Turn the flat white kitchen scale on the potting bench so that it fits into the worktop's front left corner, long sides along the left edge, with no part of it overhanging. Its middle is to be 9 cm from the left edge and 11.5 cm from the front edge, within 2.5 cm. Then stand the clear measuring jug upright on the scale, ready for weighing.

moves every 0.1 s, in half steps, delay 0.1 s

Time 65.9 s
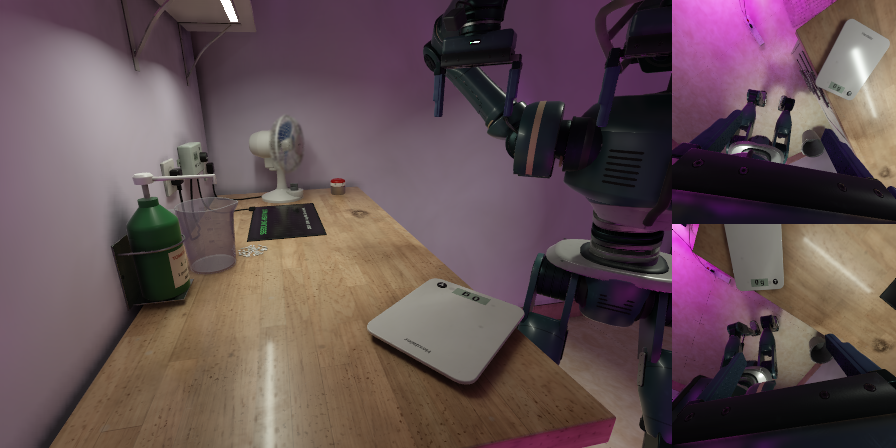C519 R563503409499600500418499557110e570467481 L604508359501600500418501557110e673466333

hold
R498512496500496500500
R493534490500490500500
R487560479500486500500
R482584471500484500500
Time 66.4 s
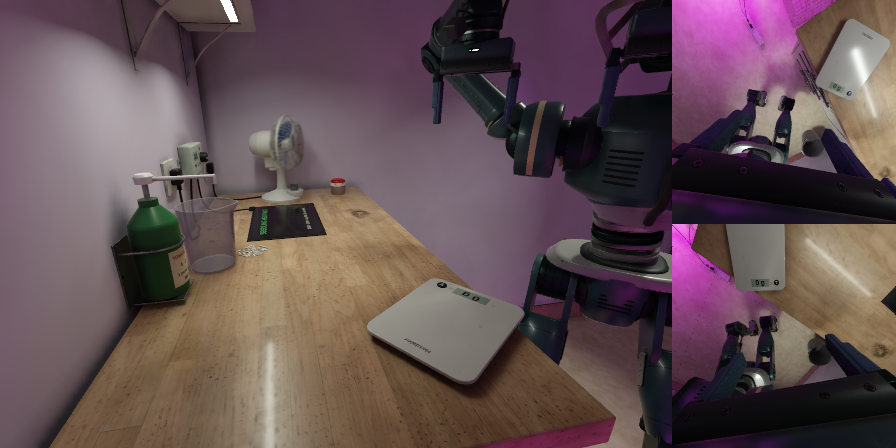C519 R562508407499600500415499553110e568468481 L604508359501600500418501557110e673466333

R480600467500482500500
R480606465500482498500e461520472
R478606465498482500500e466516468
R480604467498482500500
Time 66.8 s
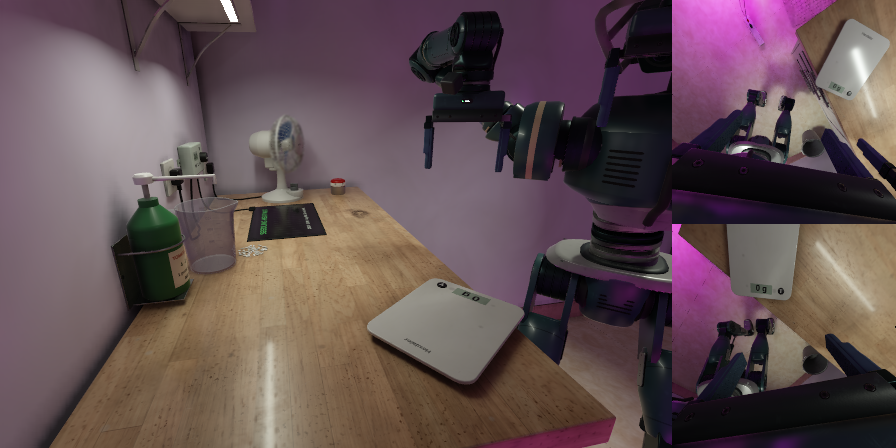C519 R557529400500600501409500542110e560472476 L604508359501600500418501557110e673466333

R480606469498482500500
R480604469498482500500
R480606469498482500500
R482606471500482500500
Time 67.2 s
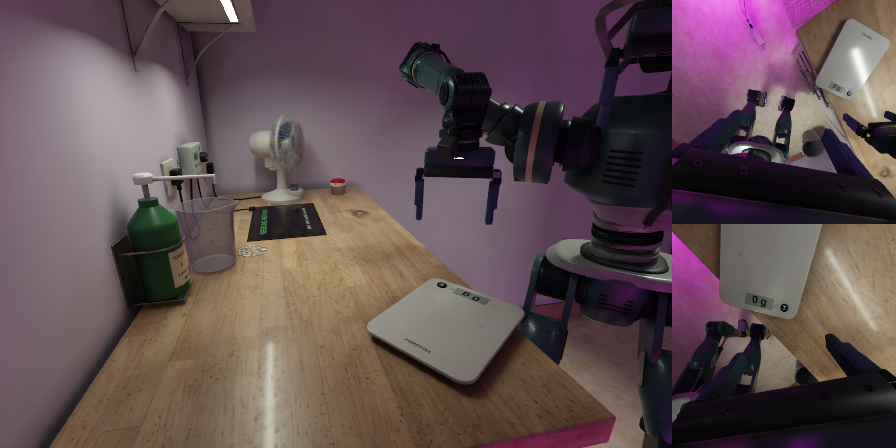C519 R553552393500600500404500529110e552476467 L604508359501600500418501557110e673466333

R483598475500482500500
R487586479498482500500
R491562487498484500500
R494538494498486502500
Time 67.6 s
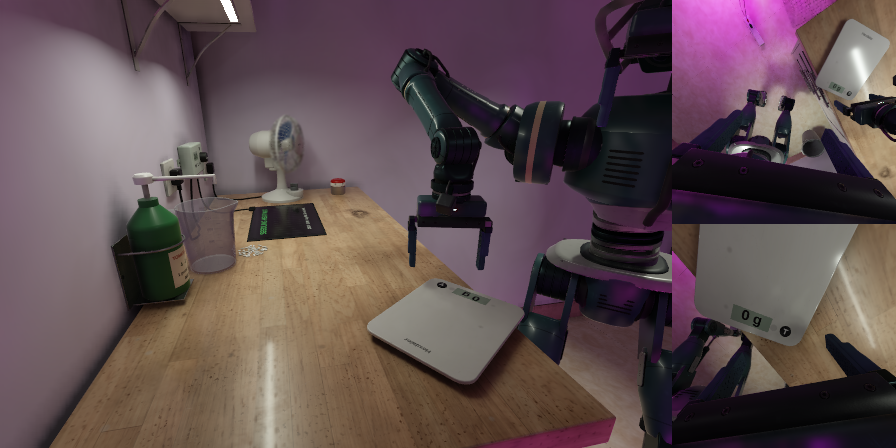C519 R550571388501600500401501516110e546481456 L604508359501600500418501557110e673466333

R498516496498490502500
hold
hold
R500502500
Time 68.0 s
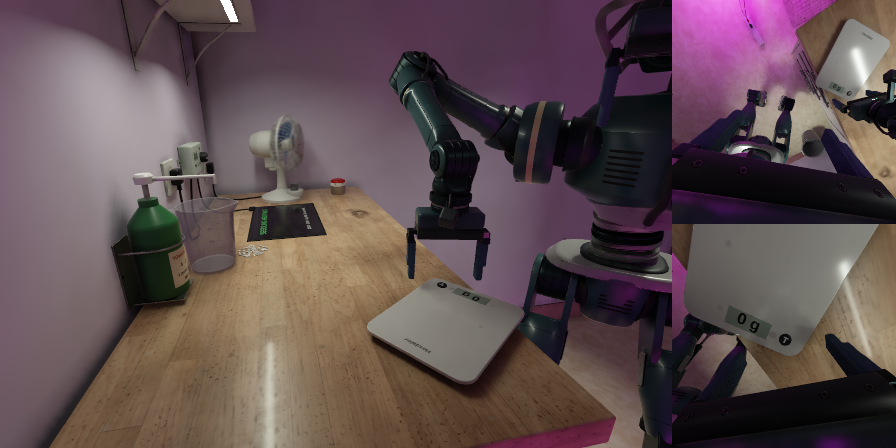C519 R549575388500600500401500510110e544483453 L604508359501600500418501557110e673466333

R498514498
R498528494
R499530488
R501522484
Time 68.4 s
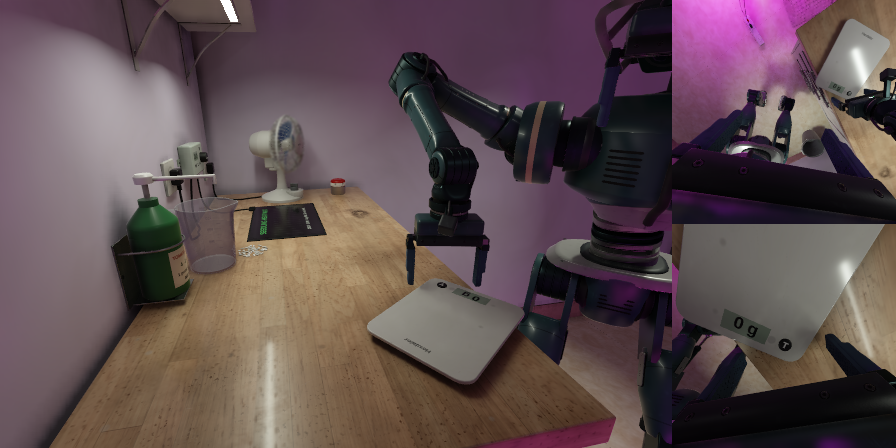C519 R549579387500600500401500510110e544484451 L604508359501600500418501557110e673466333

R503512480500504500500
R509504474500510500500e498502472
R518500467500518500500e498504468
R524498455500524500500e500502456
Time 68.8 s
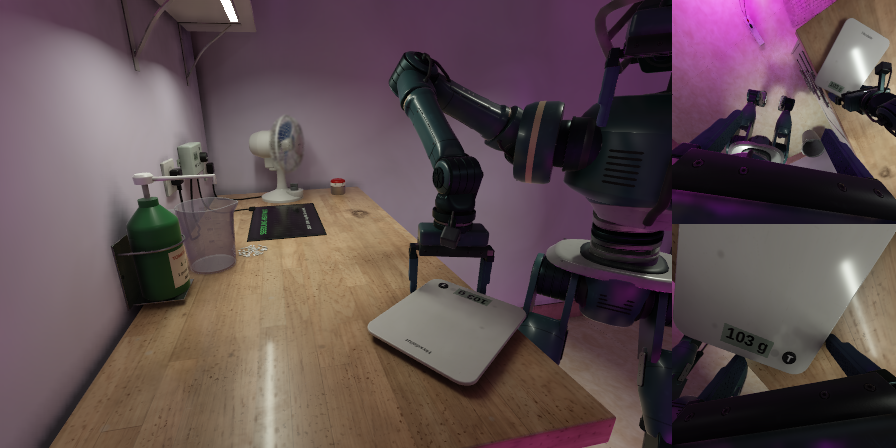C519 R550581383500600500401500515110e543484445 L604507359501600500418501557110e673466333

R527500445500530500500e499508448
R528498435498536500500e501508444
R524502435498538500500e503508440
R518500433498536500500e503514444
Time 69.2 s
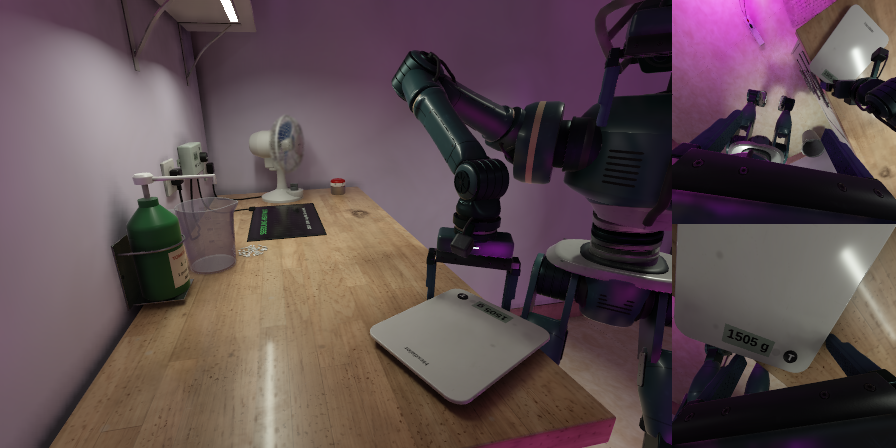C519 R556581372500600501407500537110e543485435 L604508359501600500418501557110e673466333

R514498435498536502500e505514446
R511498439498534502500e511506447
R507500448498528500500e510504459
R502500456498522500500e504514470
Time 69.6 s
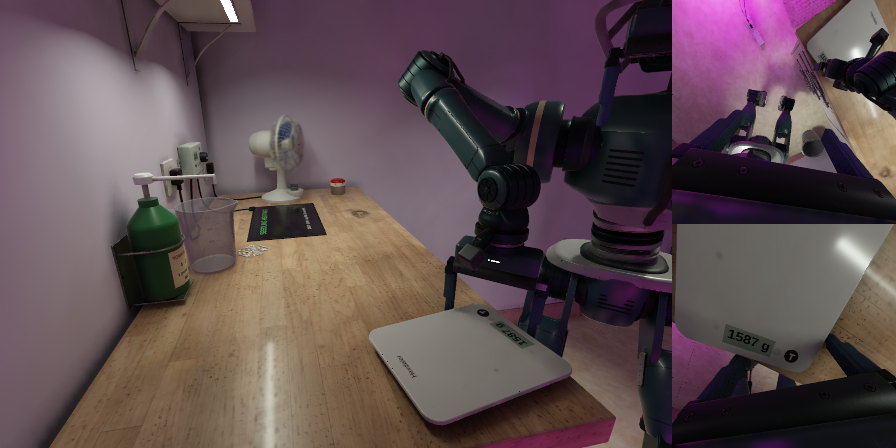C519 R560581359500600501420499559110e545487423 L604507359501600500418501557110e673466333

R498500470498514500500e497520484
R497500482500508500500e496516492
R497500490
R498500496
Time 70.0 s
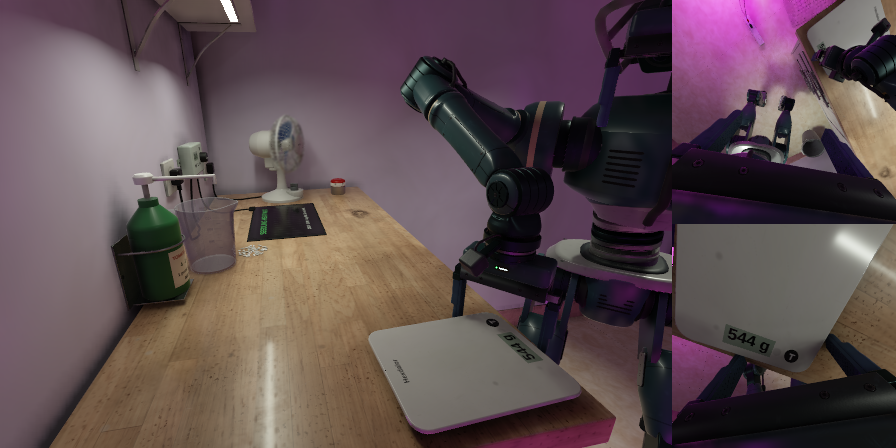C519 R560581354500600500426500567110e545490418 L604508359501600500418501557110e673466333

hold
hold
R506494508
R511480517
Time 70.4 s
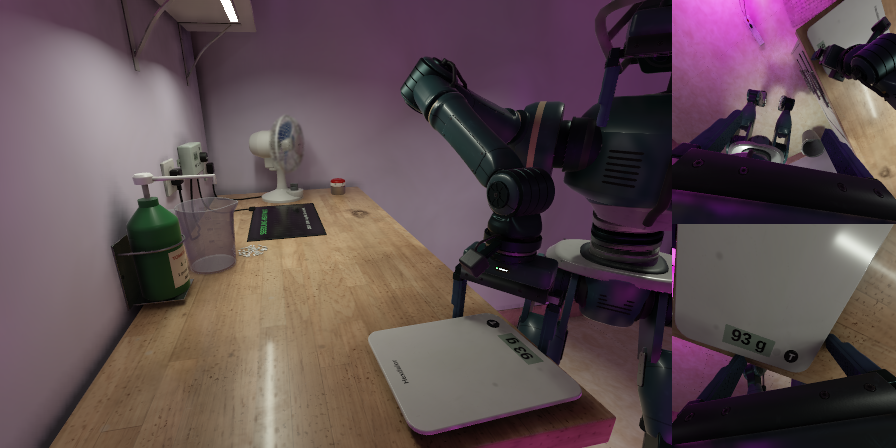C519 R560581353500600500426500567110e545490418 L604508359501600500418501557110e673466333

R507452520
R491428524500502500500
R460430536500506504500
R429446552501514510460
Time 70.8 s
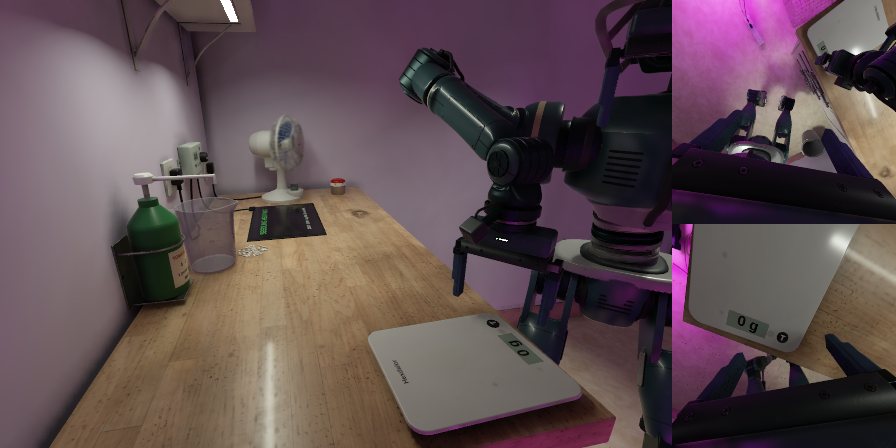C519 R560570358499600500426500568110e545486424 L604508359501600500418500557110e673466333

R411458561501518514460
R406464563501520516460
R406466563501522518460e494502570
R404464563501524518461e496506568
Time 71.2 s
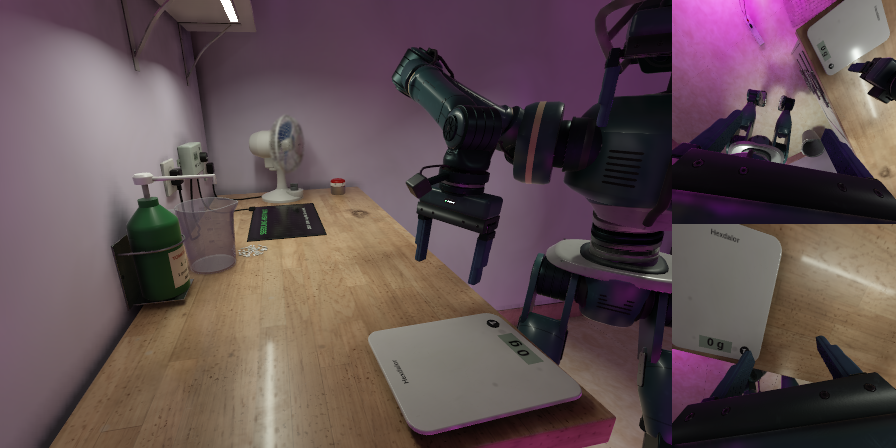C519 R541561370489599500436493577082e544483440 L604508359501600500418500557110e673466333

R405464561499524518500e500508564
R405464561499522518500e503510560
R405464561499522518500
R405464561497522520500
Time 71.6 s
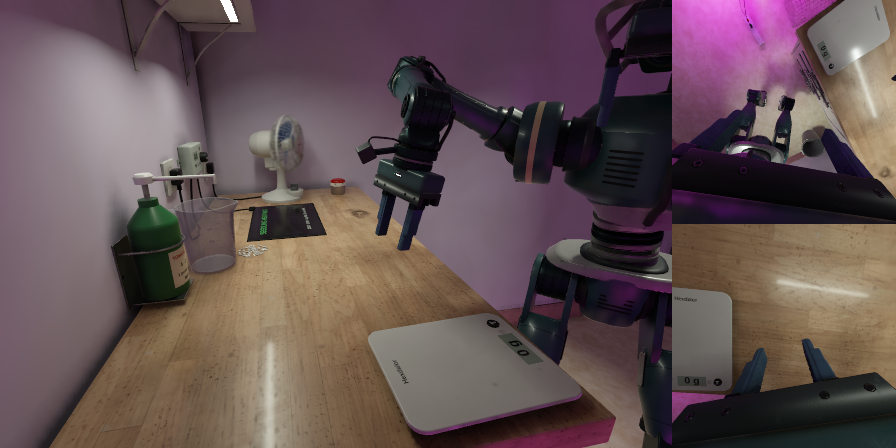C519 R521552383477597502451487586047e543485454 L604508359501600500418500557110e673466333

R405464561495522520500
R405462561495522518500
R405462561495522518500
R405464561495522520500e502522534
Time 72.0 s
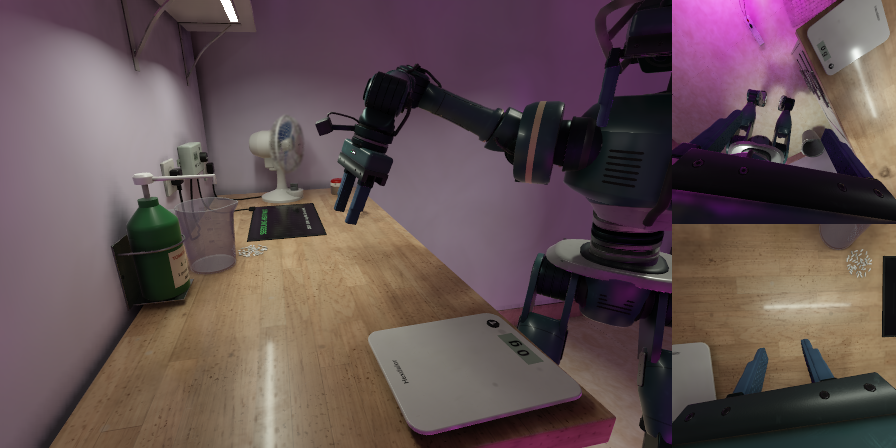C519 R501544396465594503468485594047e544488465 L604508359501600500418500557110e673466333

R404468563495520520500
R402474563493520520500
R400480563493520520500
R400484565491520520500
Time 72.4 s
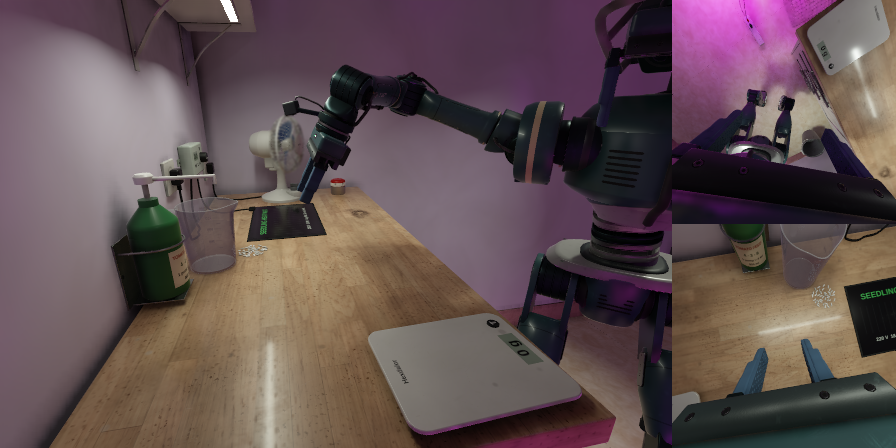C519 R480538410453588504484487598047e545492471 L604508359501600500418500557110e673466333

R402492565491520520500
R400498567491520520500e496522508
R402504565489518519500e492522502
R405508561489518519500e494520498
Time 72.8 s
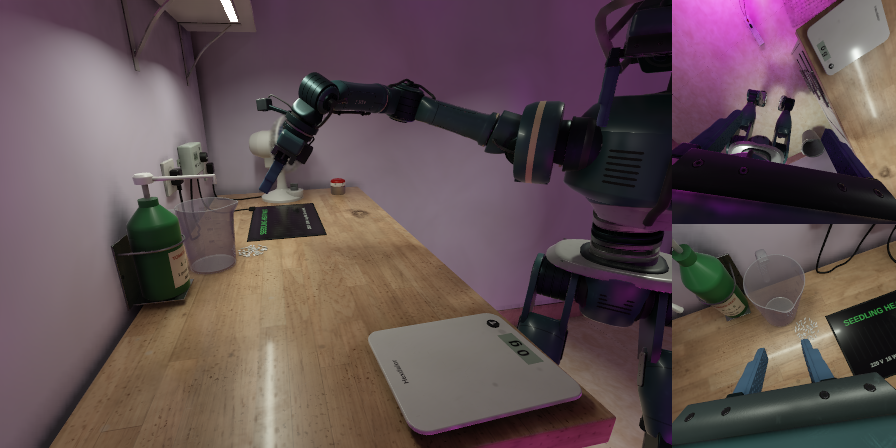C519 R460536424443582506500493600047e544497474 L604507359501600500418500557110e673466333

R415508555489518519500
R431508544489516519500
R452504527489514517500
R473502515489512515500
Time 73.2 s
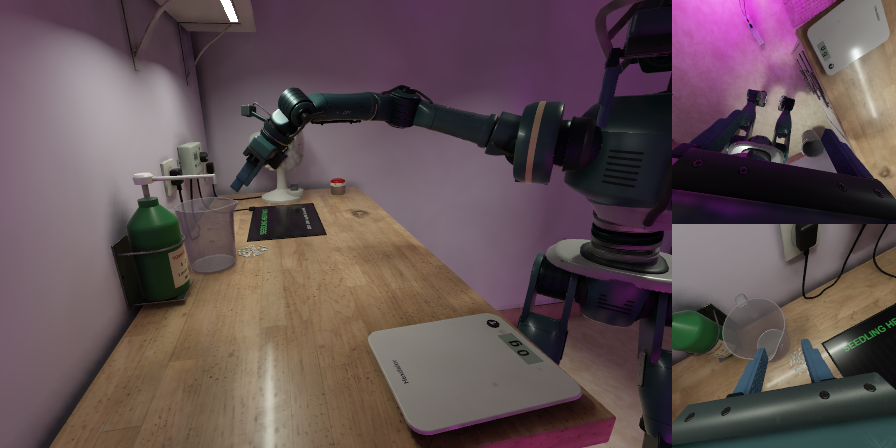C519 R443538434433574507513502599047e543500473 L604508359501600500418501557110e673466333

R488498505
hold
hold
hold
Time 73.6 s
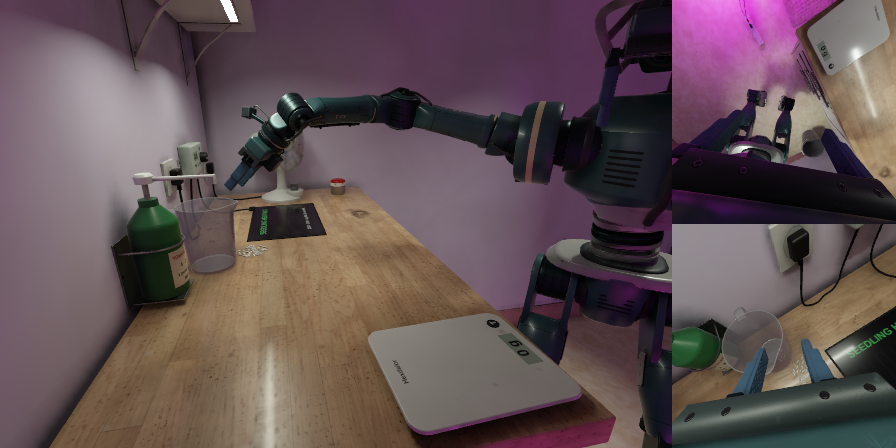C519 R441538436430571507516507598047e542501473 L604508359501600500418501557110e673466333

hold
R486512501
R470526502
R454540505
R446544505
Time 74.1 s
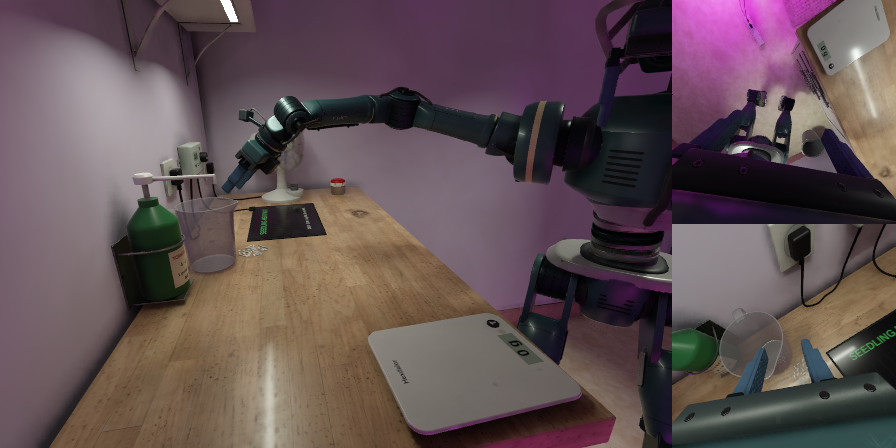C519 R438540436430571507516507598047e541501470 L604508359501600500418501557110e673466333

R452540505
R464530504500500502500
R478520505
R486512503
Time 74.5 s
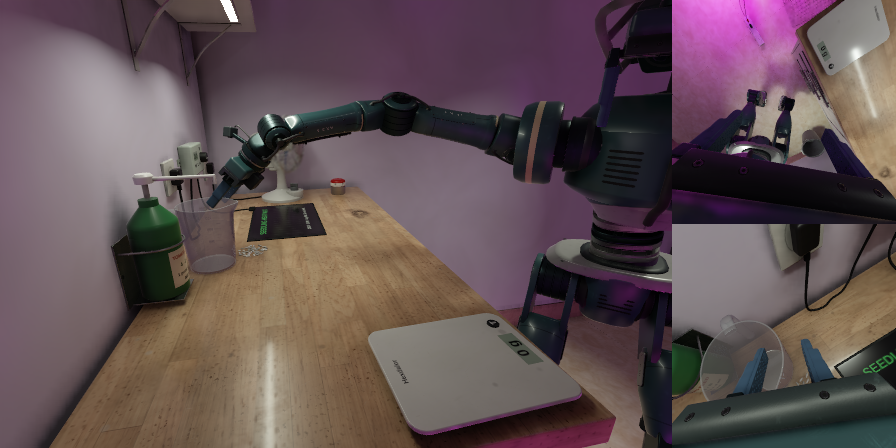C519 R428549436430571506516507598047e537504458 L604508359501600500418501557110e673466333

R492506502
hold
hold
R500500500500500500460
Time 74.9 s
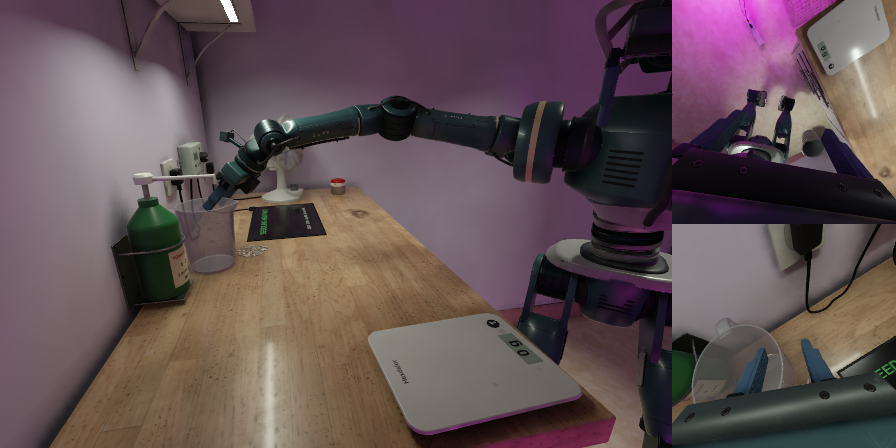C519 R426551436429571506516507598047e536506456 L604508359501600500418501557110e673466333

R500502500500500500460
R500500500500500500460
R500500500500500500466
hold
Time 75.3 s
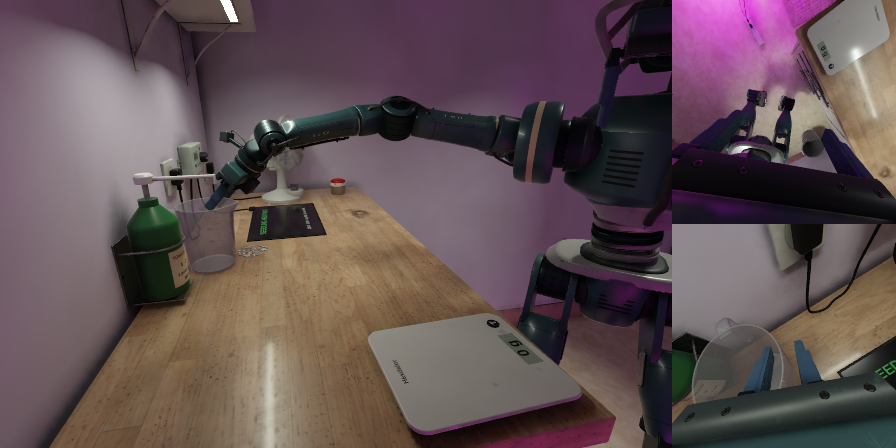C519 R426551436429570506516507598025e536506456 L604508359501600500418501557110e673466333

hold
hold
hold
R500498500
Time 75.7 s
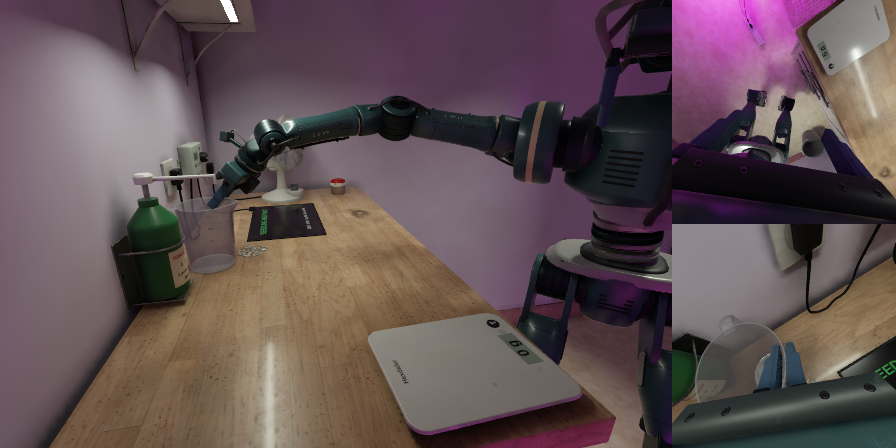C519 R426551436429570506516507598007e536506455 L604508359501600500418501557110e673466333

R502486500
R506468500
R512452497500500500500
R518444497
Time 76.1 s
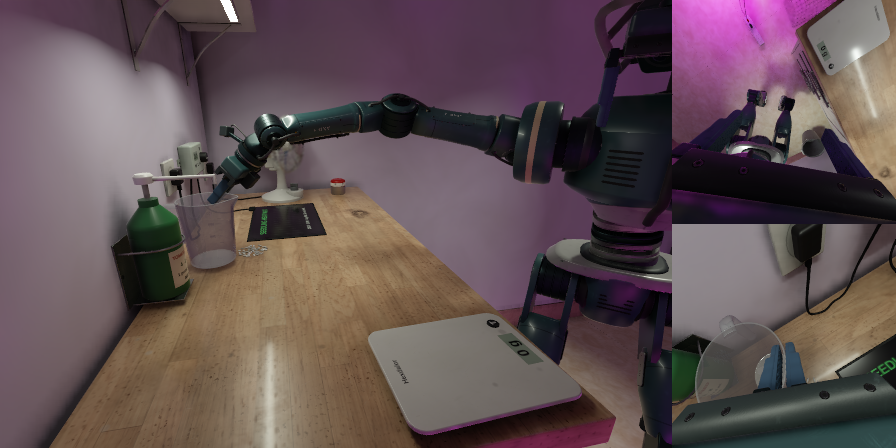C519 R427547436429571506516507599007e537504456 L604508359501600500418501557110e673466333

R522446497
R522454499
R518468499
R510482499
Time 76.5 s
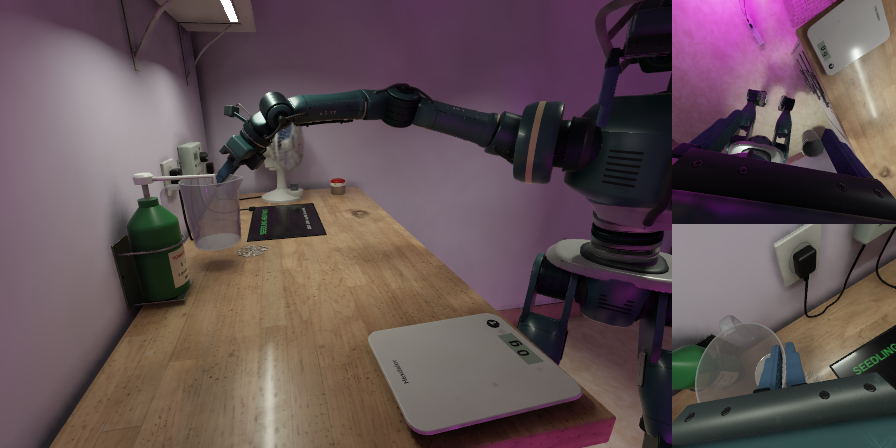C519 R431536436429571507516506599007e539499461 L604508359501600500418501557110e673466333

R504492498
hold
hold
R522500497498494498500e506510534
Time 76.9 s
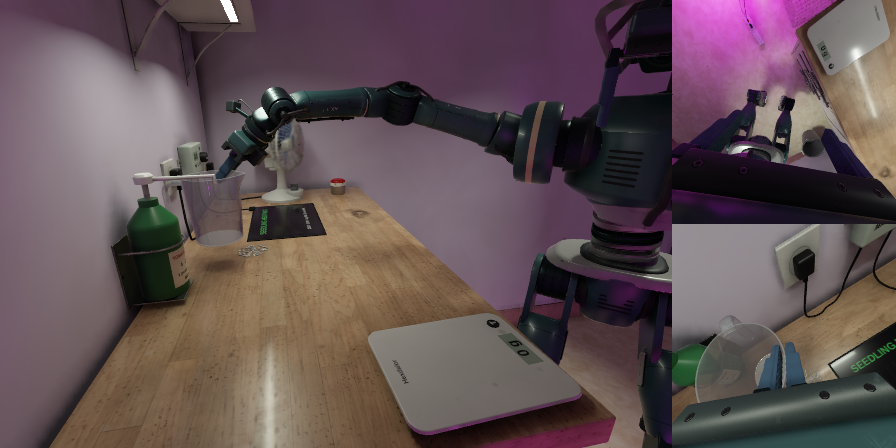C519 R432535436430571507516506598007e540497463 L604508359501600500418501557110e673466333

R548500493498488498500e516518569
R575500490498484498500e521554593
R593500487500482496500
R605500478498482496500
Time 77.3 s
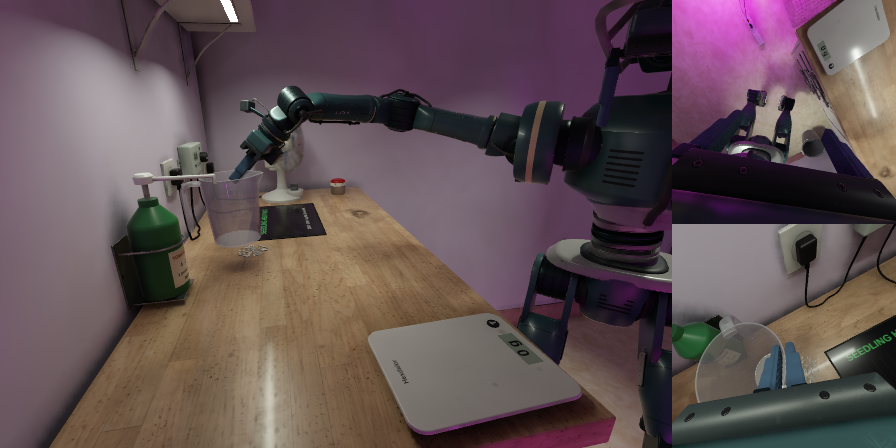C519 R444535435431572501508506600007e543502475 L604508359501600500418501557110e673466333

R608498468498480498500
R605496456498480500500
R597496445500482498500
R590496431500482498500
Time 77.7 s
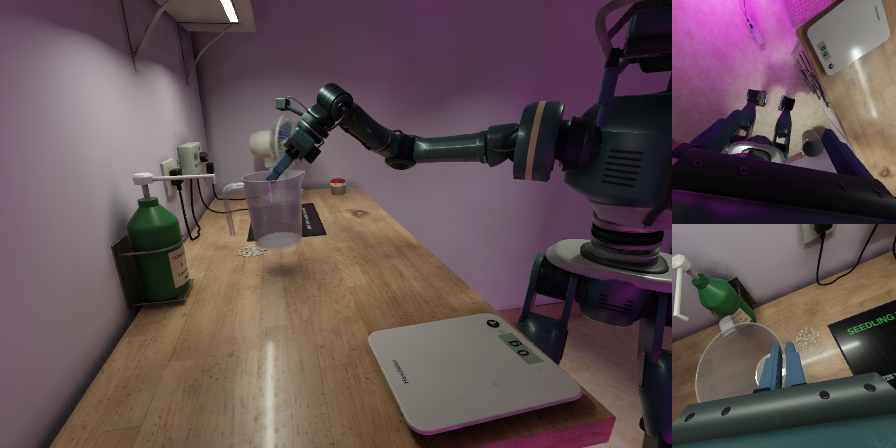C519 R465535429432573491494507600007e546529484 L604508359501600500418501557110e673466333

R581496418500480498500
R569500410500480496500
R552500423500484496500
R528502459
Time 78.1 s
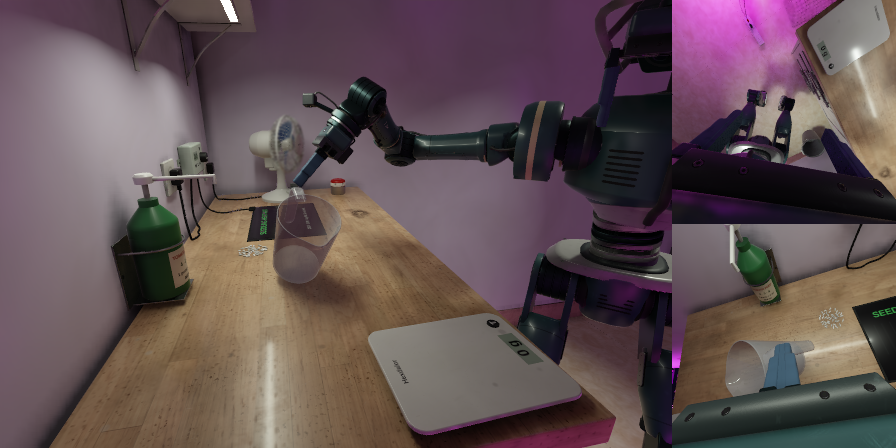C519 R481533412434573483481506598000e546527484 L604508359501600500418501557110e673466333

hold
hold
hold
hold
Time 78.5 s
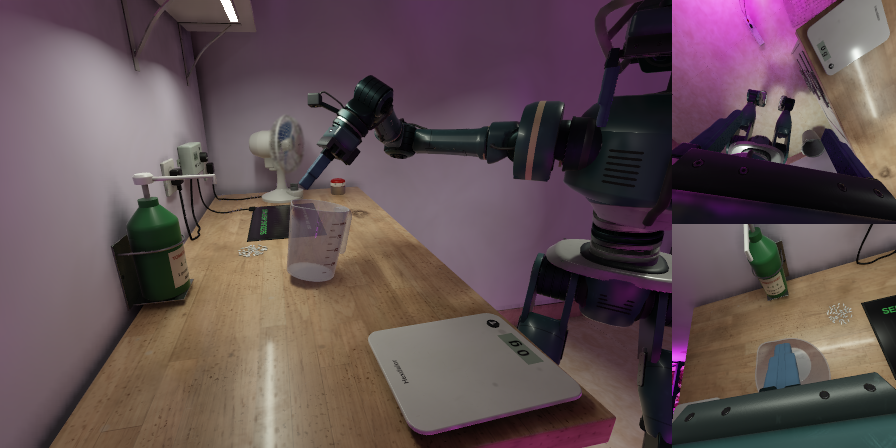C519 R483534409435574481479506598000e545521484 L604508359501600500418501557110e673466333

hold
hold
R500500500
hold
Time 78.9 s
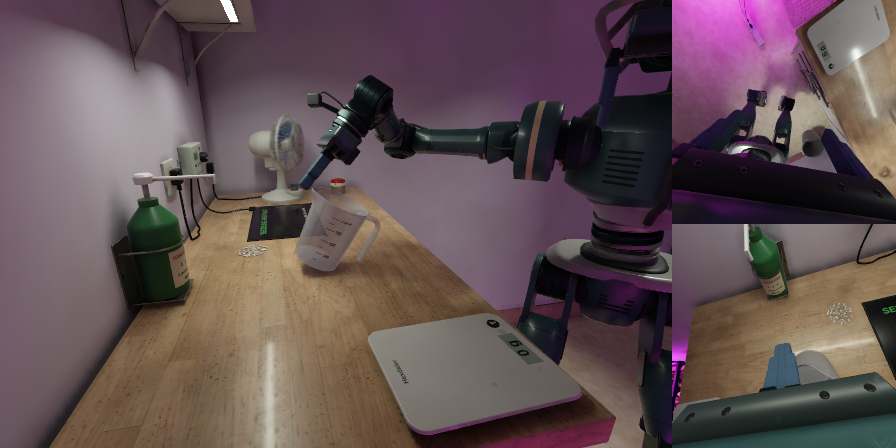C519 R483534409435574481479507598000e545521484 L604508359501600500418501557110e673466333

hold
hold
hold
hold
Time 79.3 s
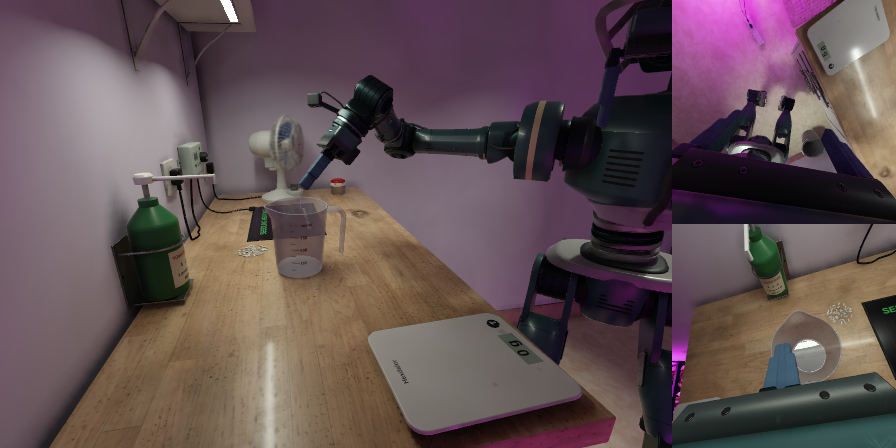C519 R483534409435574481479507598000e545521484 L604508359501600500418501557110e673466333

hold
R502500502500500498540
R512506507505500490540
R523514515507498480540
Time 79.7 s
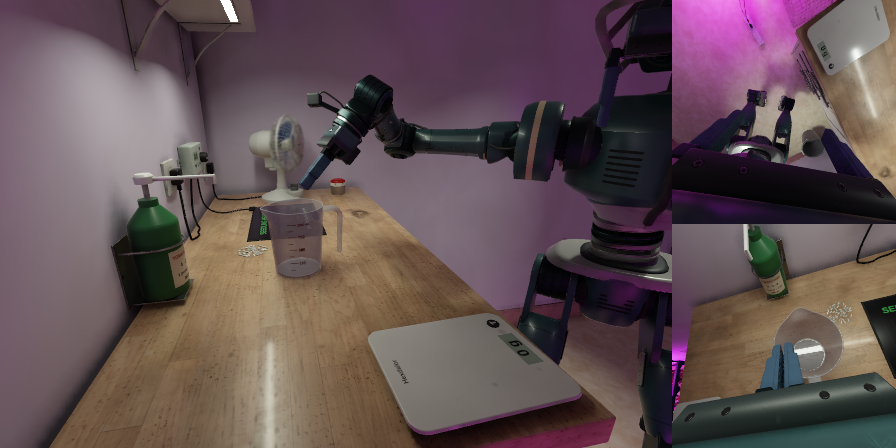C519 R484534409436575481479506598008e545521484 L604508359501600500418501557110e673466333

R537522526509496474535
R550528535512496469500
R556530539512498467500
R556528539512498467500
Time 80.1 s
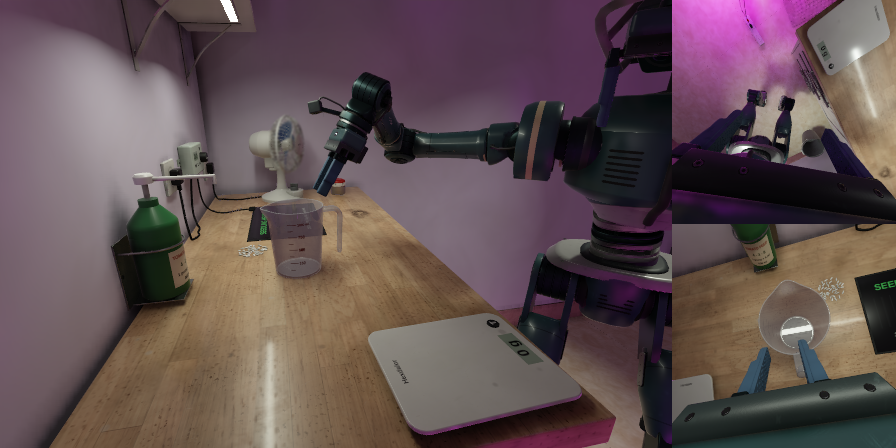C519 R492539415453587486478503597044e545525484 L604508359501600500418501557110e673466333

R550524533512496467500
R539518524512496467500
R525512515512496471500
R517506511509498476500
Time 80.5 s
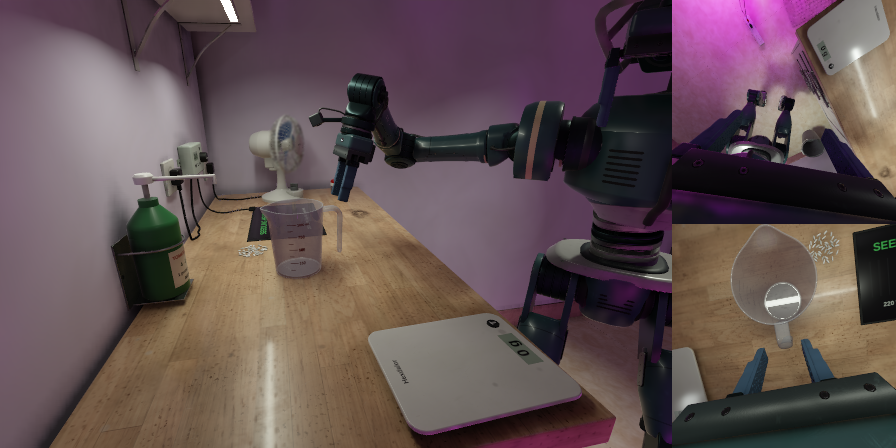C519 R502543421475597493476501597048e546528484 L604508359501600500418501557110e673466333

hold
R502502502502500496500
R500502500
hold
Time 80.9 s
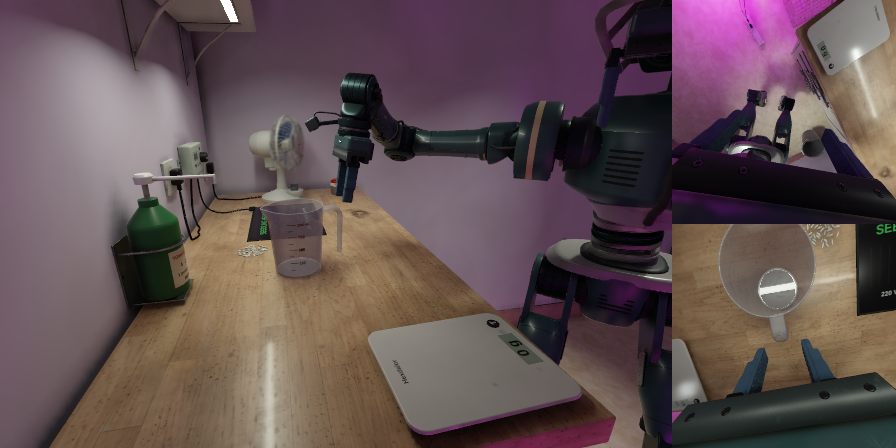C519 R503544422483598496475500597048e545523484 L604508359501600500418501557110e673466333

R500502500
R496518498
R494538498
R490560497500502500500
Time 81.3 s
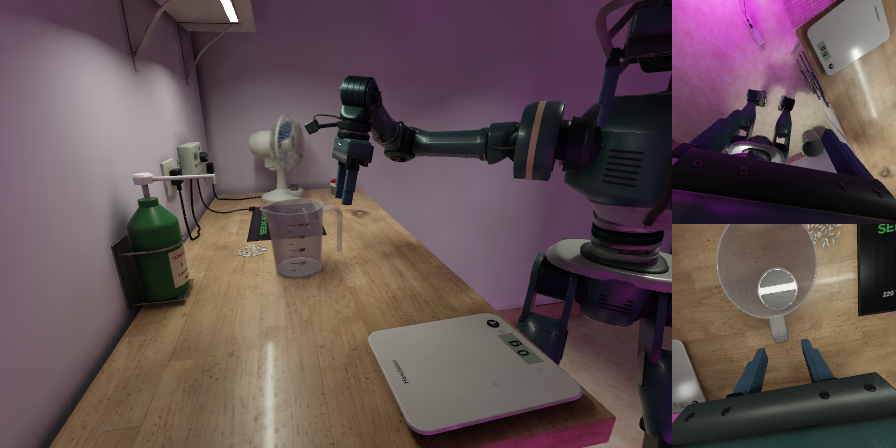C519 R503546422483598496475500597048e545524484 L604508359501600500418501557110e673466333

R488568495
R488562495
R492546498
R494532500
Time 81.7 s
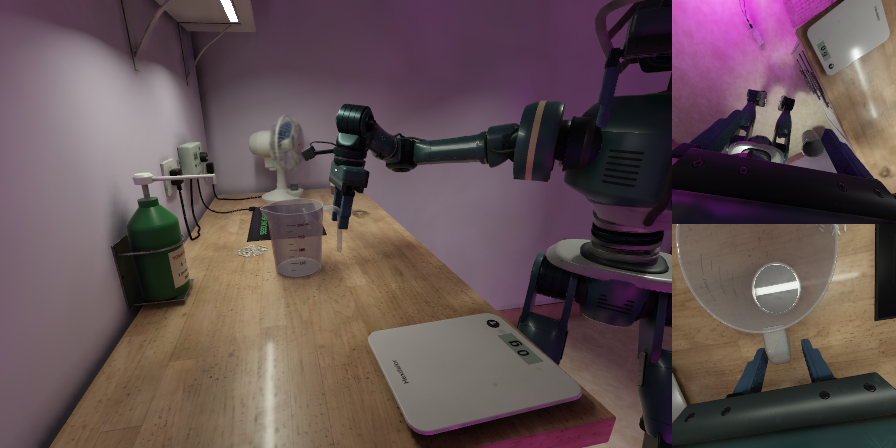C519 R500559421483598496476500597048e546531484 L604508359501600500418501557110e673466333

R496520500
R498510500
hold
hold
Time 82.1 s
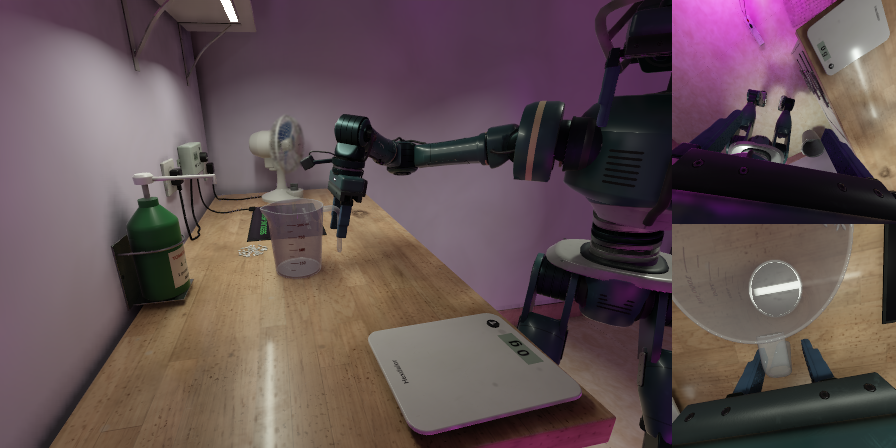C519 R500563421483598496476500597048e547533484 L604508359501600500418501557110e673466333

R500500500500500500460
R500500500500500500460
R500500500500500500460
R500500500500500500462
hold
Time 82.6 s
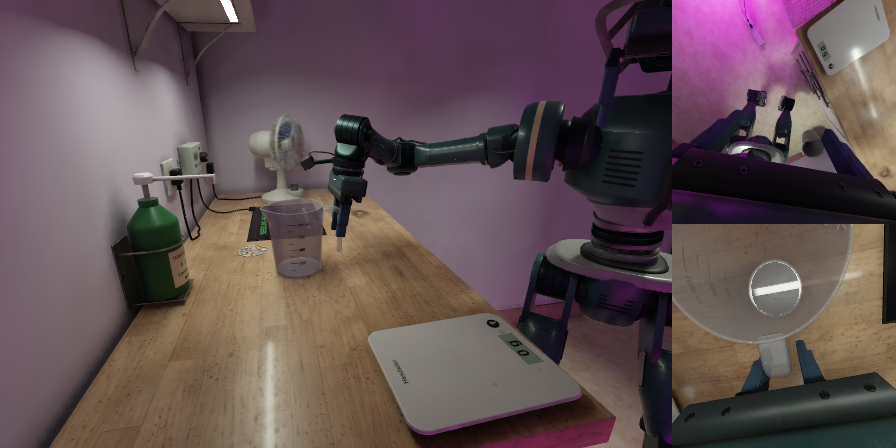C519 R500563421483598496476500597029e547533484 L604508359501600500418501557110e673466333

hold
R500496500
R502480498
R502460494
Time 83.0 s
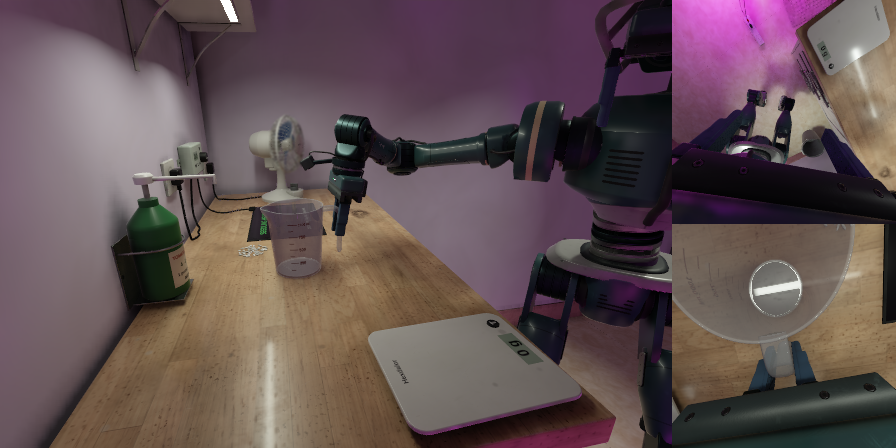C519 R500563421483598496476500597022e547533484 L604508359501600500418501557110e673466333

R509442486
R513438481
R513452483
R509472486
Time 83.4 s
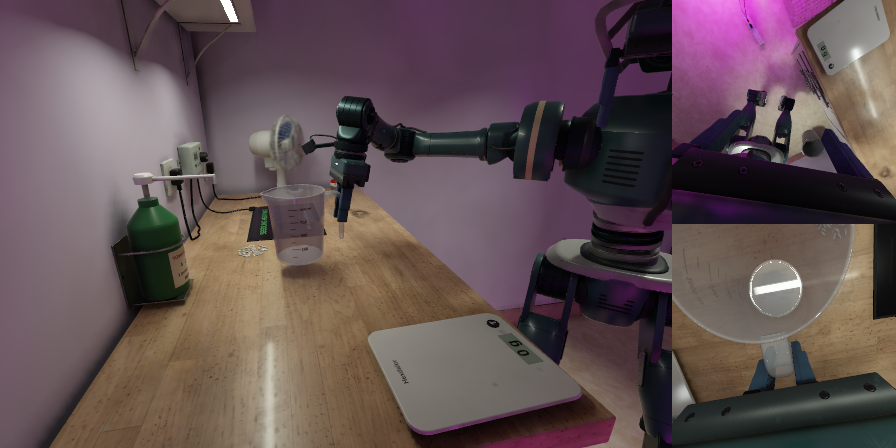C519 R501553419483598496476499597022e545522484 L604508359501600500418501557110e673466333

R504490492
hold
R500498500
hold
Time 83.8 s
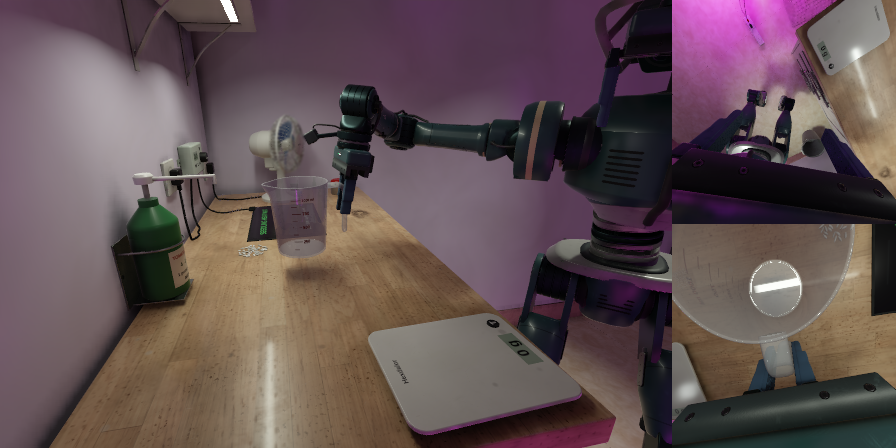C519 R503550417483598496476500597022e545516484 L604508359501600500418501557110e673466333

hold
hold
R511498485500492500500
R526496465500482500500
R543494442500476500500e499434480
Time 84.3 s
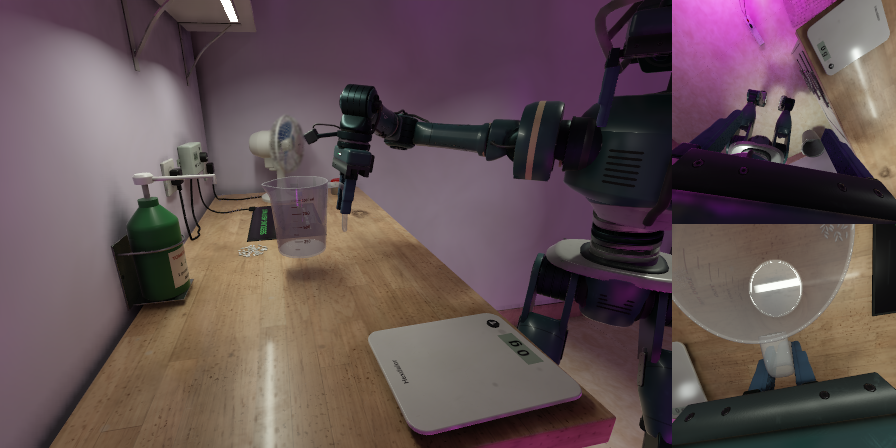C519 R503549416484599496474500597022e545514484 L604508359501600500418501557110e673466333

R556494425500472500500e498426468
R563494415498472500500
R565494413498472500500
R565494413498472500500
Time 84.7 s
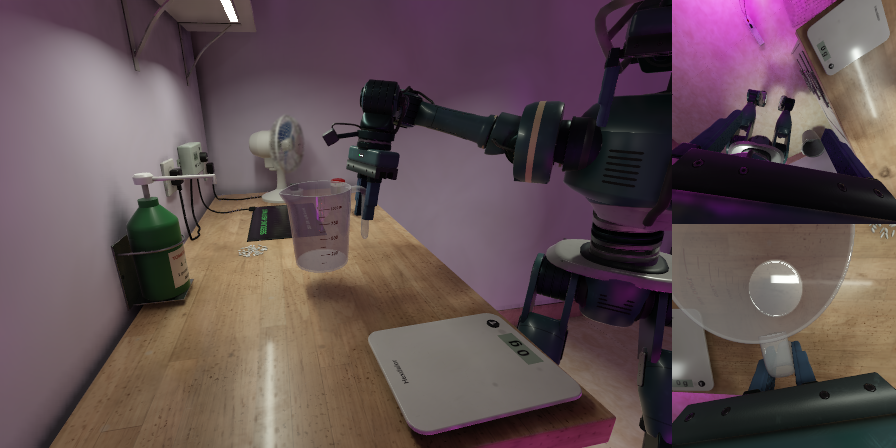C519 R514549401485599494456499590022e545498477 L604508359501600500418501557110e673466333

R563492413498470500500
R563492413498470500500
R563492413498470500500
R563494413498472502500
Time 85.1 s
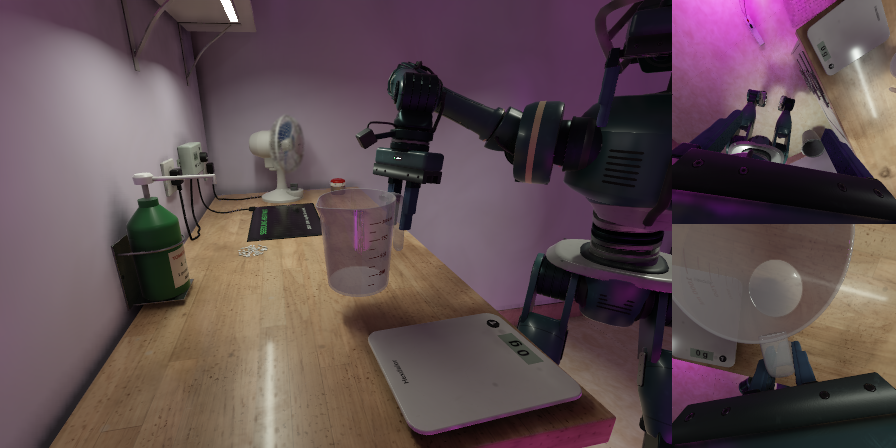C519 R528548383487599491437499578022e545485463 L604508359501600500418501557110e673466333

R563496411498472502500
R561506417496472502500
R556516423496472502500e502496430
R541532444496474502500e495508446
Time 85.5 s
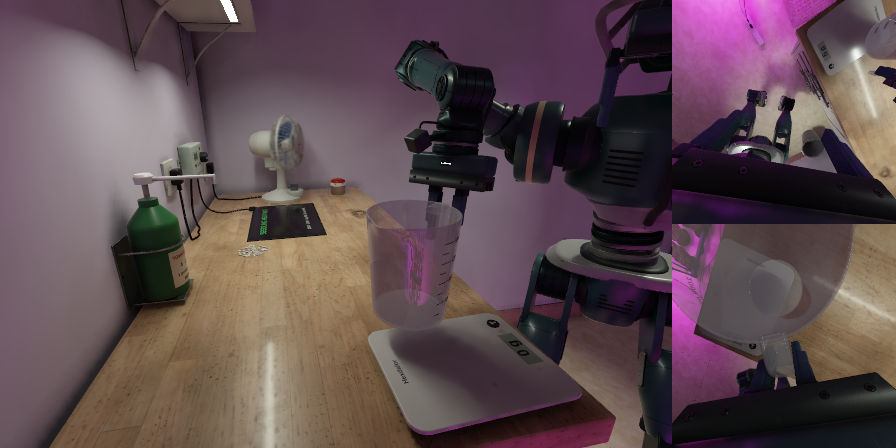C519 R542548365489599488423499563022e547478446 L604508359501600500418501557110e673466333

R522542467498480500500e494514464
R509538484498488500500
R502526494
R502518498
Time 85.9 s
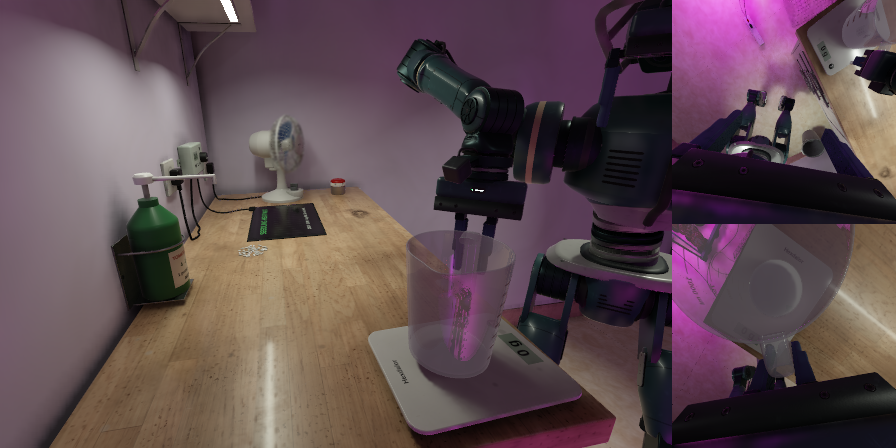C519 R548556356491599486414500551022e546480436 L604508359501600500418501557110e673466333

R500514500
R500508500
hold
hold
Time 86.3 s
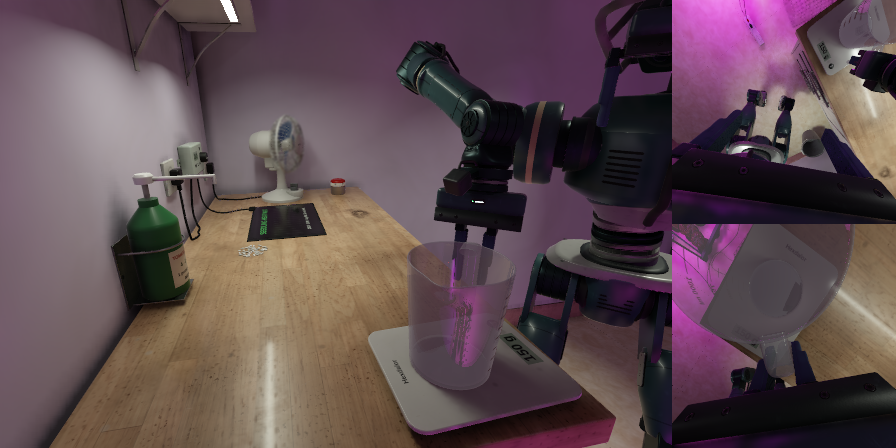C519 R548559356491598485414500551022e545481435 L604508359501600500418501557110e673466333

R500502500500500498525
hold
R500500500500500500500
hold
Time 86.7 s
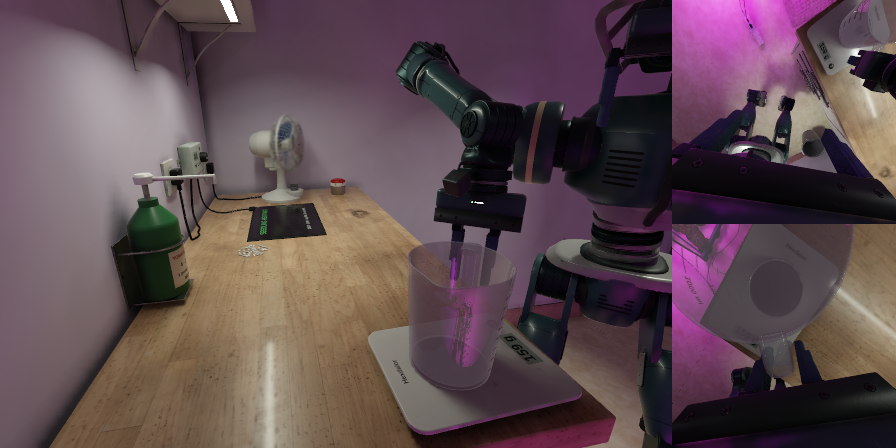C519 R548560356491599485414500551035e545481435 L604508359501600500418501557110e673466333

hold
hold
R500492502
R502476504
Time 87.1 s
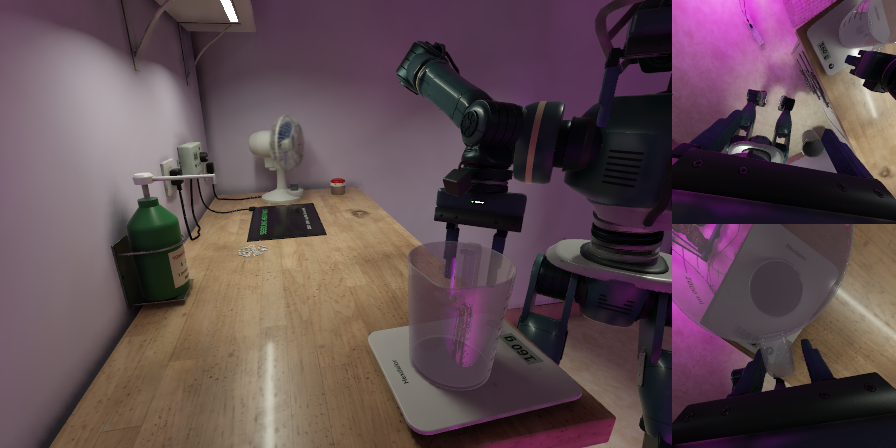C519 R548560356491598485414500551047e545481436 L604508359501600500418501557110e673466333

R504452508
R507428510
R511416519
R519416527
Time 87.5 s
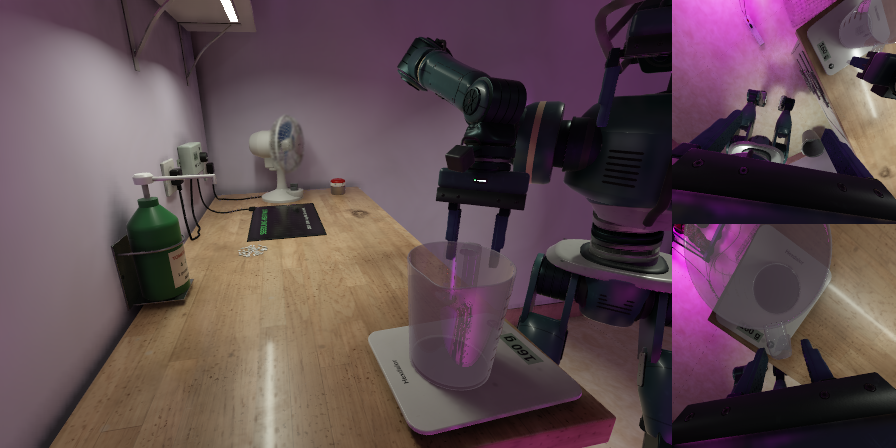C519 R549550358491598485414500551047e547478439 L604508359501600500418501557110e673466333

R532430544
R545452561
R549472565
R541482556
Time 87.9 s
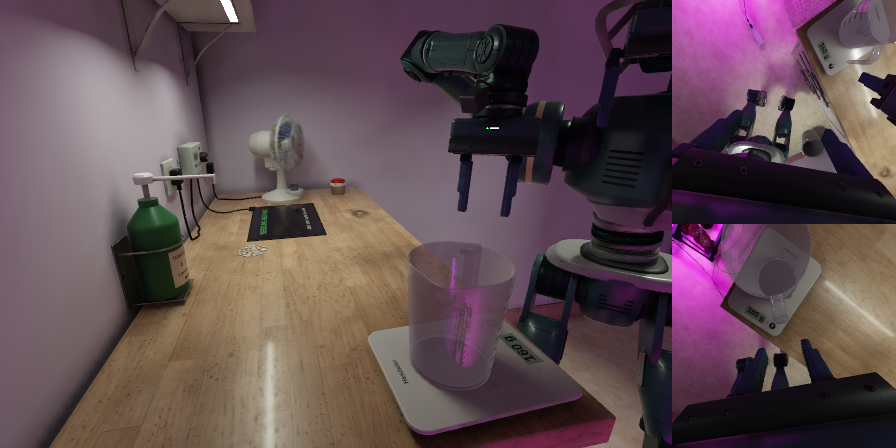C519 R555536367491598485414500551047e550474450 L604508359501600500418500557110e673466333

R530488540
R517494523
R509498513
hold
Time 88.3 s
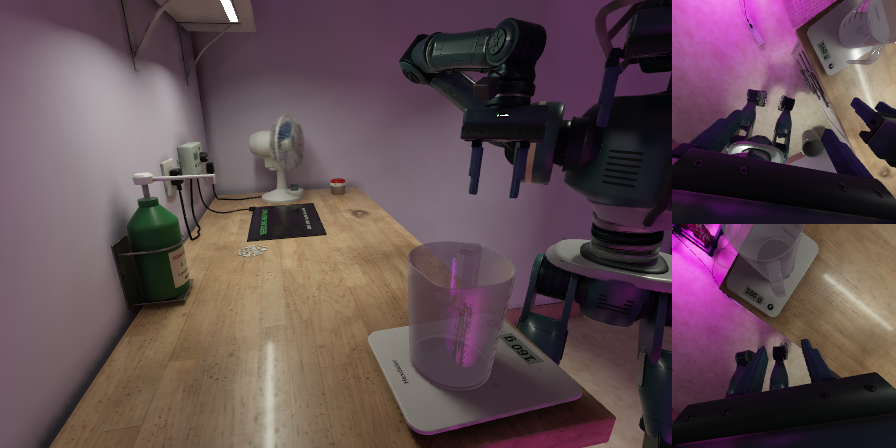C519 R562533376491598485414500551047e551474458 L604508359501600500418500557110e673466333

hold
hold
hold
R500500500
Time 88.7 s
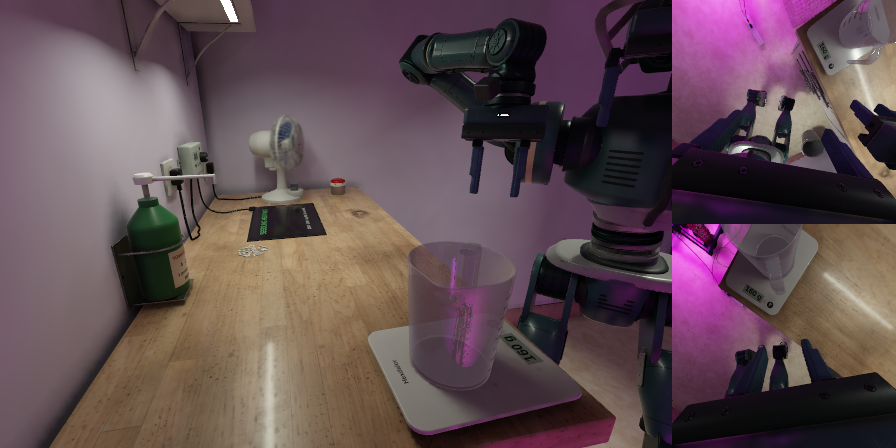C519 R562533376491598485414500551047e551475458 L604508359501600500418501557110e673466333

hold
hold
hold
hold
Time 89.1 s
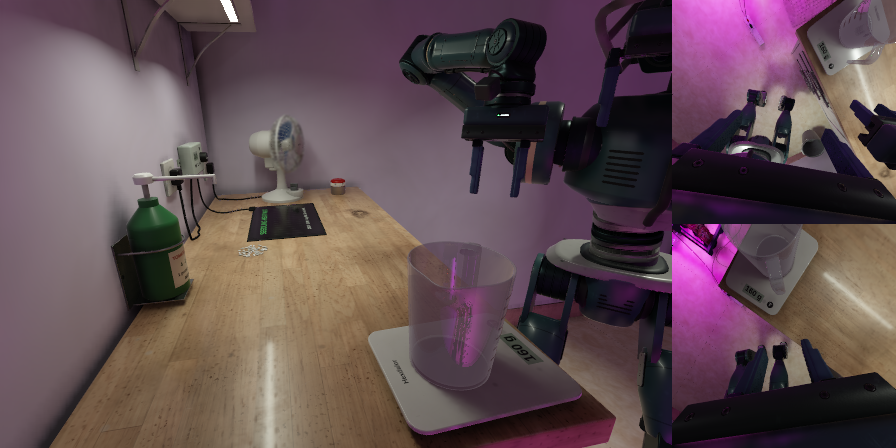C519 R562533376491598485414500551047e551474458 L604508359501600500418501557110e673466333

done
